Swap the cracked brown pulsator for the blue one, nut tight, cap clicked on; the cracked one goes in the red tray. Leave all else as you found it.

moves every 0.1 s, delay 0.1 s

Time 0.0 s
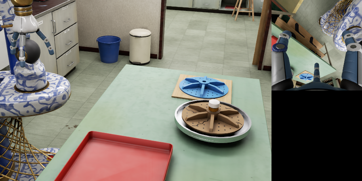C527 R407608535500600500499500600142t500418647i571541647m429541647e360550602

hold
R500498500
R500494500e500494500
R500489500e500488500
R500484500e500482500
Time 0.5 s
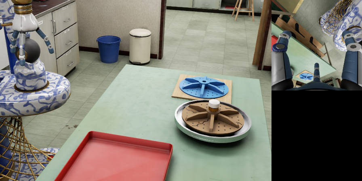C527 R407606535500600500499500600142t500418647i571541647m429541647e360547602

R500479500e500480500
R500474500e500479500
R500475500e500479500
R500477500e501479500
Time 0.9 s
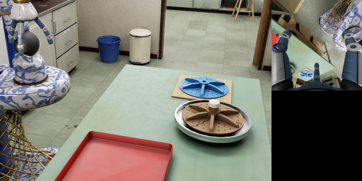C527 R407595535500600500499500600142t500418647i571541647m429541647e360538602

R500479500e501479500
R500479500e500479500
R500479500e500479500
R500480500e500479500
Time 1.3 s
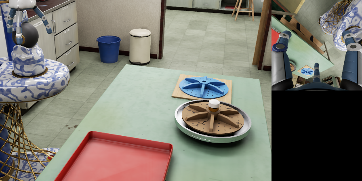C527 R406587535500600500499500600142t500418647i571541647m429541647e360532602

R500480500e500479500
R500480500e500479500
R500479500e500479500
R500478500e500479499
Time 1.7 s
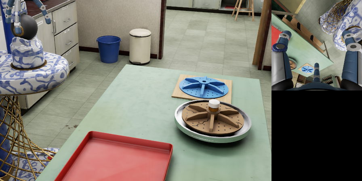C527 R406577535500600500499500600142t500418647i571541647m429541647e360520602

R500479500e500479499
R500479500e500479500
R500480500e500479500
R500479500e500479500
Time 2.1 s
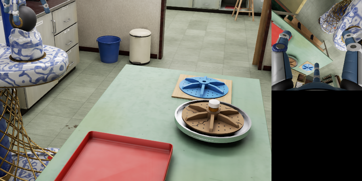C527 R406568535500600500499500600142t500418647i571541647m429541647e360511602

R500480500e500479500
R500484500e500479500
R500490500e500484500
hold
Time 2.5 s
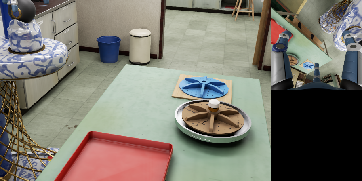C527 R406561535500600500499500600142t500418647i571541647m429541647e360502602

hold
hold
hold
hold
B502499499
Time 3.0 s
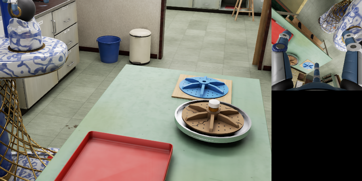C527 R406561535500600500499500600142t500418647i571541647m429541647e360502602

B507496494
B514491488
R502500499 B522486481
B529481475
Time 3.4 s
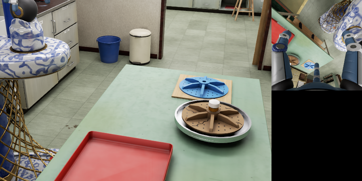C527 R410561530501600500503500600142t500418647i571541647m429541647e366502599

B535477469
B540474465
B544472462
B546470461
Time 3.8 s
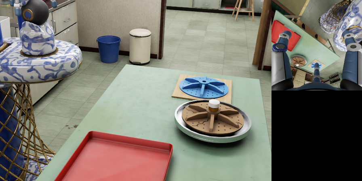C527 R419561515500600500513500599142t500418647i571541647m429541647e382502588

B546469460
B546470460
B544472462
B540474465
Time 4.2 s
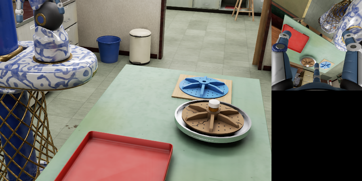C527 R426561498500600500524500597142t500418647i571541647m429541647e396502576

B535477469
B530481474
B523485480
B516490487
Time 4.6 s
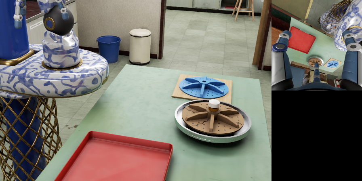C527 R432561482500600500533500594142t500418647i571541647m429541647e410502561

B508496494
R499499501
hold
hold
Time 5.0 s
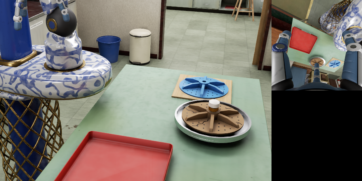C527 R432560481500600500534500594142t500418647i571541647m429541647e412502560

hold
hold
hold
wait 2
R503499499500501500500
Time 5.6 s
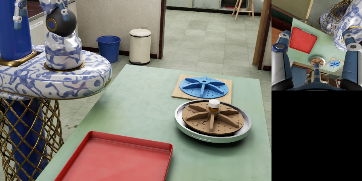C527 R432561481500600500534500594142t500418647i571541647m429541647e412502560

R512497497499503501500
R528495494497507502500
R546495492495511503500
R563497492494515503500
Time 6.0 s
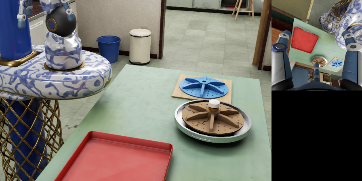C527 R441559479498600497541504591142t500418647i571541647m429541647e418501557

R578502495494518501500e540495486
R588509501495519499500e545497484
R594517510497520498500
R594523519499520496500
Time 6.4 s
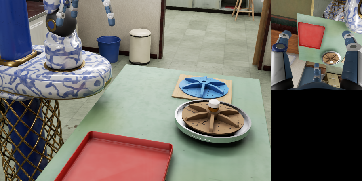C527 R476561477494599490564511576142t500418647i571541647m429541647e436499549

R588528527502519495500
R578529531504517494500e534507483
R564527532505515495500e526507484
R546521528505512496500e520506488
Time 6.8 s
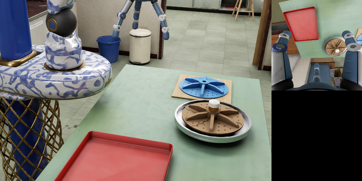C527 R509572487496600494581507558142t500418647i571541647m429541647e450502543

R531514522504508496500e513504494
R515507512502504497500e505502497
hold
hold
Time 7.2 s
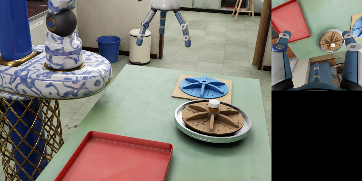C527 R524579497499600500588501547142t500418647i571541647m429541647e456504539

R500499499
hold
R503503500500502500500t500505500i496498500m504498500
R508509502500506500500t500511500i491495500m509495500
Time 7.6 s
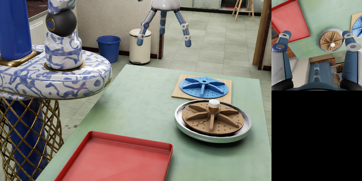C527 R524579496500600500589500546142t500419647i570540647m430540647e456504539

R516517504500511500500t500512500i490494500m510494500
R524526506500515500500t500510500i491495500m509495500
R530531507500518500500t500507500i491495500m509495500
R532533508500520500500t500505500i491495500m509495500
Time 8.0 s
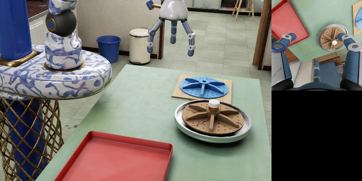C527 R532587498500600500595501530121t500432647i559534647m441534647e462506537

R532533508500520499500t500505500i491495500m509495500
R532534507500520499500t500506500i491495500m509495500
R532534507500521499500t500507500i491494500m509494500
R532534508500521499500t500508500i491494500m509494500
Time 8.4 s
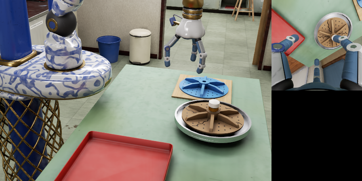C527 R546602501499600500600501499100t500439647i549528647m451528647e475513534

R532533508499520499500t500508500i490494500m510494500
R532533507499520499500t500508500i490494500m510494500
R532533507500520499500t500508500i490494500m510494500
R531533507500520499500t500508500i495498500m505498500
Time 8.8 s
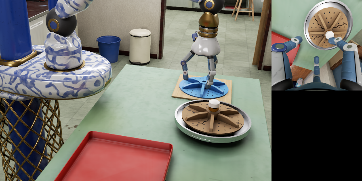C527 R562619505499600500594501465074t500450647i536521647m464521647e493527533

R528530507500518499500t500510500i495497500m505497500
R521522505500513499500t500512500
R513513503500508499500t500509498i486492496m514492496
R505506501t500502499i499499499m502499499
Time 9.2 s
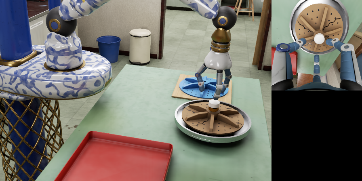C527 R572629507499600500585501447060t500461647i532518647m468518647e500536534

R502501500t500504499i496498499m504498499
Rt500501501i505503502m495503502
Rm496502501
Ri503502501
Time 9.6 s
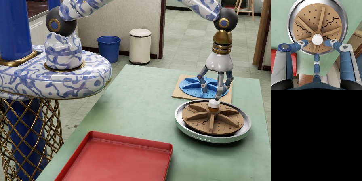C527 R573630507500600500584500446053t500464647i529517647m471517647e501538534

hold
hold
R501504503
R501509505t500503500i497498500m503499500
R501514504t500505499i494497498m505497499
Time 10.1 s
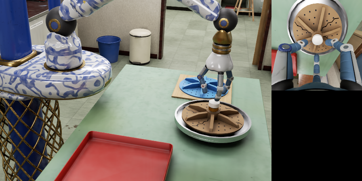C527 R573631508500600500584500446056t500464647i531518647m469518647e502538534

R501517502t500518494i478487491m522488491
R501516501500501500500t500503500i498499500m502499500
R500513500t500513496i485491494m515491494
R499507500t500493503i509505504m491505504
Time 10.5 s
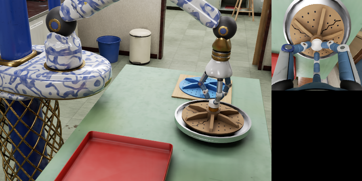C527 R573637509500600500584500445031t500475644i519511643m480511643e504541534

R499504500i508505503m492504503
Rt500500501i498499501m502499501
R500503500t500504499
Rt500506498i491495497m508495497
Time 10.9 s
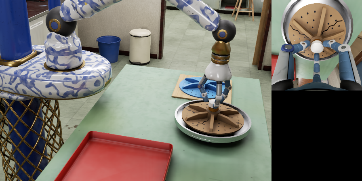C527 R573639509500600500584500445038t500473646i523513646m477513646e504542534

Rt500506498i492495497m508496497
Ri490495497m509495497
Rt500506498i490494496m510495496
Rt500507498i488494496m511494496
Rt500508498i488493495m512494495
Rt500508497i486492494m513493494
Rt500509496m514493493
Rt500510496i484491493m515492493
Rt500511496i484491492m516491493
Rt500511495i482490491m517491492
Rt500512495m518490491
Rt500513495i481489490m519490491
Rt500514494i480488489m520489490
Ri479488488m521489489
R500497500t500515493i478487487m522488488
R499493500t500516493i477487487m523488488
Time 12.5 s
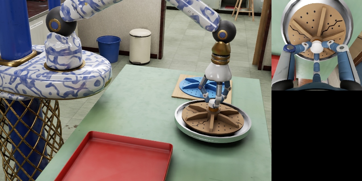C527 R573639509500600500584500445032t500476645i521512645m479512645e504542534

R499489500t500517492i476486486m524487486
R500485500i475486485m525487485
R499487500t500519491i474486485m526486485
R500491500i473486484m526486485
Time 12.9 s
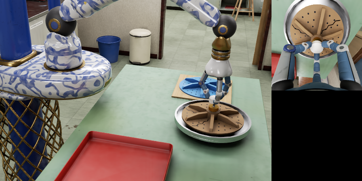C527 R573634509500600500584500445032t500476645i521511645m480512645e503540534

R500492500t500520490i472485483m527485484
Rt500521490i471485482m528484483
Rt500522489i470485481m528484482
Ri469484480m529483481
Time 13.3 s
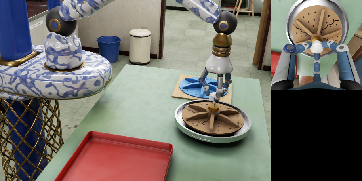C527 R573632509500600500584500445031t500477645i521511645m480512645e502539534

Rt500523488i469483479m530483480
R497500503500503500500t500524487i468483478m531482479
R491501510500509500500
R482502520499517500500t500525486i466482476m533482477
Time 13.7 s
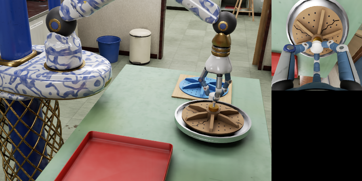C527 R571633511500600500580500440031t500477645i520512645m479512645e502537536

R473502531499526500500i466482475m533481476
R466502539500533500500t500526486i465481474m534480475
R462503543500538500500t500526485i464481473m535480474
R461505544500540501500t500527485i464480472m536479473
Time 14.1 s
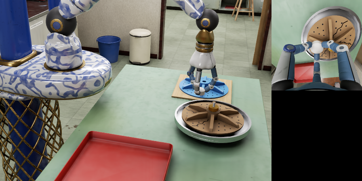C527 R560634524501600500551499414031t500477645i520512645m479512645e497528545

R461508544500542501500t500528484i463480471m536479472
R465517540500544501500i462479470m537479471
R471529532500547500500t500529483i462479469m538478470
R481539521500545500500
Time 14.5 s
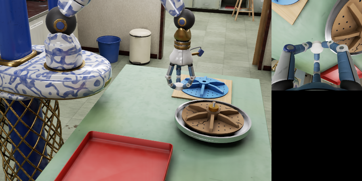C527 R543642544500600500479500402031t500477645i520512645m480512645e490521562

R491545509500539500500t500530482i460479467m539477468
R497541502500529500500
R499530500500519500500t500531481i459478465m540477466
R499519500500510500500t500532480i459477464m541477465
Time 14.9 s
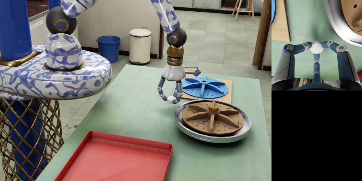C527 R541659547500600500437500422031t500477645i520512645m479512645e498530566

R500513500t500533479i459477463m542476463
R500508500i458477462
R500503500
Rm542476462
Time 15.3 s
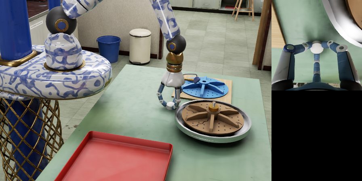C527 R541664547500600500435500424030t500478644i520512645m479512645e500533566

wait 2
Rt500518491i474486485m525485485
R500500500500499500500t500499500i499500500m501500500
Ri501500500m499500500
Rt500499500i501501500m499501500
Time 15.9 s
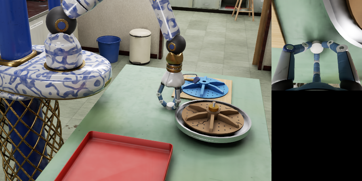C527 R541664547500600500436500423033t500476645i521512646m478513646e500533566

Rt500499500i501501500m499501500
R500498500t500498500i501501500
R500492500500504500500
R500483500500508500500i501501499m499501499
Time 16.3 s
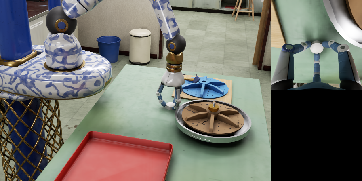C527 R541662547500600500434500425038t500473645i523514646m476514646e500532566

R500472500500513500500t500497500i504502500m497502500
R500463499500519500500t500495501i505502501m496502501
R503454497500525500500m496502501
R507451493500529500500t500497501i503501501
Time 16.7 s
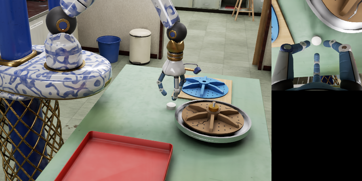C527 R541649547500600500419500441045t500470646i526515646m474515646e494526569

R517460481500532500500t500498501
R527472469500534501500
R533485461500532501500
R535495459500529500500
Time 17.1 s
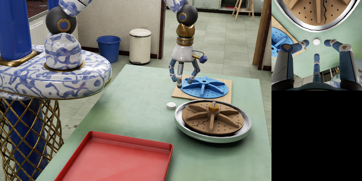C527 R551633535500600500400500491049t500467647i528516647m472516646e494526570

R536500458499527500500
R536501458499526500500
R534501461500525499500
R530501465500523498500
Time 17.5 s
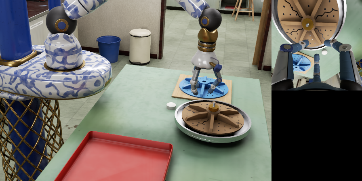C527 R567633517499600500405499531049t500467647i528516647m472516646e506540560

R522503474499516499500
R514505484499510499500
R506504493
R501501498500501499500
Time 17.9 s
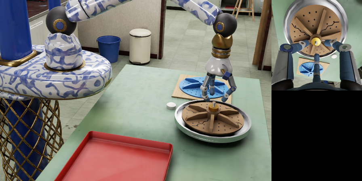C527 R573634509499600500412500547049t500467647i528516647m472516646e510548554

R500500500
hold
hold
hold
R500505500t500501500i499500500
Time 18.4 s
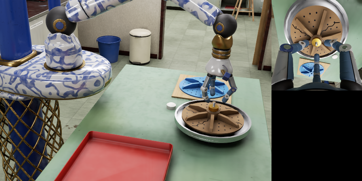C527 R573634509500600500412500547049t500467647i528516647m472516646e510548554

R501511500t500508498i490495497m509495497
R501515500t500502500i498499500m501499500
R501516501t500506498i493496498m507496498
R500515501t500514495i483490492m517490493
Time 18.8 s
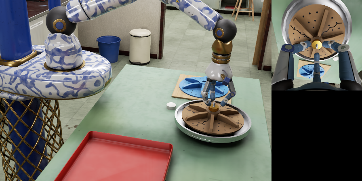C527 R574640509500600500412500547040t500472646i523514646m476514645e511551554

R500513501t500499501i502501501m499501501
R500507500
R501506500t500495503i504503504m493504504
R501504500t500503501i503502502m497502502
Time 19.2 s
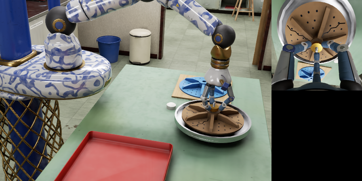C527 R574644509500600500412500547039t500472647i523513646m476514646e512553553

hold
Rt500505500
Rt500505500
Rt500505500
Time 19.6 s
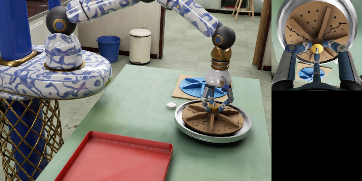C527 R574644509500600500412500547036t500478647i524513647m476514647e512553553

Rt500501499i498499499m502499499
Rt500510495i486492494m514492494
Rt500519489i474485486m526485486
Rt500526485i469482480m530482480
Ri471484481m528484482
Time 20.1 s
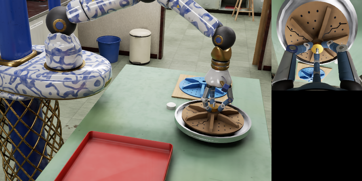C527 R574645509500600500412500547027t500480646i520511645m481511645e512553553

Rt500519490i478489487m521488488
Rt500517492i481490490m518489490
Rt500519490i478489487m521487487
Rt500522488i475487484m524485485
Rt500521489i476488485m523486486
Rt500522488i475487484m524485485
Rt500524486i472485481m527483482
hold
R500499500500499500500
R500499500500493500500i472486482
R500499500500485500500t500521489i475487485m524485485
R500499501500482500500t500516492i481490490m519488490
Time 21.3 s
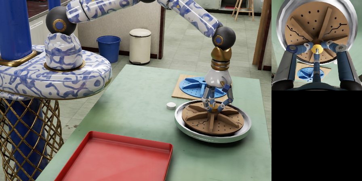C527 R574645509500600500408500540026t500481645i518511645m480511645e512552553

R500499501500482500500
R500499501500482500500t500518491i480488488m520488488
R500499501500481500500t500520490i477486486m524486486
R500499501500481500500t500523488i474485483m527484483
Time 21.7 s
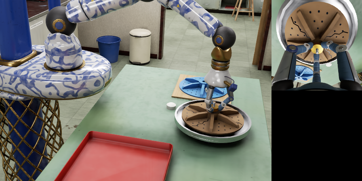C527 R574645509500600500401500513026t500481645i519511645m480511645e512551551

R500499501500482500500t500524487i473484482m528484482
R500499501500482500500
R500499501500479500500
R500499501501466500500
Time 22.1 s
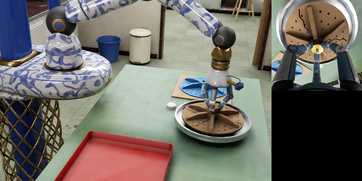C527 R574645509500600500401500489026t500482645i519510645m481511645e511550550

R499499502501452500500
R499499502500445500500t500520489i475486484m525484484
R499499502500444500500t500523487i472485481m527482481
R499499502500444501500e497496492
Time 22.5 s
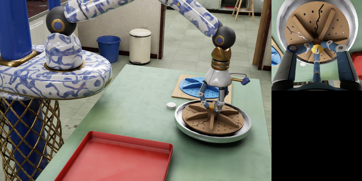C527 R574644510500600500436500423026t500482645i519510645m481511645e509547545

R499499502501443501500
R498499502501443500500i473484482
R498499501501444500500
R498499501501444500500
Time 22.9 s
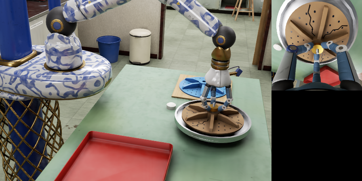C527 R574644510500600500516500401025t500482645i518511645m480511645e508545541

R499499501501444500500
R499499501500444500500
R499499501500444500500t500522487i475483482m530484480
R499499500501443500500
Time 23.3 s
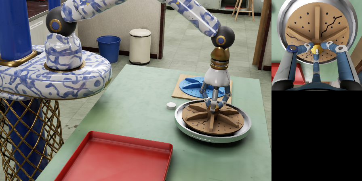C527 R573644510500600499584500446025t500482645i516511644m478510645e506544535

R499499500501443500500i477483483m531485481
R500499500501444500500
R500499500500444500500
R501499501500444500500
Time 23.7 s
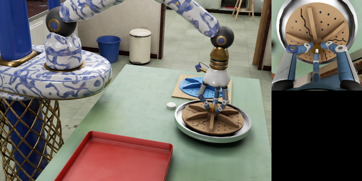C527 R573644509500600500598500518025t500482645i517510644m478510645e504544530

R501499501501444500500m531486480
R502499501501443500500
R502499502500443500500e498503491
R502499502500444500500
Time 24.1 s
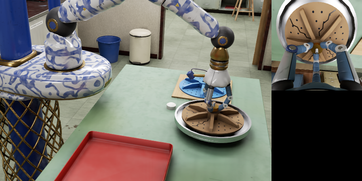C527 R573644508500600500541500591025t500481646i518508644m480510645e502545524

R502499502501444500500
R502499503501443500500t499525486i474487484m529486482
R502499503501443500500
R502499504501444500500t499525486i472488483m527484482
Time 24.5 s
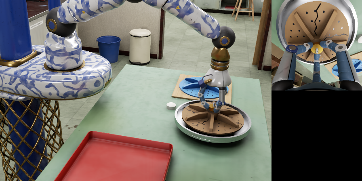C527 R573644508500600500459500591025t500481646i520507645m482511644e500547518

R502499504501444500500
R502499504500444499500
R502499505501447499500i470489482m525482482
R501498505501467500500
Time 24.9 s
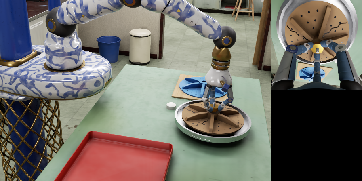C527 R574644508500600499405500530025t500482645i521508645m483512644e499549514

R501498504501489500500e499503495
hold
hold
R500499502t500517491i477490487m520485487
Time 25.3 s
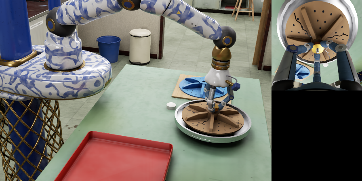C527 R574644508500600500401500511025t500482645i520508645m482512645e499550512

R500499500500503500500t500506498i491497497m507494497
R499499500500509500500t500499500i501500500m500501500
R498500500501517500500t500499500i501501500m499500500
R498500501501534500500t500499500i501501500m499500500
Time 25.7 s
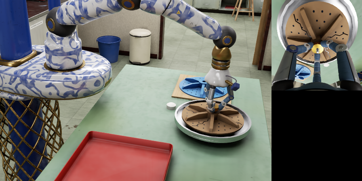C527 R574644508500600500402500519029t500480646i522508646m481513645e499550513

R498500501500550500500t500499499i501502500m498500500
R499500500499557500500t500497499i502503500m496502500
R499500499500558500500m497501500
R499500500500557500500t500499499i501501500m499500500
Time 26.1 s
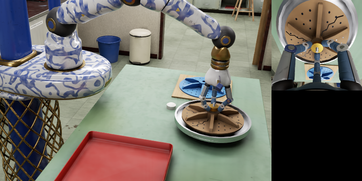C527 R573644508500600500440500580035t500476646i524511646m479514645e500547517

R499500500500557501500t500497500
R500500500500558501500t500496501i500502501m499500501
R500500500500558500500t500497501
R500500501500557500500t500498501m498500501
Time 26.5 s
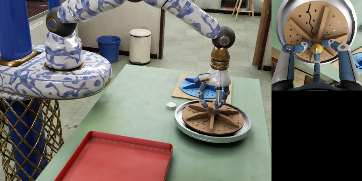C527 R573644508500600500523500597038t500473646i525512646m477514646e502545523

R500500500500557501500i500501500
R500500500499557501500t500499500i500501500m498500500
R500500500499557500500t500499500
R500499500500557500500i500501500
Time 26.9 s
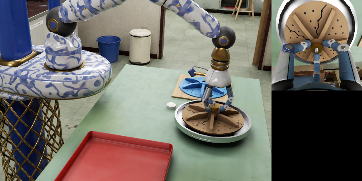C527 R573644509500600500589500545041t500472646i525514647m476514646e504544529

R500499500500558500500
R500500500499558500500
R500500500499557500500
R499500500500557500500
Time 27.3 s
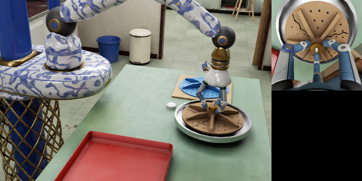C527 R573644509500600500596500471042t500471646i525514647m475514646e505544533

R499499500500557500500
R500499500499557500500
R500500500499557500500
R500500500500557500500
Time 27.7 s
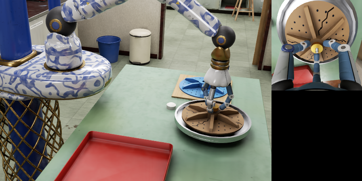C527 R573644509500600500530500405042t500471646i525514647m475514646e508545540

R500500500500558500500
R500500500499558500500
R500500500499557500500
R499499500499557499500
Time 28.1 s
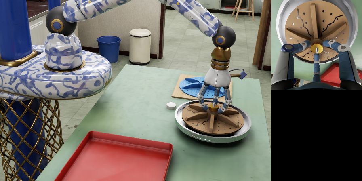C527 R573644509500600500446500416042t500471646i525514647m475514646e509547545

R500499500499557499500
R500500500500557500500
R500500500500557500500t500502500i497499500m502499500
R500500500499558500500t500504500i495497500m504498500
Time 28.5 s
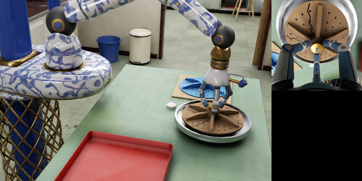C527 R573644509500600500401500487042t500471646i525514647m475514646e511550550

R500499501500554500500t500504500
R500500500500533500500t500504500i495497500m504498500
R500500499500511500500t500504500i495497500m504498500
Rt500504500i495497500m504498500
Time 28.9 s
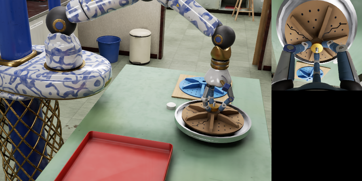C527 R573644509500600500412500547032t500476646i520512647m479512646e512552553

Rt500504500i500500499m500500501
Rt500503499i494497497m504497498
R500500500500496500500t500509496i486492493m512493494
R499500500500476500500t500514493i479487488m520489489
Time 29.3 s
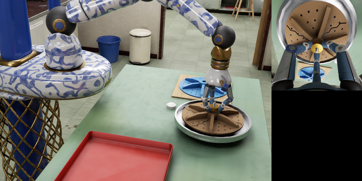C527 R574644509500600500411500545029t500478646i519511647m480511646e512551552

R499500500500453500500t500510495i484490492m515492493
R500499500500443500500i484490492m516493493
R500499500500441500500t500512495i483489491m518493492
R500499500500441500500t500514494i481488489m520492490
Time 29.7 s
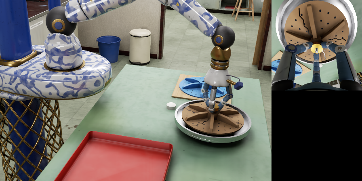C527 R573644509500600500402500480027t500479646i518511646m480510646e511549550

R500499500501442500500i480487488m520491489
R500499500501441501500
R500499500500441500500
R500499500500441500500
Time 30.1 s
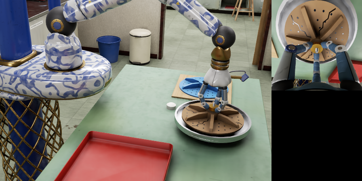C527 R573644509500600500454500411027t500479646i518511646m481510646e509547544

R500499500501441500500
R500499500501442500500
R500499500500442500500m521492490
R500499500500441500500
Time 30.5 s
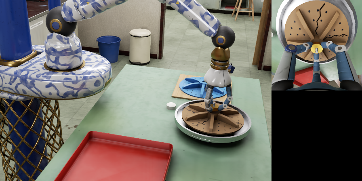C527 R573644509500600500540500408027t500479646i518511646m481510646e507545538

R500499500501441501500
R500499500501441501500
R500499501500441500500
R500499501500442500500
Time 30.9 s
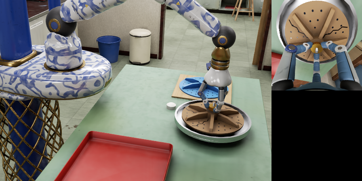C527 R573644509500600500596500473027t500479646i518511646m481510646e505544532

R500499500501442500500
R500499500501441500500e496500489
R499499500500441500500
R499499501500441500500
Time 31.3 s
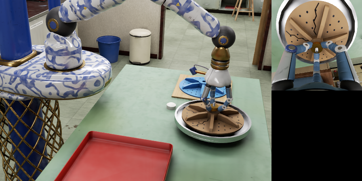C527 R573644508500600500581500558027t500479646i518511646m481510646e503544527

R500498501501441500500t500514493i480486489m521493489
R500498500501442500500
R499498500500442500500
R499498500500441500500
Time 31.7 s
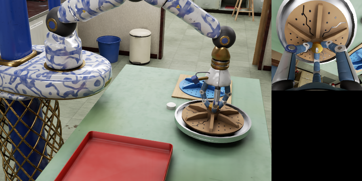C527 R573644508500600500496500600027t500479646i519510647m482511646e501546520

R499498500500441500500
R499498500500441499500
R499498500500441499500
R500498500500442500500
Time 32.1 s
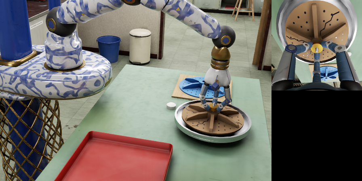C527 R573644508500600500419500559027t500479646i519510647m482511646e499548515

R500498500501446500500
R500498499501466500500
R500498499500488499500
Ri479488488m520491490
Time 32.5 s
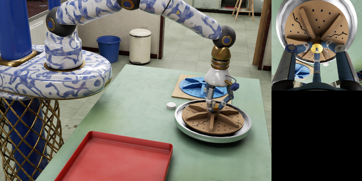C527 R573644508500600500401500511027t500479646i519510647m482511646e498550512

hold
Rt500511496i484491492m515493493
R500499500500501500500t500504499i494496498m505498498
R500499500500503500500t500499500i501500500m500501500
R500500500500509500500t500499500m499501500
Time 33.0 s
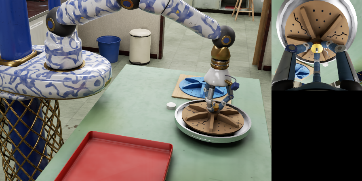C527 R573644508500600500401500512029t500478646i520511647m481512646e498549512

R500500500500517500500t500498500i501501500m499501500
R500500500500533500500t500498500i502501500m498501500
R499500500500549500500t500495500i505503500m496502500
R499500500500556500500t500495500i505503499
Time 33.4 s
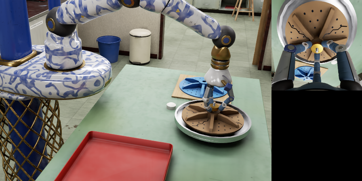C527 R573644508500600500418500557035t500475646i522512647m479513647e499548515

R500500500500557500500i503503499m497501500
R500500500500558500500m498500500
R500500500500558501500i500501500
R500500500500557501500m499500500
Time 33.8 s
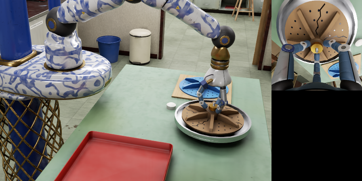C527 R573644508500600500491500600042t500471646i525515646m476514647e501546520

R500500500500557500500
R500499500499557500500
R499499500500557500500
R500500500500558500500
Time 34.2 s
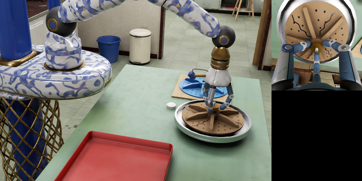C527 R573644509500600500562500579042t500471646i525515647m475514647e502545524

R500500500500558500500
R500500500500557500500
R499500500500557500500
R499499500499557501500
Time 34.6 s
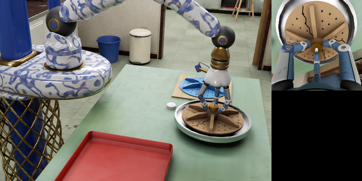C527 R573644509500600500600500503042t500471646i525515647m475514647e504544530

R500499500500557501500
R500500500500557500500
R500500500499558500500
R500500500499558500500
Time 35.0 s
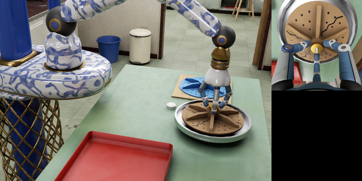C527 R573644509500600500567500426042t500471646i525515647m475514647e506544535

R500500500499557500500
R499500500500557500500
R500500500500557499500
R500499500499557500500
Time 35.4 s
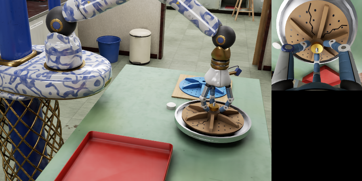C527 R573644509500600501476501403042t500471646i525515647m475514647e508546542

R500499500499557500500
R500500500499557500500
R499500500500558500500
R500500500500558500500
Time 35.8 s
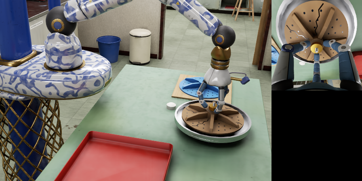C527 R573644509500600500416500446042t500471646i525515647m475514647e510547546

R500500500499557500500t500502500i498498500m502498500
R500500500499557500500t500504500i496497500m504497500
R500499500499553499500t500504500i496497500
R500500500500533500500t500504500i495498500m505498500
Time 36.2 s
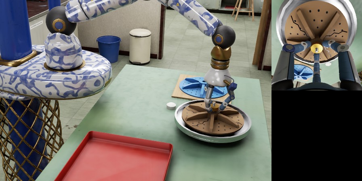C527 R573644509500600500408500538035t500474646i523513647m478512647e511551552

R500500500500512500500t500504500i495498500m505498500
Rt500504500i495498500m505498500
Rt500504501i500500499m501500500
Rt500502499i495497498m505497498
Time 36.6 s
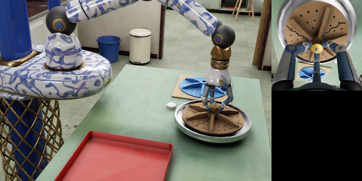C527 R573644509500600500412500548030t500477647i520512647m481511647e512551553

R500500500500495500500t500508496i487493494m512493494
R499500500500475500500t500514493i480488490m520488489
R499499500500453501500t500516492i479488488m522488487
R500499500500443501500m521489488
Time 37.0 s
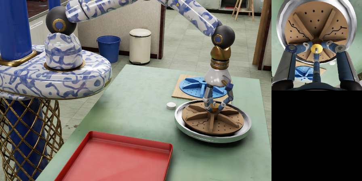C527 R573644509500600500403500524027t500478646i518511646m481510647e511550552

R500499501501442500500i481489489
R500499501501441500500t500515493
R499499500501441500500
R499498500500441500500
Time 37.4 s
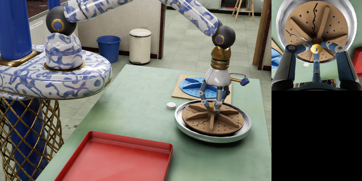C527 R574644509500600500427500431027t500479646i519510646m481510646e509547545

R499498500500441500500
R499498500501442500500
R499498500501442500500
R499498500500441500500
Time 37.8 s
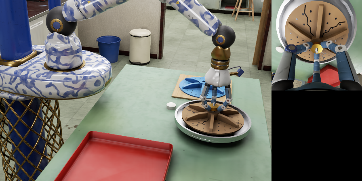C527 R574644509500600500507500400027t500479646i519510646m481510646e507545540

R499498500500441500500
R499498500501441501500
R499498500501441501500
R500498500500442500500
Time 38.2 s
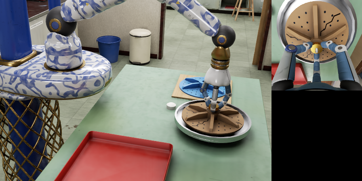C527 R573644509500600500582500443027t500479646i518510646m481510646e505544534

R500498500500442500500
R499498500501441500500
R500497500501441500500
R500497500500441500500
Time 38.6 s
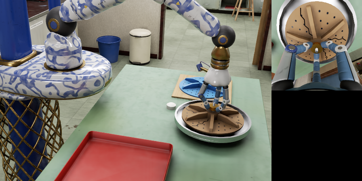C527 R573643509500600500598500517027t500479646i518510646m481510646e504544529

R500497500500441500500
R500497500501442500500i480490490m522490488
R500497500501442500500
R500497500500441500500
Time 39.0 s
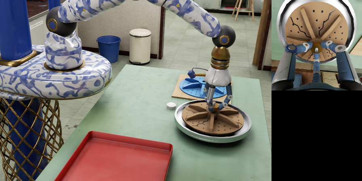C527 R573643508500600500539500592027t500479646i519511646m482510646e501545522

R500497500500441499500
R500497500500441499500
R500496501500441500500
R500496501500442500500
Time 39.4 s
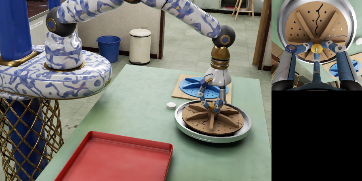C527 R573643508500600500453500588027t500479646i519511647m482511646e499547516

R500496501501442500500
R500496501501441499500
R500496500500445499500
R500496501500466499500
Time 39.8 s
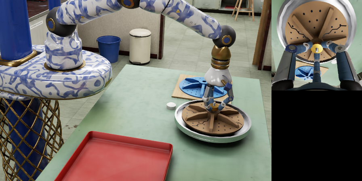C527 R573643508500600500402500521027t500479646i519511647m481511647e498549512

R500496501500488500500
hold
hold
R500498500t500511495i484492492m517491492
R500499500501503500500t500504499i494497498m506497498
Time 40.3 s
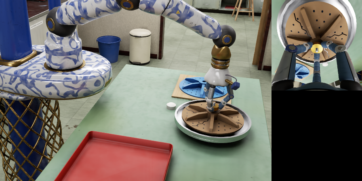C527 R573643508500600500401500511027t500479646i519511647m482511647e498550511

R500499499500509500500t500499500i501500500m499500500
R500500499500517500500t500498500i501501500m499500500
R499500500500533500500t500498500i501501500m499500500
R499500500500549500500t500497500i501502500m499500499
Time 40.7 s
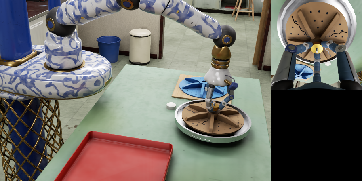C527 R573643508500600500403500524031t500478646i521511647m480513647e498550512

R500500500500556500500t500495500i505503499m495502499
R500501500500557500500t500494500m495502499
R500500500499558500500t500496501
R499500500500558501500t500498500i501501500m498500500
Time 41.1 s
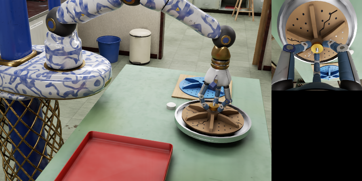C527 R573643508500600500459500591041t500472646i524514646m476514647e500546518

R499500500500557501500
R500500500500557500500
R500499500500557500500
R499499500500557501500
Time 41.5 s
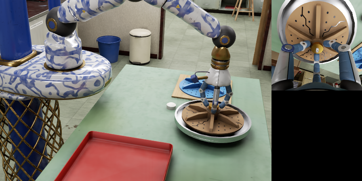C527 R573643508500600500533500594042t500471646i525515646m474514647e501545522

R500500500499558501500
R500500500499558500500
R500500500500557500500
R499499500500557500500
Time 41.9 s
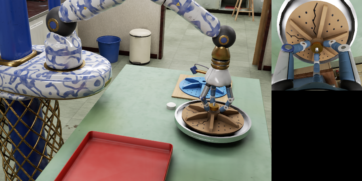C527 R573643508500600500594500535042t500471646i525515647m474514647e503544528

R500500500499557500500
R500500501499557500500
R500500500500557500500
R500499500500558500500
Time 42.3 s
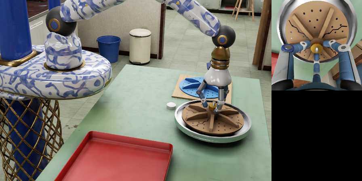C527 R573643509500600500587500451042t500471646i525515647m474514647e505544533

R500499500499558500500
R499500500499557500500
R499500500500557500500
R500500500500557500500
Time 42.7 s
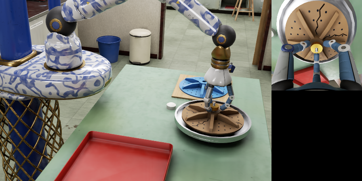C527 R573643509500600500508500400042t500471646i525515647m474514647e507545540

R500500500499557500500
R500500500499557500500
R500499500499557499500
R500500500499557500500
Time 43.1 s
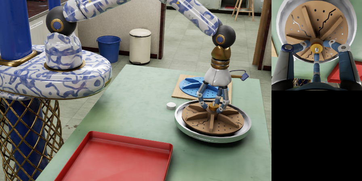C527 R573643509500600500437500422042t500471646i525515647m474514647e509547544

R499500500500558500500
R500500500500558499500t500502500i498498500m503499500
R500500501499557500500t500504500i496497500m504498500
R500500501499553500500m504498500
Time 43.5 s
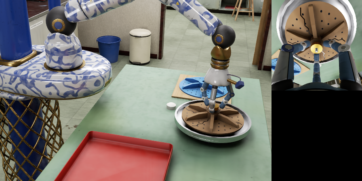C527 R573643509500600500400500509040t500472646i524514647m475514647e511550551

R500499500500533500500t500504500i496497500m504498500
R499499500500512500500t500504500i496497500m504498500
Rt500504500i496498500m504498500
Rt500499500i496498500m501500500
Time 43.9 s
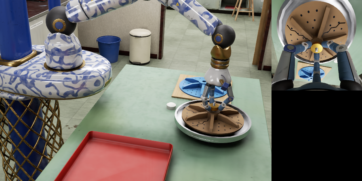C527 R573643509500600500412500548031t500476646i520511647m479512647e511550552

Rt500503499i495498498m505497498
R500500499500495500500t500509496i488493494m512493494
R500500500500475500500t500515494i483490490m518490490
R500500500501453500500t500511496i487492493m515492493
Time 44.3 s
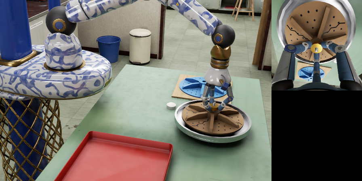C527 R573643509500600500409500541028t500478646i518511646m480511646e511550551

R500499500501443500500t500511496i487491493m516492493
R500499500500442500500t500512495i485490492m517491492
R500499500500441500500t500514494i483488490m520490490
R500499500500441500500t500515493i482488489m520490489
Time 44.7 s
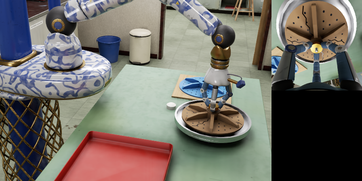C527 R573643509500600500409500459027t500478646i518511646m481510646e509547546

R500499500500441500500
R500499500501441501500m520490489
R500499500501442501500
R500499500501442500500
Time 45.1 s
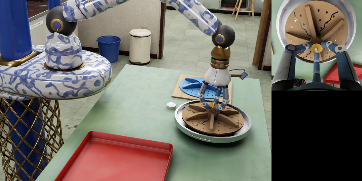C527 R573643509500600500475500403027t500478646i518511646m481510646e508545540

R500499500500441500500e496497490
R500499500500441500500
R499498500501441500500
R499498500501441500500
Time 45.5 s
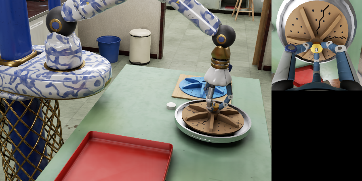C527 R573643509500600499550500413027t500479646i518511646m481510646e506544537

R500498500500441500500
R500498500500442500500i482487489
R499498500501442500500
R499498500501441500500
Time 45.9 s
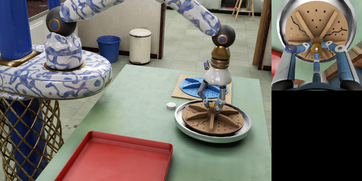C527 R573643509500600500600500495027t500478646i518511646m481510646e503544529

R500498500500441500500
R500498500500441500500
R499498499500442500500
R499497499500442500500
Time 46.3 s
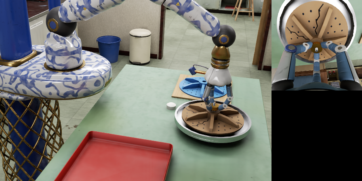C527 R573643508500600500567500575027t500478646i518511646m481511646e502544523

R500497499500441500500
R500497499500441500500
R500497499500441500500
R500497499501441500500
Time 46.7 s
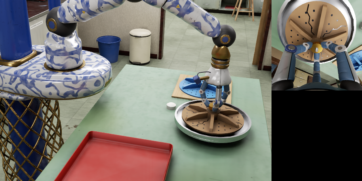C527 R573643508500600500495500600027t500479646i518510646m481511646e500546519

R500499499501442500500
R500500499500442499500
R500500499500441499500
R500499499500445500500
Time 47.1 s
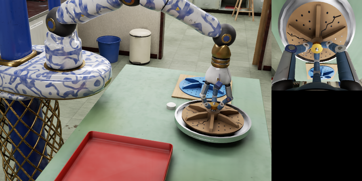C527 R573642508500600500420500559027t500479645i518510646m481511646e498548514

R500500499500466500500
R500500499
hold
hold
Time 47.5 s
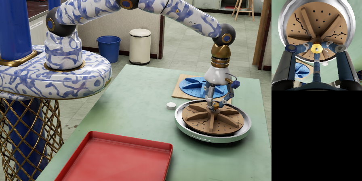C527 R573642508500600500401500511027t500479646i518511646m481511646e497549511

R500493499
R500485499
R501480499500503500500
R498481499500508500500
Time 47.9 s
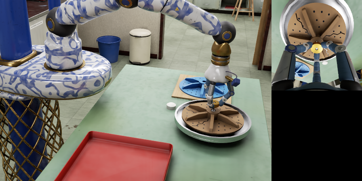C527 R573638508500600500401500511027t500479646i518511646m481511646e496547512

R484486498500520500500
R467493497500531500500
R454498496500539500500
R445502495501544501500
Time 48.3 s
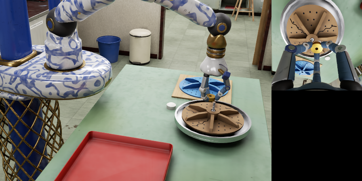C527 R564633507501600499410501544027t500479646i518510646m482511646e487535512

R441504494501546501500
R441505494501546501500
R445509495500547501500
R450515496500548501500
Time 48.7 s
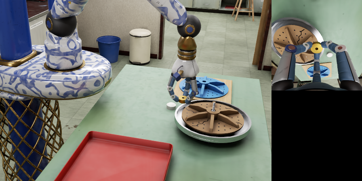C527 R542635505501600500451501587027t500479646i518510646m482511646e477523515

R461525497501548501500
R473535497501547501500
R486541498500542502500
R495541500500535501500
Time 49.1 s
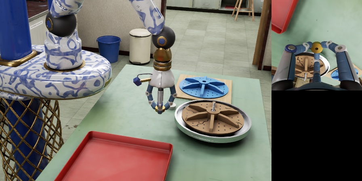C527 R525646504501600500521500598027t500479646i518510646m482511646e475520518

R500532501500525500500
R500521500500515500500
R499514500499507500500
R500510500
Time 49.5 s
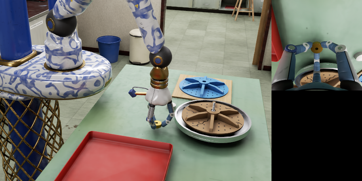C527 R523661503500600500559500581027t500479646i519510646m482511646e486529517

R500505500500500500500
hold
Rm519490491
hold
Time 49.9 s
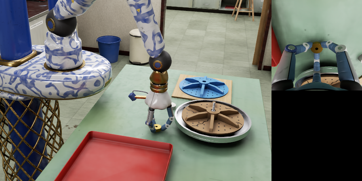C527 R523664504500600500559500581027t500479646i519510646m482511646e486530517

Rt500511495i485490492m514492493
R500500500500499500500t500504499i495497498m505497498
R500499500t500499500i501500500m499500500
R500499500500499500500t500499500i501501500m499501500
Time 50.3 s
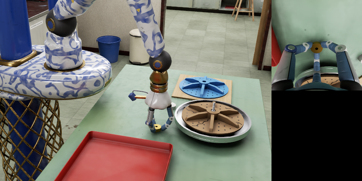C527 R523664504500600500559500581028t500478646i519510646m481511646e486530517

R500498500t500499500i501501500m498501500
R500491500500503500500t500498499i501501499
R500482500500508500500m499501499
R500471500500513500500t500492500i507504500m494504500
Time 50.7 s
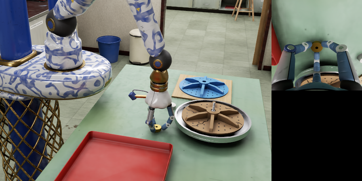C527 R524662504500600500559500580032t500476646i521511647m479512646e485528517

R500461500500517501500t500487501i512507501m489507500
R504453500500522501500t500487501i512508501m487507501
R512452501500526500500
R528462503500529500500t500496500
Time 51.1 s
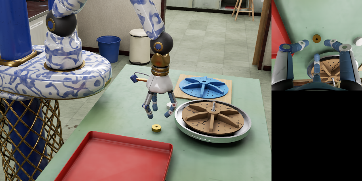C527 R525643504500600500581500559057t500463646i531518647m469518647e477517526

R544474504500530501500i502501500m498501500
R553488506500528501500
R555497507500525500500
R555500507500524499500
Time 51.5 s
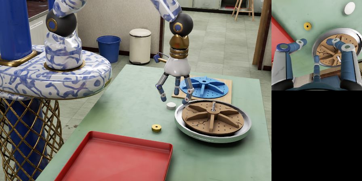C527 R544633506499600500598501519063t500460646i534520647m466520647e487522531

R555500506500524499500
R553501506499523499500
R547502505499520499500
R531507504500513499500
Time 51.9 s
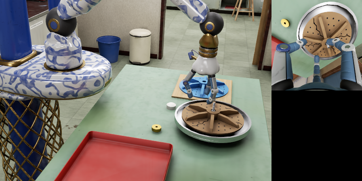C527 R567633509499600500599501484063t500460646i534520647m466520647e500536534

R516512501500507499500
R506509500
R502503500
hold
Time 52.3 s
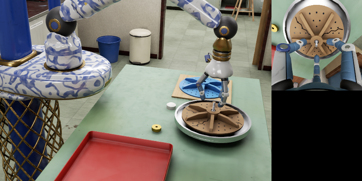C527 R574637509499600500597501474063t500460646i534520647m466520647e504541534

hold
hold
R500507500i499499500m501499500
R499514499t500504500i494496499m506496499
R499519499t500502500i498499500m502499500
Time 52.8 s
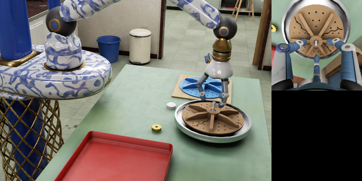C527 R574639509500600500597500475063t500460646i534519647m466520647e504542533

R499521499t500503500i496498499m504498499
R499520500t500508498i490495497m510495497
R500516500t500501500i501500500m500501500
R500510500i502501501m498501501
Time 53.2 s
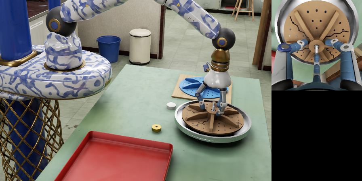C527 R573647509500600500597500475049t500467646i527516645m472516645e506546533

R500505500i505503501m496502501
hold
Ri501501500
R500499500500501500500t500502500i498499500m502498500
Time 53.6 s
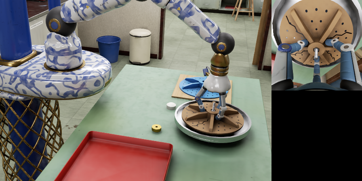C527 R574649509500600500597500475056t500464646i531518646m469518646e507547532

R500500500t500504500i496498500m504497500
Rt500504500
Rt500504500i496498500m504498500
Rt500499500i496498500m500501500
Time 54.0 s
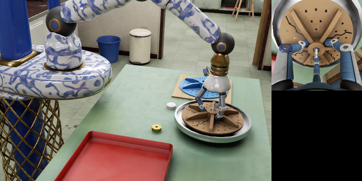C527 R574649509500600500596500474050t500467646i528517646m472516646e507547533

Ri496498500
Rt500502499i498499499m503498499
Rt500509498i492495497m510494497
Rt500514496i486492494m516490494
Rt500514495i484490493m517490493
Rt500513496
Ri485491494
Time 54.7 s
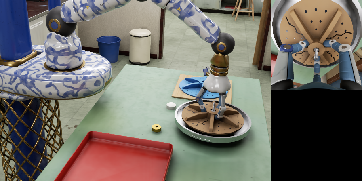C527 R574649509500600500596500474045t500468646i525515646m474516646e507547533

hold
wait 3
R499490500
R499480500
R500472499
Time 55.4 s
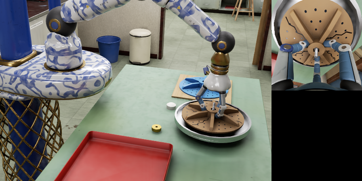C527 R574646509500600500596500474045t500469646i525515646m474516646e506545533

R500469499
R500467500
R497467498
R484475488500499500500
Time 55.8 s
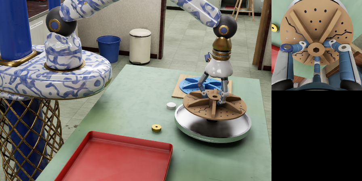C527 R573632509500600500596500474045t500469646i525515646m474516646e502539534

R469486476
R459494469500499500500t500513496m515489494
R456499467
R455501466500499501500
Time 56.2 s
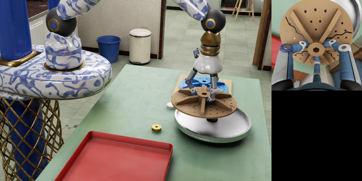C527 R559629498501600500597499475045t500468646i525515646m474516646e495531530

R454501465500499501500
R454501466500498501500
R454500466
R455500466
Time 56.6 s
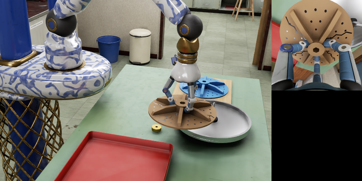C527 R539630483500600500597500477045t500468646i525515646m474516646e485524524

R455501466500499500500
R455501466
R455500465500499501500
R455501466500499501500
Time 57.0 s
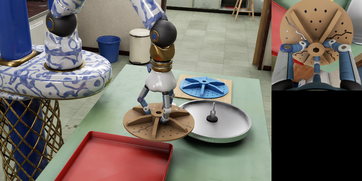C527 R517630466500600500598500479045t500468646i525515646m474516646e473520516

R455502466
R455504466500499500500
R457510468
R466522474500499501500
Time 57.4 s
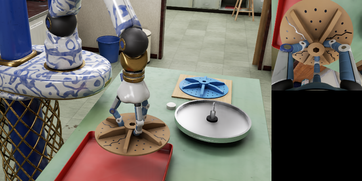C527 R497633452501600500598500480045t500468646i525515646m474516646e465521507

R476532482499498501500
R488531491
R496523497
R500512500500500500500
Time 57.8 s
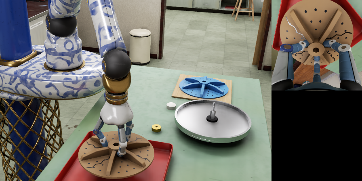C527 R490645446500600500598500482045t500468646i525515646m474516646e464526501

hold
hold
hold
hold
R500506500
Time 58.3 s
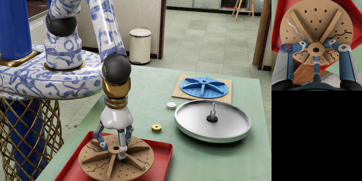C527 R490647446500600500598500482045t500468646i525515646m474516646e465528499

R501513499
R502518498
R502520498
R501517499
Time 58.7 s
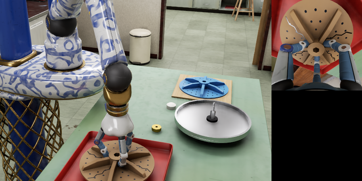C527 R491655446500600500598500482045t500468646i525515646m474516646e467533496

R501512499
R500509500
R500507500
hold
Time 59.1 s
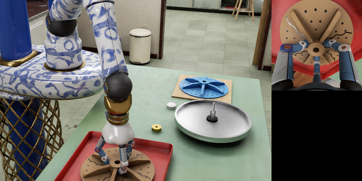C527 R491659445500600500598500482045t500468646i525515646m474516646e468536494

R500500500i486492495m515489494
hold
hold
R500500500500499500500t500507498i493496497m508494497
R500499500500498500500t500501500i500500499m501500500
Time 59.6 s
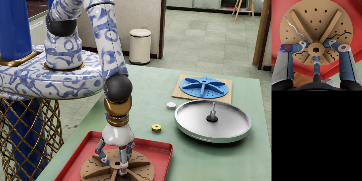C527 R491660445500600500598500482045t500468646i525515646m474516646e468536494

Rt500499500i501500500m499501500
R500498500t500498500i501500500m499501500
R500490500t500498500i501500500m498501500
R500479501t500501500i500499500m501500500
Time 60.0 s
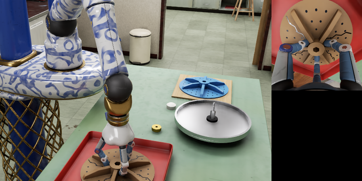C527 R491658445500600500599500484050t500466647i527516646m472517647e468535494

R500467502t500495500i506503500m496502500
R503461505500501500500i507504500m495503500
R513468521m494502500
R524480539500501500500i504502500
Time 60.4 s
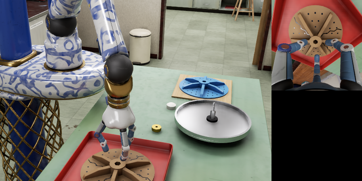C527 R492645447500600500599500483059t500462647i532518646m468519647e465528499

R529490548500501500500t500499500
R530497550501501500500
R531500550501501500500
R531500551
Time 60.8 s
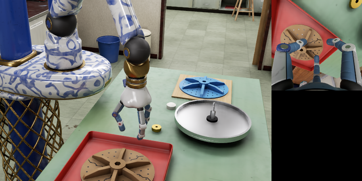C527 R505642468500600500598500481063t500460647i534520646m466520647e470521512

R531500551500501500500
R531500550
R531500550501501500500e517498528
R531500551501502500500e516500528
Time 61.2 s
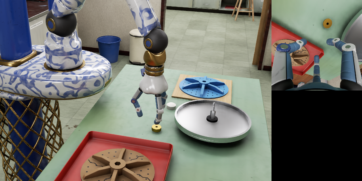C527 R521642493500600499598500480063t500460647i534520646m466520647e479518527

R531500551
R531500550
R531499550500501500500
R531500550
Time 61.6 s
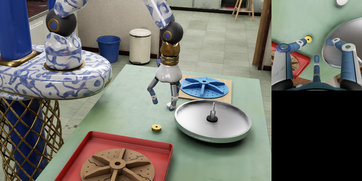C527 R535642516500600499597500478063t500460647i534520646m466520647e485519538

R531500550501501500500
R531500550501501499500
R531500551500501499500
R531500551
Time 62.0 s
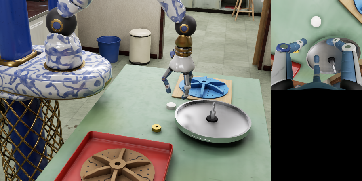C527 R548642535500600500597500476063t500460647i534520646m466520647e490521547

R531500550500501500500
R532500550
R532500550501501499500
R531501550501501499500
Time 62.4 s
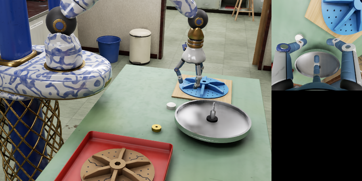C527 R564642560500600500597500475063t500460647i534520646m466520647e499530561

R531501551500501499500
R531501551500501499500
R530504548
R527508543501501500500
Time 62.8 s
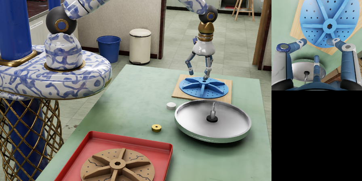C527 R577642582500600499596500473063t500460647i534520646m466520647e506543571

R519513530
R510516515500501499500
R503511504
hold
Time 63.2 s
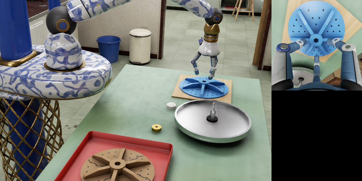C527 R582648591499600499596500472063t500460647i534520646m466520647e509553575

R500500500
hold
hold
hold
R499505501
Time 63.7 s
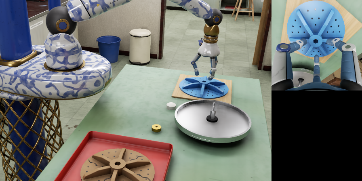C527 R583648591500600500596500472063t500460647i534520646m466520647e510553576

R497512502t500503500i498499500m503499500
R497517502i497499500
R499518502t500507498i492495498m509495498
R499517501t500501500i500500501m501500500
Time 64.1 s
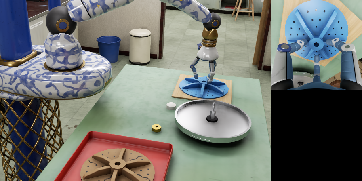C527 R582655592500600500596500472057t500464646i531518646m469518646e511556576

R499513500t500506499i494496499m506496499
R500508500t500499501i502501501m498501501
hold
R500501500t500497501m497502501
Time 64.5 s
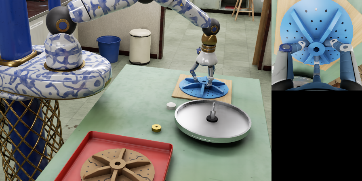C527 R582659592500600500596500472053t500466646i530517646m471517646e511558577

Rt500502500i498499500m502499500
Rt500505500i496498500m504497500
hold
R500500500t500501500i496498500m504497500
Rt500499500i499499500m500500499
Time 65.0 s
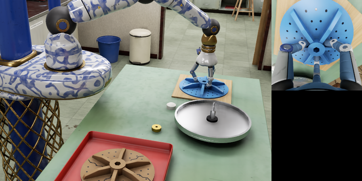C527 R582659592500600500596500472047t500468647i527515646m473516646e511558577

Rt500506498i494497498m507496497
Rt500512496i489493496m513493495
Rt500516495i484491493m518490493
hold
hold
Ri485491494m516489494
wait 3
R500490499
R500478496
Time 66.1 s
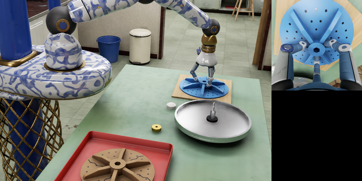C527 R582659592500600500596500472045t500469646i526515646m474516646e511558576

R499464491
R498453484
R498449475500499500500
R497453465
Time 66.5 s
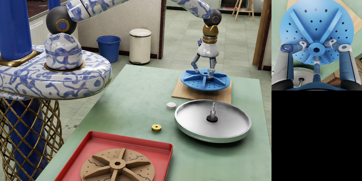C527 R581642587500600500596500472045t500469646i526515646m474516646e507545572

R496468453
R495484444
R494494440
R494498439
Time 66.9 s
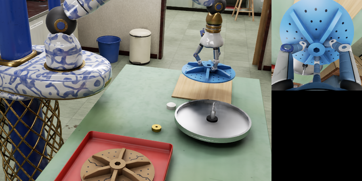C527 R579631565500600500596500473045t500469646i526515646m474516646e503536561

R494499439m516488493
R494499439
R494499439500499500500
R495499440
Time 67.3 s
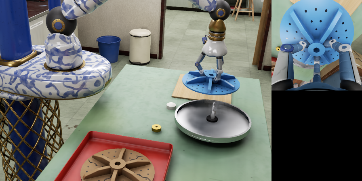C527 R576631538500600500596500473045t500469646i526515646m473516646e502535548

R495499442
R495500446
R496501458
R497502472
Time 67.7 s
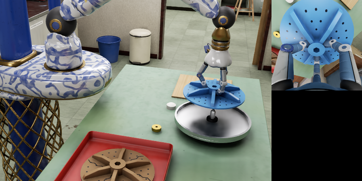C527 R574631514500600500596500474045t500469646i526515646m473516646e502538536

R498501487
hold
hold
hold
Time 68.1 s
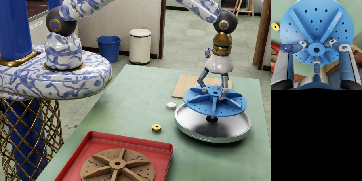C527 R573632509500600500597500474045t500469646i526515646m473516646e502539534

R500499500
R500500500
R500506500
R500512500
R500516500
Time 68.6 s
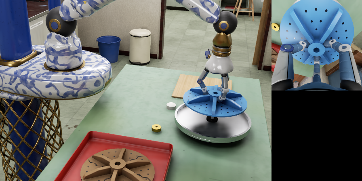C527 R573633509500600500596500474045t500469646i526515646m473516646e502539534

R500517501
R500516501
R500513500
R499511500e505506502
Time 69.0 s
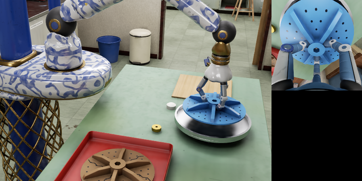C527 R574641509500600500596500474045t500469646i526515646m473516646e505543534

R499511500
R500510500500500500500m515487493
R500510500
R500510500
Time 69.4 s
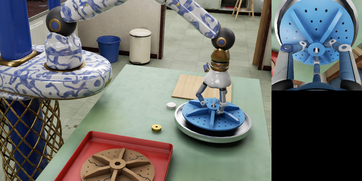C527 R574646509500600500596500474045t500469646i526515646m473515646e506545534

R500509500
R499505500
R499501500
hold
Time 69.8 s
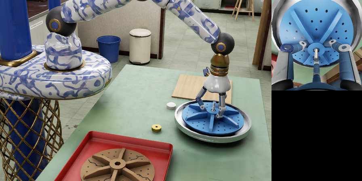C527 R574650509500600500597500474045t500469646i525515646m473515646e507547534

Ri486490494m516489493
R500501500t500510497i490492496m512491495
R500500500500499500500t500504499i496497499m504497499
R500500500500498500500t500499500i500501500m499500500
R500500500t500499500i501501500m499501500
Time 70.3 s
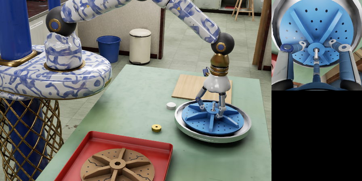C527 R574650509500600500597500475047t500468647i526515646m472515646e507547534

R500498500500499500500t500498500i502501500m499501500
R500490500500495500500t500498500i502501500m498501500
R500480500501489500500t500498500i502501500m498501500
R500469500501484500500
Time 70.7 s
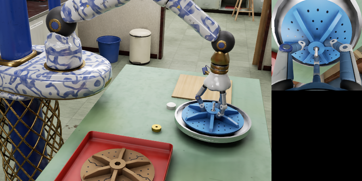C527 R574645509500600500599500484052t500465647i528517646m470517647e506545534

R498464499500480500500t500501500i500499500m501500500
R486469498500476500500t500505499i495496499m506497499
R470479497500473500500t500502500i500499500m502500500
R455490495500471500500t500505499i495497499m506497499
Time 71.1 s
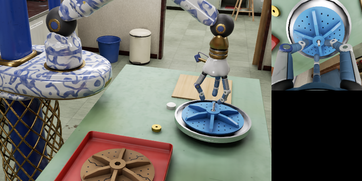C527 R567633508501600500598499519047t500468646i527515646m473516646e498534532

R444498494500469501500t500499500i502502500m499501500
R439502494501468501500
R439504494501467501500i503502501
R442512494500465501500
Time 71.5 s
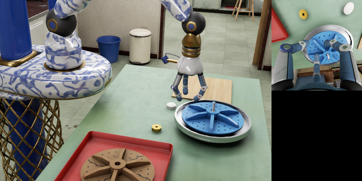C527 R542633506501600500578499563049t500467646i528516646m472516646e482520528

R447523495500462501500
R461536496501462501500
R476543497501465501500
R489537499500474500500
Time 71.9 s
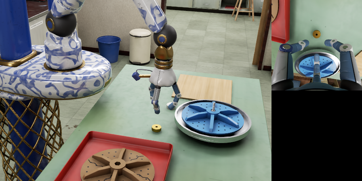C527 R525645504500600500539500592050t500467646i529517647m472516646e477518523

R496526501500484500500
R498513501500493500500
hold
hold
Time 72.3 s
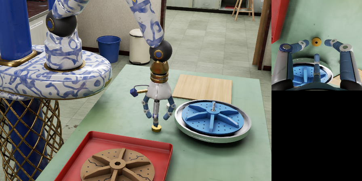C527 R523655504500600500519500598050t500467646i529517647m472516646e480524517

hold
hold
R500508499t500502500i498498500m502499500
R500516499t500501500i498499499
R500518499t500506499i491495498m508495498
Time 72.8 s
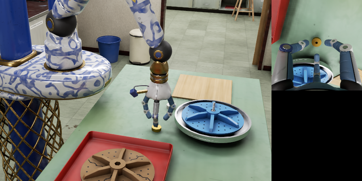C527 R523657504500600500519500598048t500468646i528516647m473516646e482526516

R500517500t500503500i497499500m502499500
R500511500t500505499i494496498m506497498
R500504500t500500501i502501501m498501501
hold
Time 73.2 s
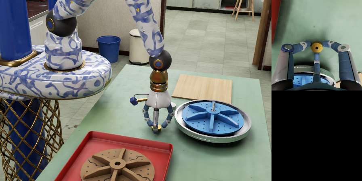C527 R523663503500600500519500598037t500472646i523513645m477513645e485530515

hold
R500500500t500502500i499499501m501499501
Rt500505500i496498500m503498500
Rt500505500m504498500
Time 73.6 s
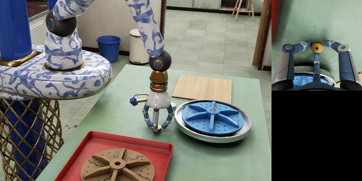C527 R523663503500600500519500598040t500472647i524514647m476514646e485530515

Rt500505500i495498500m504498500
R500500500t500505500i496498500m504498500
Ri496498500m504498500
Rt500503498i496498498m503498498
Rt500507496i490494495m509495495
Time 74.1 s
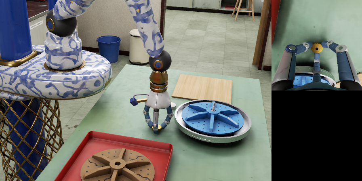C527 R523663503500600500519500598030t500478647i520512647m480512647e485530515

Rt500512494i485491491m515491492
Rt500512495i485491492m515491492
Rt500509497i488493495m512493495
Ri489494495
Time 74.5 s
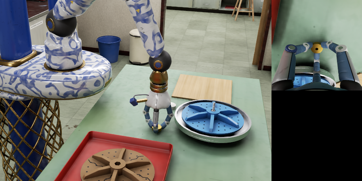C527 R523663504500600500519500598027t500479646i518511645m481511646e485530515

hold
Rt500509496
hold
hold
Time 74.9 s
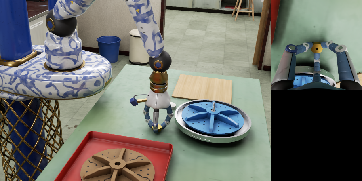C527 R523663503500600500519500598027t500479646i519511646m481511646e485530515

R500490500500494500500
R500479500500487500500
R501464500500478500500
R504453500500470500500t500510496i488493494m513493494e473476505
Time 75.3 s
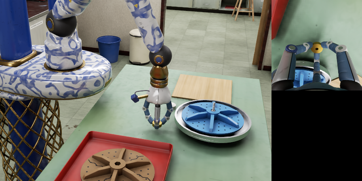C527 R524655503500600500500500600027t500479646i519511646m481511646e479524515

R515449502500461500500t500511495i486492493m515491492
R529454504500455500500t500513494i484491492m517490491
R545469504500455500500i483491491m518490491
R556483505500458500500
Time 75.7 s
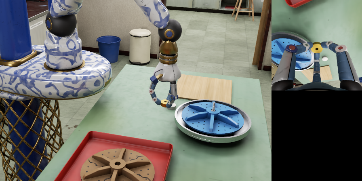C527 R535635505500600500441501581027t500480646i518511646m481511646e474520516

R561494507501461500500
R560499507500463500500
R558501507500465499500
R553501507500469499500
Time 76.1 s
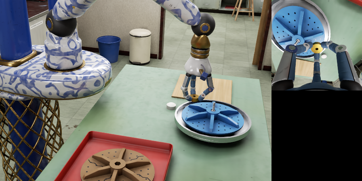C527 R561634507499600500407499536027t500480646i518511646m481511646e488536512

R540503505500477499500
R526504504500485499500
R513503502500492499500
hold
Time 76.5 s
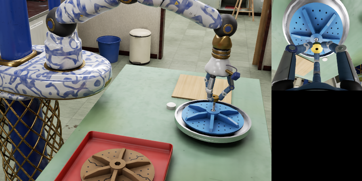C527 R573635509499600500401499511027t500480646i518511646m481511646e497546513

hold
hold
hold
R499500499500500499500
R499501498e498501495
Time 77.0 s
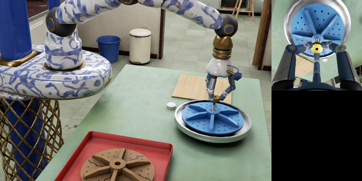C527 R574635509500600500401500511027t500480646i518511646m481511646e496546513

R499502498
R500503499
R500503500
R500503500
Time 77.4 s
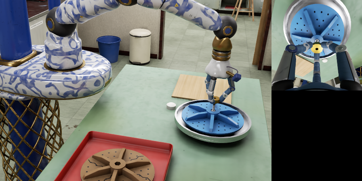C527 R573636508500600500401500511027t500480646i518511646m481511646e496547511

R499504499
R500505499
R500505500
hold
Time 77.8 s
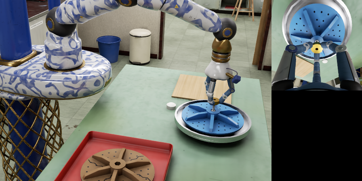C527 R573638508500600500401500511027t500480646i518511645m481511646e496548511

hold
R500499500
R500500500t500513494m518489490
R500504500i482491491m519489489
R500509500t500514493
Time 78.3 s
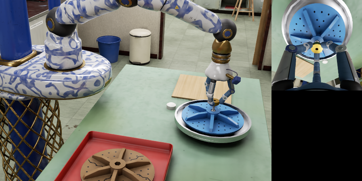C527 R573638508500600500401500511027t500480646i518511645m481511646e497548511

R500512500
R500511501
R499506501
R500502501500504500500
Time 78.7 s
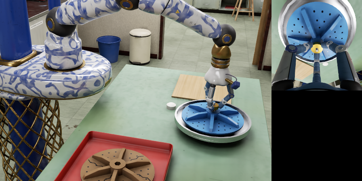C527 R573643508500600500401500511026t500480645i518511646m481511645e497550511

R500502501500524500500
R500502501500545500500
R500502500500555501500
R500502500500557501500
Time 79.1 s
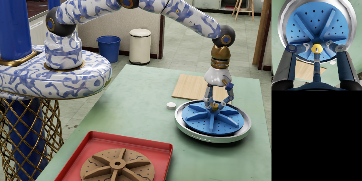C527 R573643508500600500415500553026t500480645i519510646m482511645e499548514

R500502500500557500500
R500502500500557500500t500513494i481492491m517488490
R500502500500558501500
R500502500500558501500
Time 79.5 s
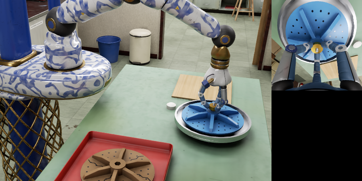C527 R573643508500600500484500599026t500480645i519510646m482511645e500546519

R500502500499557500500
R500502500499557500500
R499502500500557500500
R499502500500557500500
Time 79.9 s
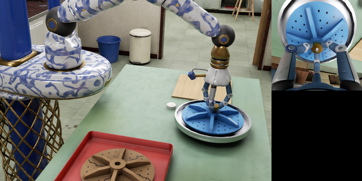C527 R573643508500600500564500577026t500480645i519510646m481511645e502544525

R499502500500558501500
R499502500500558501500
R499502500500557500500i481493491m518488490
R499502500499557500500
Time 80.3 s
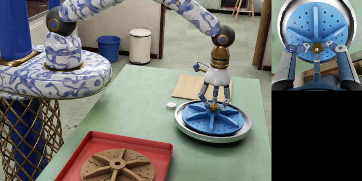C527 R573643509500600500599500512026t500480645i518511646m481511645e503543529

R499502501500558501500
R499502501500558501500
R499502500500557500500
R499502500499557500500
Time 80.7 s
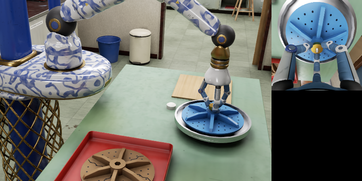C527 R573643509500600500567500425026t500480645i518511646m481511645e506544536

R499502500500557500500
R499502501500557500500
R499502501500558501500
R499502501500558501500
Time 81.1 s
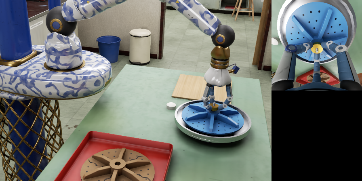C527 R574643509501600500488500401026t500480645i518511646m481511645e508545542

R499502501500557500500
R499502501500557500500
R499502501500557500500
R499502501500558500500
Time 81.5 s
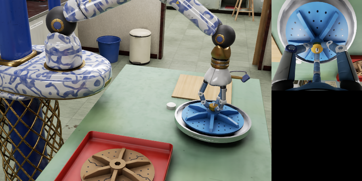C527 R574643509500600500417500444026t500480645i518511646m481511645e510547547

R499501501500558500500
R499501501500555500500
R499502501500543500500
R500501502500531501500
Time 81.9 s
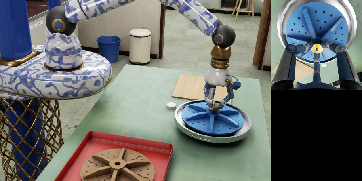C527 R574643509501600500401501514026t500480645i518511646m481511645e511549550

R500501502500525501500
R499502501500524500500e505513515
R499501500500522500500e509527528
R500500501500512500500
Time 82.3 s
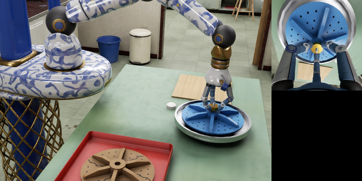C527 R573643509500600500418500557026t500479645i518511645m481510645e513556558

Re503509508
R500501501500501500500
hold
hold
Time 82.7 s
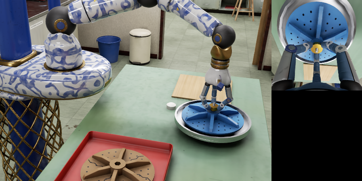C527 R573644509500600500421500562026t500479645i518511646m481511645e514558560

R500500500500499500500t500509496i487495494m512492494
R500500500500497500500t500502499i497499499m503498499
R500500500500492500500t500499500i501500500m499500500
R499500500500484500500t500499500i501500500m499501500
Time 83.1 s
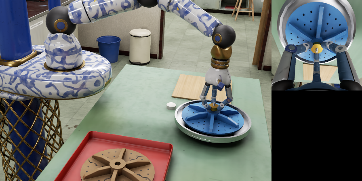C527 R573643509500600500419500559028t500479646i518511646m480511645e514558559

R499500500500468500500t500498500i502501500m499501500
R500500500500453500500t500498500i502501500m499502500
R499500499500446500500t500497500i503502500m498502500
R500500499500445500500t500498500
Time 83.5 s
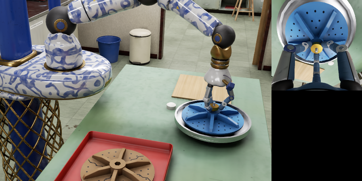C527 R573644509500600500402500519032t500476646i520512646m478512646e513556558

R500500500501445501500t500498500i503502500e498495493
R500500500501445501500t500498500i503501500m499501500
R500500500500445500500t500498501m499501501
R500499499500445500500t500498501i502500501m499501501
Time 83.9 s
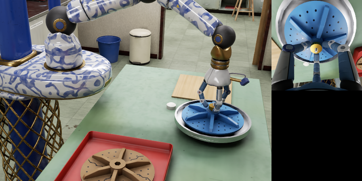C527 R573644509499600500420500440038t500473646i523514646m476513646e512553554

R499499500500444500500
R500500500501444500500
R500500500501445500500e497496491
R500500499500445500500
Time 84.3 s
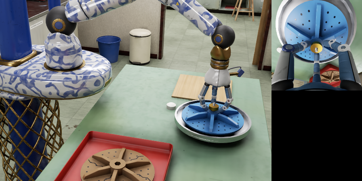C527 R573644509500600500492500400041t500472647i525514647m475514647e511549550

R499500500500445501500
R499499500500445501500
R500500500501445500500
R500500500501445500500
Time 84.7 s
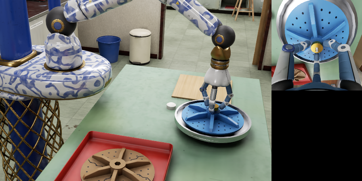C527 R573643509500600500576500435041t500472647i525514647m475514647e509546544

R500500500500445500500
R500500500500445500500
R500500500501445500500
R500499500501445500500e497498490
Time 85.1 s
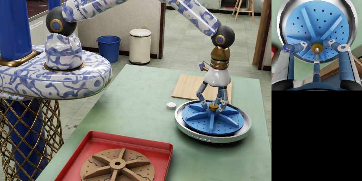C527 R573644509500600500599500513041t500472647i525514647m475514647e507545538

R500499500500445500500
R500500501500445500500
R500500500500444500500
R500500500500444500500
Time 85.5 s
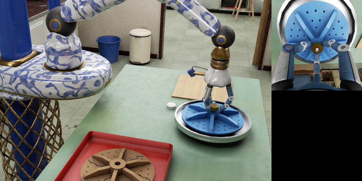C527 R573644509500600500566500576041t500472647i525514647m475514647e505544535

R500500500500445500500
R500500500500445500500
R499499500500445500500
R499499500500445500500
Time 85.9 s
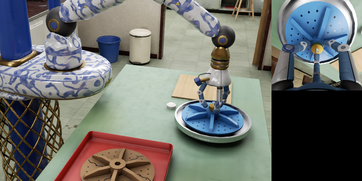C527 R573644508500600500477500597041t500472647i525514647m475514647e503544527

R500500500501445500500e497502490
R501500500501447500500t500503500i497499500m503499500
R500500500500456500500t500505500i495498500m505497500
R499500500500465500500t500506500e496503488
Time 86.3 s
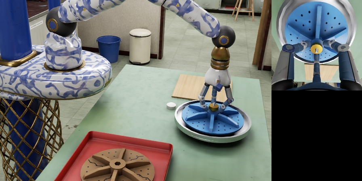C527 R573643508500600500414500551039t500473647i524514647m476514647e502545523

R499501502501469500500t500505500i495497500m505497500e492509473
R500500501500475500500t500501500i495497500m505497500e489516464
R501498499500487499500i495497500m500501500
Rt500506497i495497497m506497497
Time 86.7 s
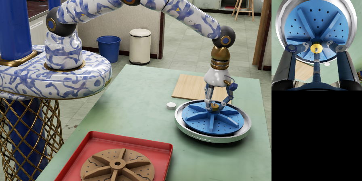C527 R573644508500600500401500512030t500476647i519512647m480511647e498549512

Rt500512495i488492493m513492493
Rt500513495i485491491m516490492
Rm514491493
R500499500500509500500i486490492m514491493e500502497
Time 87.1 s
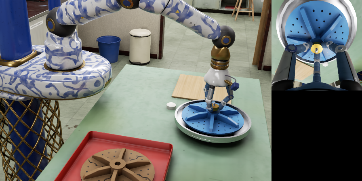C527 R573644508500600500401500511027t500479646i518512646m482511646e498549512

R500499500500531500500i485490492
R500499500500549500500t500512495m515490492
R500499500500555500500t500514494i483489490m516489491
R500500500500556501500t500515493i481488489m518487490
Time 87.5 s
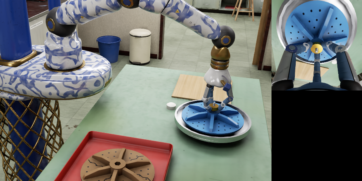C527 R573644508500600500419500559027t500479646i518511646m482512646e499548514

R500500500500557501500t500516493i480488488m519487489
R500499500499557501500
R499500500499556500500
R499500500500556500500
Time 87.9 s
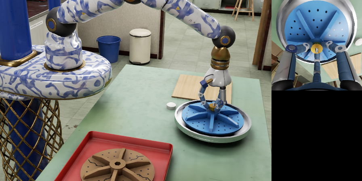C527 R573644508500600500481500598026t500479646i518511646m483512646e500546519

R499499500500557500500
R500500500500557501500
R499500500500556500500
R499500500500556500500
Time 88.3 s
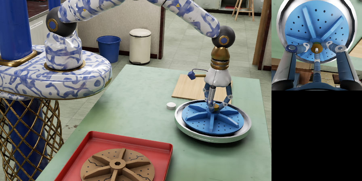C527 R573644508500600500562500579026t500479646i518511646m483512646e502545524

R499500500500557500500
R499500500500557500500
R499500500500556500500
R499500500500556500500i480488489m518486489
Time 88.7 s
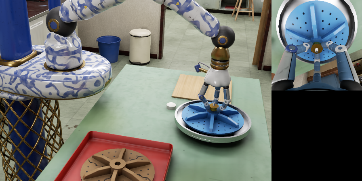C527 R573644509500600500600500505026t500479646i518511646m483512646e504544530

R499500500500557500500
R499500500500557500500
R499500500500556500500
R499500500500556500500
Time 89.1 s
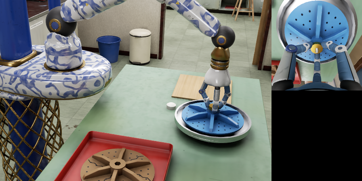C527 R573644509500600500569500428026t500479646i518512646m483512646e506544535

R500500500500556500500
R500500500499556500500
R499500500499557500500
R499500500500557500500
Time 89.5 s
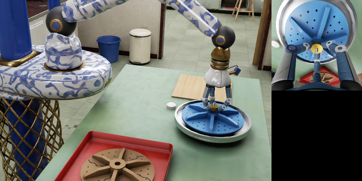C527 R573644509500600500481500402026t500479646i518511646m483512646e508546542

R500500500500556500500
R500500500499556500500
R500500500499557500500
R500500499499557500500
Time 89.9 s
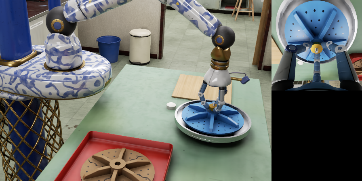C527 R573644509500600500419500441026t500479646i518511646m483511646e509547546

R500499499499556500500
R500499499500547500500
R500499499500526500500
hold
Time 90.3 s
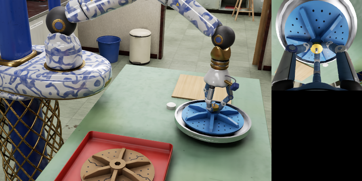C527 R573644509500600501402500522026t500479646i517512646m482511646e511550551

hold
R500499499500509500500
R500499499500520500500
R500499499499524500500
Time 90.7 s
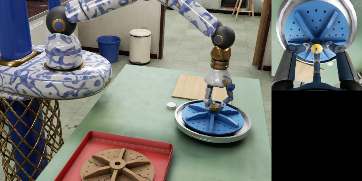C527 R573644509500600501406500534026t500479646i517512646m482511646e511551551

R499500499499524501500e505513516
R499499498500520500500e509525526
R500499499500510500500t501517492i482489490
R500499499499503500500
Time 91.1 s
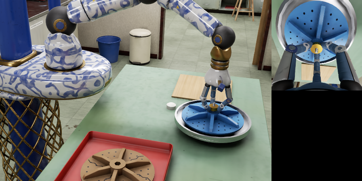C527 R573644510500600500421500561026t500479646i517512646m482511646e514557559

hold
hold
R500499499500498500500t500510496i489492494m512491494
R500500499500497500500t500502499i498499499m502498499
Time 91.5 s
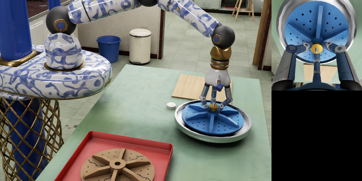C527 R573644510500600500422500562026t500479646i517512646m482511646e514557559

R500500499500492500500t500499500i501500500m499500500
R500500500500483500500t500498500i501500500m499501500
R500500500500467501500t500498500i502500500m499501500e500499497
R500500500500453501500t500497500i502500500m499501500
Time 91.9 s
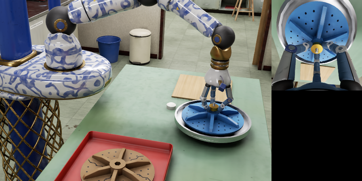C527 R573644509500600500411500546031t500477646i519514647m480512647e514557558

R500500500500446500500t500494500i506502500m495503500
R500500500500445500500t500494500i505501500
R499500500501445500500t500497500
R500500500501444500500t500499500i502500500m499500500e498494492
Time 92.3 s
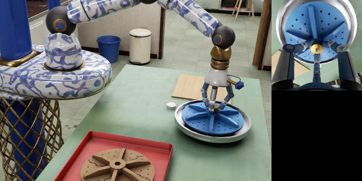C527 R574644509500600500405500468041t500471646i523515647m475515647e512553554

R500499500500444500500
R500500500500445500500
R499500500500445501500
R499499499500445501500
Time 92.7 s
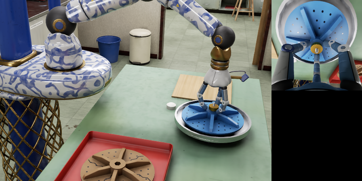C527 R573644509500600500461500408042t500471646i525515647m475515647e511550551

R500499500501445500500
R500499500501445500500
R500500500500445500500
R500500500500445500500e497496491
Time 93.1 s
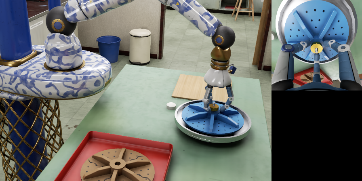C527 R573644509500600500543500410042t500471646i525515647m475515647e509547546

R500500500501445500500
R500500500501445501500
R500499500500445500500
R500499500500445500500
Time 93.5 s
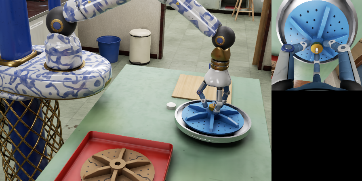C527 R573644509500600500592500461042t500471646i525515647m475515647e508546542

R499499500500445500500
R500500500500444500500
R500500500501444500500e497499490
R500500500501445501500
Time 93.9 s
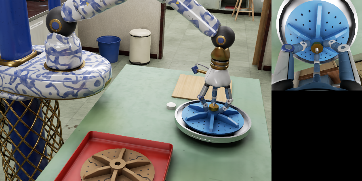C527 R573644509500600500590500543042t500471646i525515647m475515647e506544536

R500500500500445500500
R500500500500445500500
R499499500500445500500
R500499500500445500500
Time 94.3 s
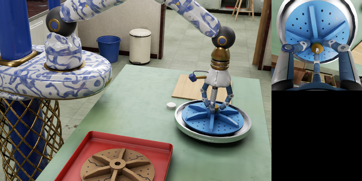C527 R573644508500600500518500598042t500471646i525515647m475515647e504544530

R500499500500445500500
R500500500501445500500
R500500500501445500500
R500500500500447500500t500502500i497498500m503498500
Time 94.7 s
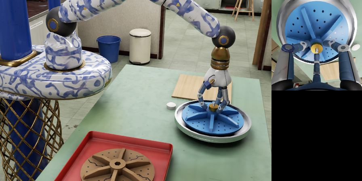C527 R573644508500600500439500580042t500471646i525515647m475515647e502545524

R499500500500456500500t500505500i495497500m505497500
R499500500501465500500i495497500
R499501501501469500500t500505500i495497500m505497500e493508478
R501500501500474499500t500505500i495497500m505497500e489514467
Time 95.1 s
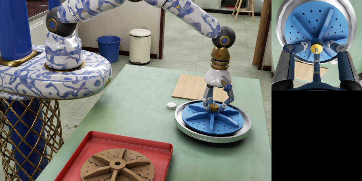C527 R573644508500600500406499534034t500475646i521513647m479512647e501546521

R501498499500487499500t500499500i495497500m505497500
Rt500502499i496497498m504498498
Rt500507497i490493494m512494494
Rt500510496i487492493m513493493
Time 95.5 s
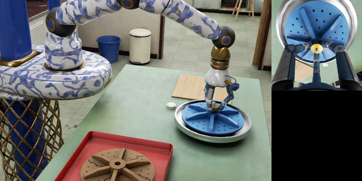C527 R573644508500600500401500511030t500476646i519511648m480511648e498549512

Rt500510496i486491492m515492492
R500499500500509500500t500511495i484490491m517491491
R500499500500531500500
R500499500500549500500t500512495i482490490m519490490
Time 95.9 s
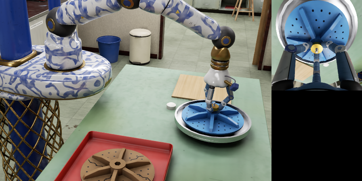C527 R573644508500600500403500523027t500478646i518511647m481510647e498549513

R500499500500555500500t500514494i480489488m520489489e503496508
R500499500500556500500i479488488
R500499500500557501500m520489489
R500499500500557501500
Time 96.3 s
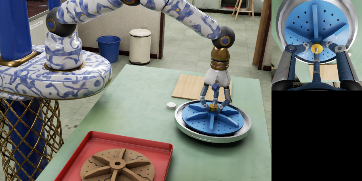C527 R573644508500600500442500581027t500479646i518511647m481510646e499547516

R500499500500556500500
R499499500499556500500
R499499500500557501500
R499499500500557500500
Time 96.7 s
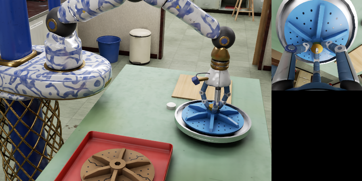C527 R573644508500600500534500594027t500478646i518510647m481510646e502545523

R499499500500556500500
R499499500500556500500
R499499500500556501500
R499499500500557501500i479489488
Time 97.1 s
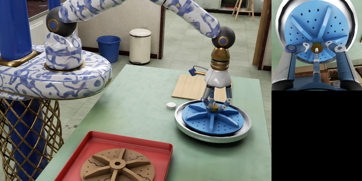C527 R573644508500600500589500546027t500479646i518511647m481510646e503544527

R500499501499557500500
R500499501499556500500
R500499500500556500500
R500499500500556500500
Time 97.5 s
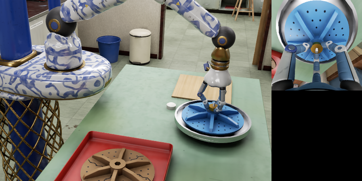C527 R573644509500600500593500463027t500479646i518511647m481510646e505545533

R500499500499557500500i479489488m521490488
R500499501499557500500
R500499500499556500500
R500499500499556500500
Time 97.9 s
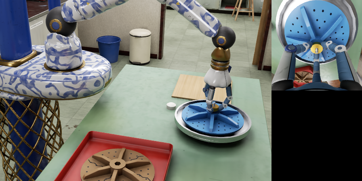C527 R573644509500600500523500403027t500479646i518511647m481510646e508546540

R500499500499556499500
R500499500500556499500
R500499500500557500500
R500499500499557500500
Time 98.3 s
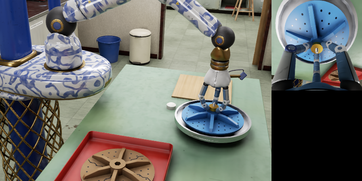C527 R573644509500600500451501413027t500479646i518511647m482510646e509547544

R500499500499556500500
R500499499500556500500
R500499499500557500500e505509514
R500499500499548500500
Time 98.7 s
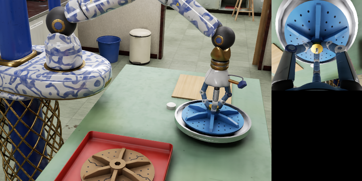C527 R573645509500600501400500491027t500479646i518511647m481510646e511550551

R500499500499526500500
Ri479490489m521490489
hold
Rt500514493i478490488
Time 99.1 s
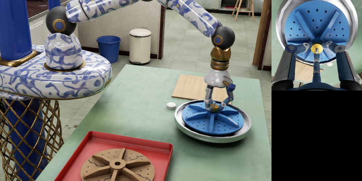C527 R574645510500600500403500524027t500479646i518511647m482510646e512551552

hold
hold
R499498499
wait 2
R499498499500510500500
R499498499500520500500
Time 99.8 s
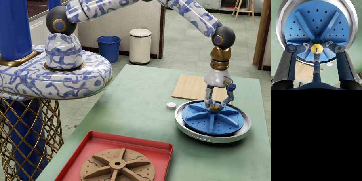C527 R574645509500600500404500529027t500479645i518511647m481510647e512551553

R499498499500524500500
R498498499500525500500e504510512
R499498499500521500500e507521522
R500497499499511500500
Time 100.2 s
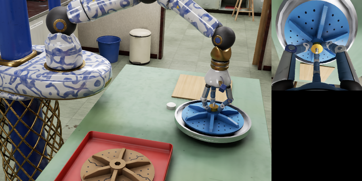C527 R574645510500600501420500560027t500479645i518511647m481510647e514556558

Rm522491488
R499497499500501500500
hold
Rt500509497i487493494m514494494
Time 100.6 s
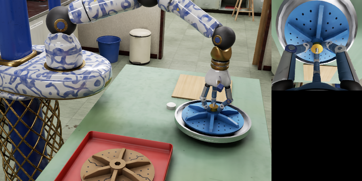C527 R574645510500600500422500562027t500479645i518512647m481510647e514558559

R499498499500499500500t500501499i498499499m502499499
R500499499500496500500t500499500i501500500m499500500
R500499499500490500500t500499500i501501500m499501500
R499499499500479500500t500498500i501501500m499501500e499499501
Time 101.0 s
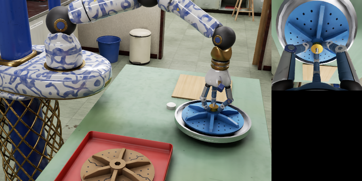C527 R574644509500600500417500556031t500478646i519513647m478511647e514557558

R499500500500463500500t500497500i502501500m499501500
R500500500500450500500t500494500i506503499m497503499
R500500500500445500500i505502499
R500500500500445500500t500497501
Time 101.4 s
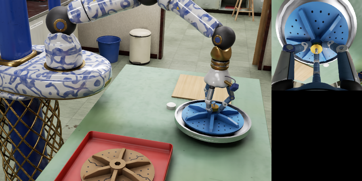C527 R574644509500600500400500492039t500472646i523515646m476513647e513555556

R499499500500445500500i502500500
R499499500500445500500e498493493
R500500500500445501500
R500500500500444501500
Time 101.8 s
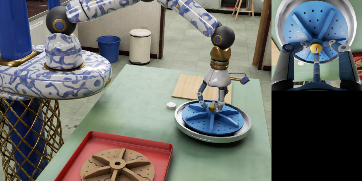C527 R573644509500600500431500427042t500472647i525515646m475514647e512552554

R500499500501444500500
R499499500501445500500
R500500500501445500500t500499500
R500500500500445500500e497495492
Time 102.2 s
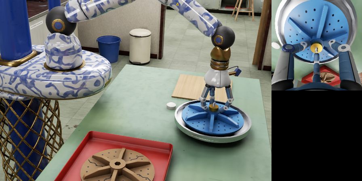C527 R573644509500600500519500402042t500471647i525515646m475514647e510548548

R500500499500445500500
R500499500500445501500
R500499500500445501500
R499500500501445500500
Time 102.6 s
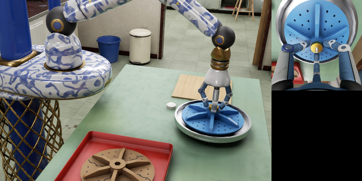C527 R573644509500600499586500448043t500471647i525515646m474514647e509546543

R499500500501445500500
R500499500500445500500
R500500500500445500500
R500500500500445501500e497499490
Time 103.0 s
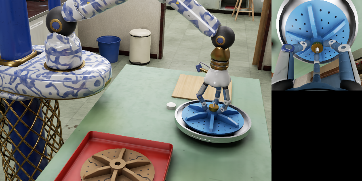C527 R573644509500600500598500519043t500471647i525515646m474514647e507545539

R500499500501445501500
R500500501501445500500
R500500499500445500500
R500499500500445500500
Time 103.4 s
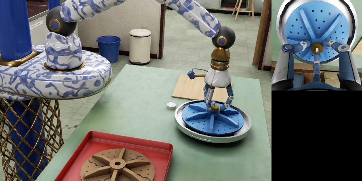C527 R573644508500600500543500590043t500471647i525515646m474514647e505544532

R500499500501445500500
R499500500501445500500e496500490
R500500500500444500500
R500499500500444500500
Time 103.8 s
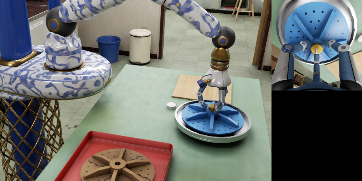C527 R573644508500600500461500592043t500471647i525515646m474514647e503545527

R500499500501445500500
R500500500501449499500t500505500i497498500m504498500
R500500500500459499500i496497500
R499500501500467500500t500505500m504498500e496503487
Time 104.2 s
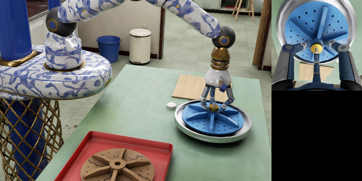C527 R573644508500600500412500547039t500473647i524514646m476514647e502545523

R499501502501470501500t500505500i496498500m505498500e491512471
R500500500500478500500t500505500i496498500m504498500e490515468
R501499499500491499500t500501500i500500501m504498500
R500499501t500502499i499500500m501499499
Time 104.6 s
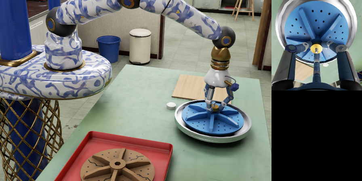C527 R573644508500600500401500511031t500477647i520512647m480512647e498550512

Rt500508496i492495496m509494495
Rt500514494i484491491m515491492
Ri485491492m514492493
R500499500500515500500i486492493
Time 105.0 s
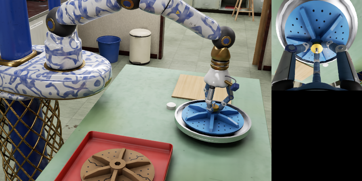C527 R573644508500600500401500511027t500478646i519511646m482511646e498550512

R499499500500538500500
R499499500500553500500
R500499500500557500500t500513494i484493492m515490492
R500499500500558501500t500515494i482493491m517489491
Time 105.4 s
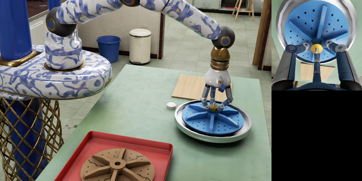C527 R573644508500600500424500565027t500478646i519509646m482512646e499548515

R500499500500558501500t500516493i480492490m518487490
R500499500499558500500
R499499501499558500500i479491489
R500499501500557500500m518487489
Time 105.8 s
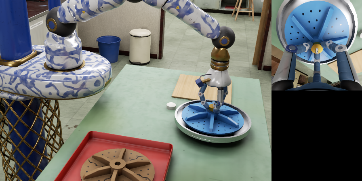C527 R573644508500600500512500599026t500479646i518510646m482512646e501545522

R500499500500557500500
R500499500500558501500
R500499500500558501500
R500499500500558500500i480492490m519487489
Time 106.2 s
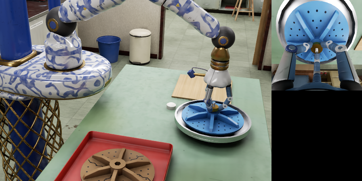C527 R573644509500600500584500555026t500479646i519510646m482512646e503544527

R500499500499558500500
R500499500499557500500
R500499500500557500500
R500499499500558500500i479493489
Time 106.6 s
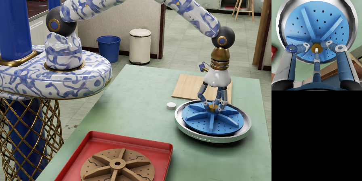C527 R573644509500600500598500482026t500479646i518510646m482512646e505544532

R500499499500558500500
R500499499499557500500
R499499499499557500500
R499499499499558500500
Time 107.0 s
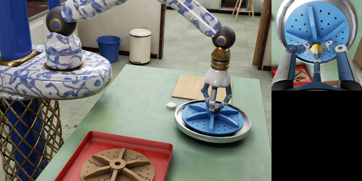C527 R573644509500600500540500408026t500479646i518510646m482511646e507545539

R499499499500558500500
R499499499500558500500
R499499499499557500500
R499499500499542500500
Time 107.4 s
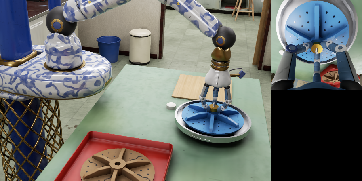C527 R574644509500600501465500406026t500479646i519510646m482512646e509546542

R499499500499519500500i478495489m517485489
R499499499500505500500
hold
hold
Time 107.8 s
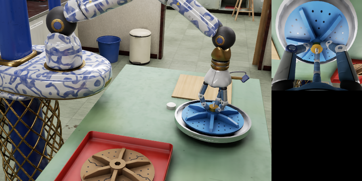C527 R574644509500600500440500420026t500479646i518510646m481511646e509547545

R498499500500508500500t500522488i470490482m528481481
R498499500500521500500t500524487i468488480m530480479
R499499500499529500500i468488479m530479478
R499499500499532500500t500524487i468489479
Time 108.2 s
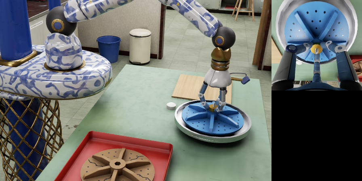C527 R574644509500600500421500439025t500480646i517510645m481511646e510548547

R499498500500533500500
R499498500500533500500t500522489i470491482m527480481
R499498500500533500500t500524487i467491479m529478478
R499498500500533500500m528475477
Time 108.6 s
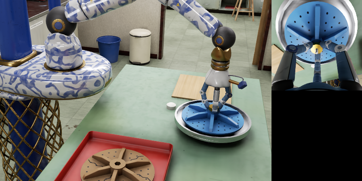C527 R574645509500600500401500483025t500480646i519507645m484515646e511550549

R499498500499533500500i465494479
R499498500499533500500i465496479m526471477
R499498500500533500500i464498479m524469477
R499498500500533500500i463500479m522468478
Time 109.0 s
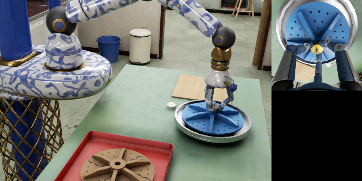C527 R574645509500600500405500531026t500480646i520503645m487518645e512551551

R499498500500526500500t501523487i463502479m521466478
R501497502500512500500t501523487i465504480m521464477
R503498503t501523487i472497483m521463477
hold
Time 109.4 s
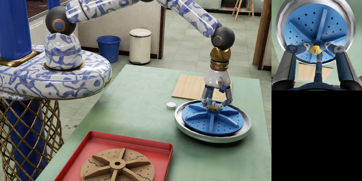C527 R573644508500600500414500552023t500480646i512510644m486518646e512552552

Rt501523488i475494485m521464477
R502498502t500511495i488496494m514482490
R500499500500499500500t500500499i499500500m501500500
R499499499500498500500t500499500i500501500m499501500
R500499499500498500500t500499500i501502500m498501500
R501500501500495500500t500499500m498500500
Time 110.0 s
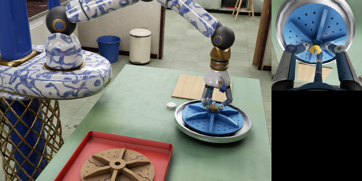C527 R573644508500600500413500550027t500478646i514510644m484520646e512551552

R502500504500490500500t500497500i502502500m498500500
R502499504500476500500t500494500i507504501m494499500
R501500502501459500500t500493500i510504501m493496500
R500500501501449500500i510504501m494496500
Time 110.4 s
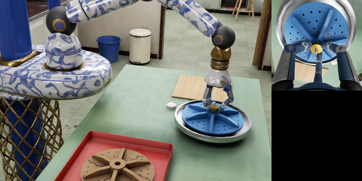C527 R573644509500600500403500525035t500474646i519513645m481520646e511550551

R500500500500447500500t500498500i506501501m496496500
R500499500500447500500i501500501
R501499500500446500500t500500501i501500501m499498500
R501499500500460500500t500504500i497498500m503497500
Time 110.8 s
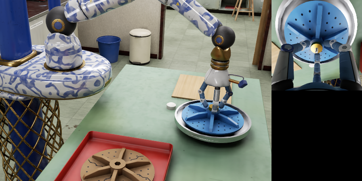C527 R573644509500600500415500447043t500470646i526515646m476515646e510548546

R500499500500483500500i496498500
R500500500501496500500t500505500
Rt500505500i496498500m504498500
Rt500505500i496498500m503498500
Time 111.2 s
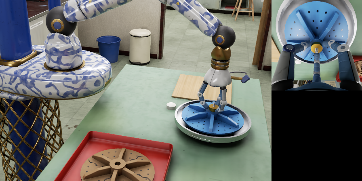C527 R574644509500600500432500427035t500475647i523513646m478513646e509547545

Rt500505500i496498500m504498500
Rt500501500i496498500m499500500
Ri500499500m500499500
Rt500507497i492495496m509494496
Rt500513494i486492492m516490492
Ri486492493
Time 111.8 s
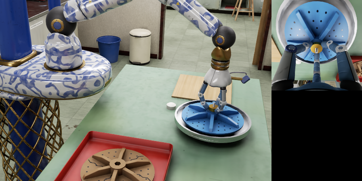C527 R574644509500600500431500427029t500478647i519511646m480512646e509547545

hold
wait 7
R499499500499513500500t500513494i485491492m516490491
R499499500499526500500t500518492i480488489m522487488
R500499500500531500500t500518491i478489488m521485487
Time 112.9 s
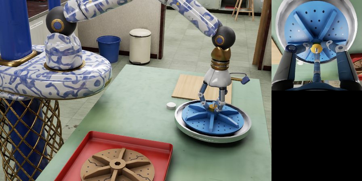C527 R573644509500600500422500437027t500479646i519509646m483513646e509547545

R500499499500531500500t500521489i474489485m522481485
R500499499500531500500t500523488i469490482m521477483
R500499499499529500500t500526486i466490480m522472480
R500499498499519500500i465493479m519469480
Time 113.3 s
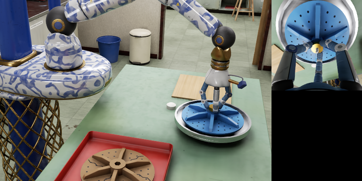C527 R574645509500600500402500483025t500480646i518503644m488519645e511549548

R500498501i469497483m520467479
Ri471499484m519466479
Rt500526485i471500484m519465478
Rt500520490i478497488m517471484
R500498501500499500500t500507497i492499497m507492496
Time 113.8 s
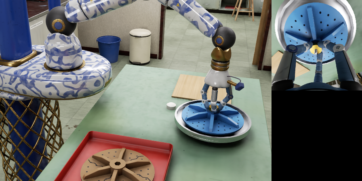C527 R573644508500600500401500489023t500480646i516502644m488519645e511550549

R500498499500498500500t500499500i501500500m500501500
R500499499t500499500i501501500m499501500
Rt500498500i501501500m499500500
Rt500498500i501501500m498500500
R499498500500499500500t500494500i506505500m494500500
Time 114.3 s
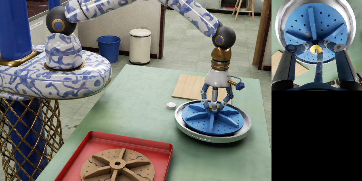C527 R574644508500600500401500487029t500477646i518503644m486521646e511550548

R500491501500494500500i506508501m492500500
R500482502500488500500t500499500i503507502m493495501
R499473503501482500500t500495500i506508502m491497501
R496469507501476500500t500492500i508508501m490499501
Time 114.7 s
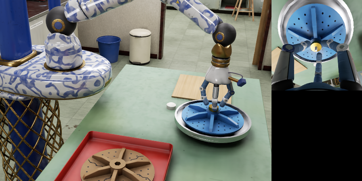C527 R573639509500600500403500474038t500473646i523510646m478519646e509545548

R483480520500469500500m492501500
R470493534500465500500
R464500542500464501500i502502500
R462502543500463501500m499500500
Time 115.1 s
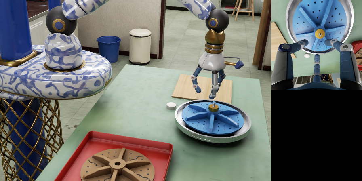C527 R567632517501600500421501438054t500465646i530517646m470518646e502534553

R461504543500462501500i500501500
R461506542500460501500
R465516538500457501500
R471527533501456501500
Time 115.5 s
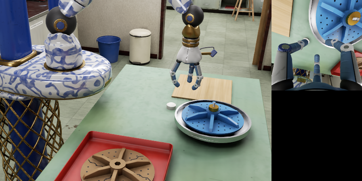C527 R548635538501600499477500403055t500464646i531518646m469518646e489520560

R480535523501458501500
R488539513500463501500
R494533506500473501500
R498523502501483500500
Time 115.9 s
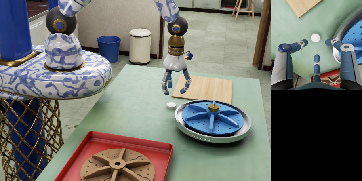C527 R541648546500600499530499405056t500464646i531518646m469518646e491522558

R500511500501492500500
R500503499
hold
hold
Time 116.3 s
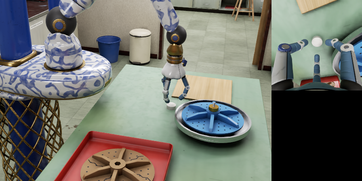C527 R541655547500600500545500411056t500464646i531518646m469518646e495525556

hold
hold
hold
R501500500
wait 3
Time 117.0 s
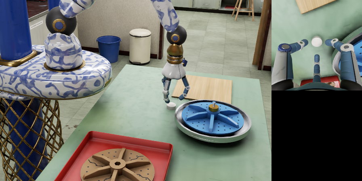C527 R541655547500600500545500411056t500464646i531518646m469518646e495526556

R500508500t500505500i496498500m504497500
R500516500
R501518500t500503499i496497499m504497499
R501516500t500514495i482490493m518490493
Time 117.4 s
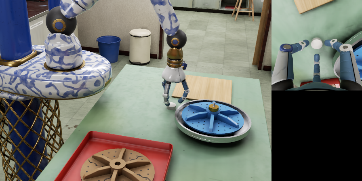C527 R541660547500600500545500411047t500469646i527516646m473516646e498529555

R501510500t500504499i495497499m505497499
R500504500t500512496i485492494m514491494
R500501500t500493503i508505504m492504504
R500502500t500500501i498499501m502499501
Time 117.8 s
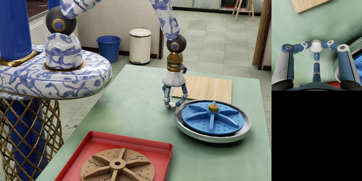C527 R541663547500600500545500411032t500475644i520511644m480511644e500531555

hold
R500501500t500505499i494496498m506497498
Rt500506499i493496498m507496498
Rt500507498i492496497m508496497
Rt500507498i491495497m509495497
Rt500508497i490494496m510494496
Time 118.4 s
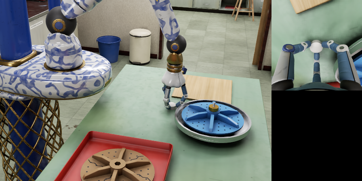C527 R541663547500600500545500411033t500474646i520512646m480512645e500531555

Rt500509497i489493495m511494495
Rt500510497i488493495m512493495
Rt500511496i487493494m513492494
Ri486492494m514492494
R500495500500499500500t500512495i485491493m515491493
R500486500500496500500t500513495i484491492m516491492
R500472500500493500500t500514494i483490491m516490491
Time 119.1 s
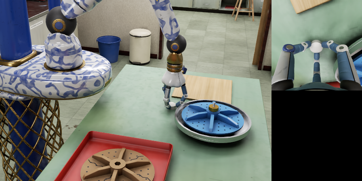C527 R541662547500600500546500411032t500474646i520512646m480512645e498529555

R501458499500489500500t500515494m517489491
R506451493500485500500i481489490m518489490
R515451483500482500500t500516493i481488489m519489490
R524462471500481501500t500517493i480488489m520488489
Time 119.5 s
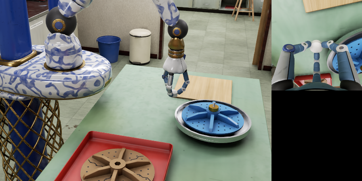C527 R543643545501600500562500422032t500474646i520512645m480511645e488519553

R532477462500482501500t500518492i479487488m521488488
R537490457500483500500t500519491i478487487m522487487
R539497455500484500500
R538500455500485500500t500520491i476486486m524486486
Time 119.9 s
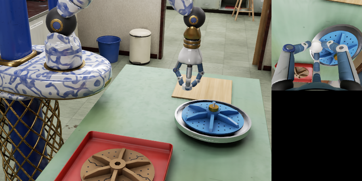C527 R557634528500600500581500441032t500475646i520512645m480511645e494526542

R536501457500486499500t500521490i475485485m525485485
R530502465500488499500t500522490i475484484m525485484
R521504475499492499500t500522489i474484483m526484483
R512504486499496499500t500523488i473484482m527484482
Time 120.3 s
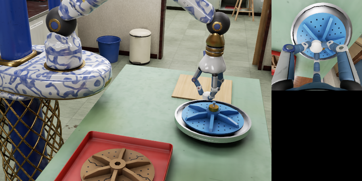C527 R571634511499600501591501458031t500475645i519512645m480511645e502538533

Rt500524488i472483481m528483482
Ri471483481m529483481
R500499500t500525488i471482480m529482480
Rt500526487i470481479m530481479
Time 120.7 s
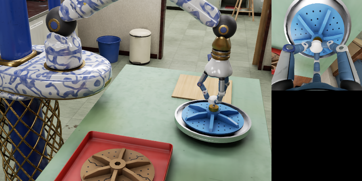C527 R573635508500600500592500460031t500475645i519512645m480512645e502540532

R500500500t500526486i469481478m531481478
Rt500527485i468480476m532481477
R500500501500499500500
Rt500529484i467480475m533480475
Ri466479474m534479474
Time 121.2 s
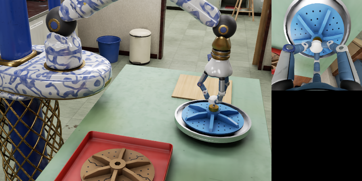C527 R573635508500600500592500461031t500475645i519512645m481512645e502540532

Rt500530483i465479473m534479473
R501500501
R502500502
R502502501
R501503500
R500504500
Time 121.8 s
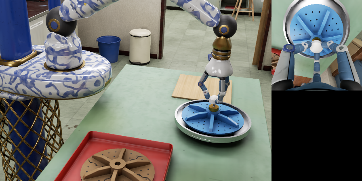C527 R574636509500600500592500461031t500475645i519512645m481512645e503541532

R499505500
R499505500
R500504500
hold
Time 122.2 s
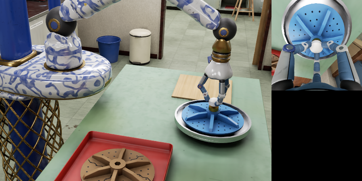C527 R573638509500600500592500461031t500475645i519512645m481512645e503541532

hold
hold
R500504500t500534478i461475464m539476465
R500508500t500536477i460475463m540475463
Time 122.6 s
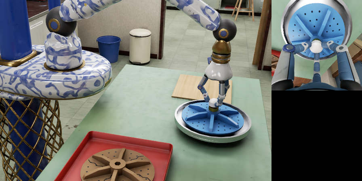C527 R574639509500600500592500461030t500476645i519512645m481512645e503542532

R500511500i460474462m541475463
R500514500
R500514500i460475463m541476463
hold
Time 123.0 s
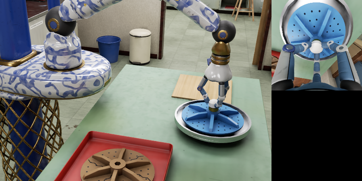C527 R573639509501600500592499461030t500476644i519512644m481512644e504542532

R500507500
R500502500
R500502500
hold
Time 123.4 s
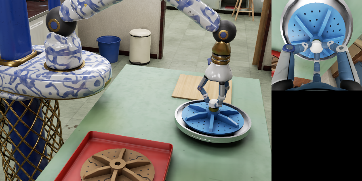C527 R573639509500600500592500461030t500476644i519512644m481512644e504542532

hold
R500500500
R500498500
hold
hold
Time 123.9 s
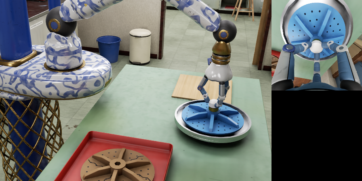C527 R574639509500600500592500461030t500476644i519512645m481512645e504542532

R500499500500499500500t500519491i476485486m524486486
Rt500499500i499500500m501500500
R499499500500499500500i501500500m500501500
R499500500t500499500i501500500m499501500
Rt500499499i501500499
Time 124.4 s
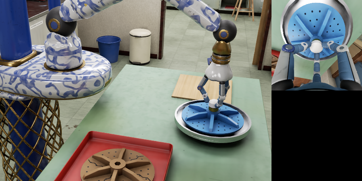C527 R573639509500600500592500462035t500474645i521514646m479513646e503542532

R500499500t500500499i499499499m501499499
R500491500t500494500i506503500m494503500
R499482501t500487502i514507501m486507501
R496474502t500481502i519509501m481510501
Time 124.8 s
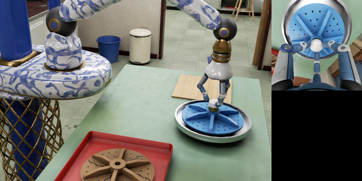C527 R573635509500600500592500462046t500468645i526516646m474516646e502540532

R492470503t500481502i518509501m482510501
R485465505t500488500
R479464507t500494500
R481470506m498501500
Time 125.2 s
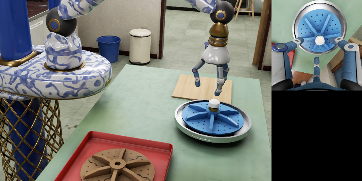C527 R569622511500600500592500462082t500451646i542524647m458525647e498532534

R487479504
R494490502
hold
R499500500
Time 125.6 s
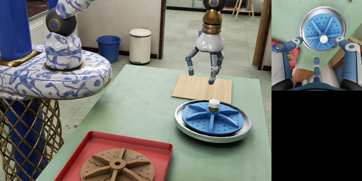C527 R564615512500600500592500462085t500450646i543525647m457525647e491525536

hold
hold
hold
hold
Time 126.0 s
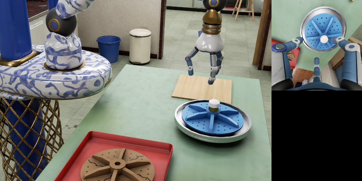C527 R564615512500600500592500462085t500450646i543525647m457525647e491525536

hold
hold
hold
hold
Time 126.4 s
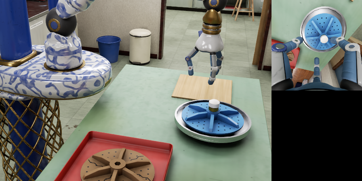C527 R564615512500600500592500462085t500450646i543525647m457525647e491525536

done
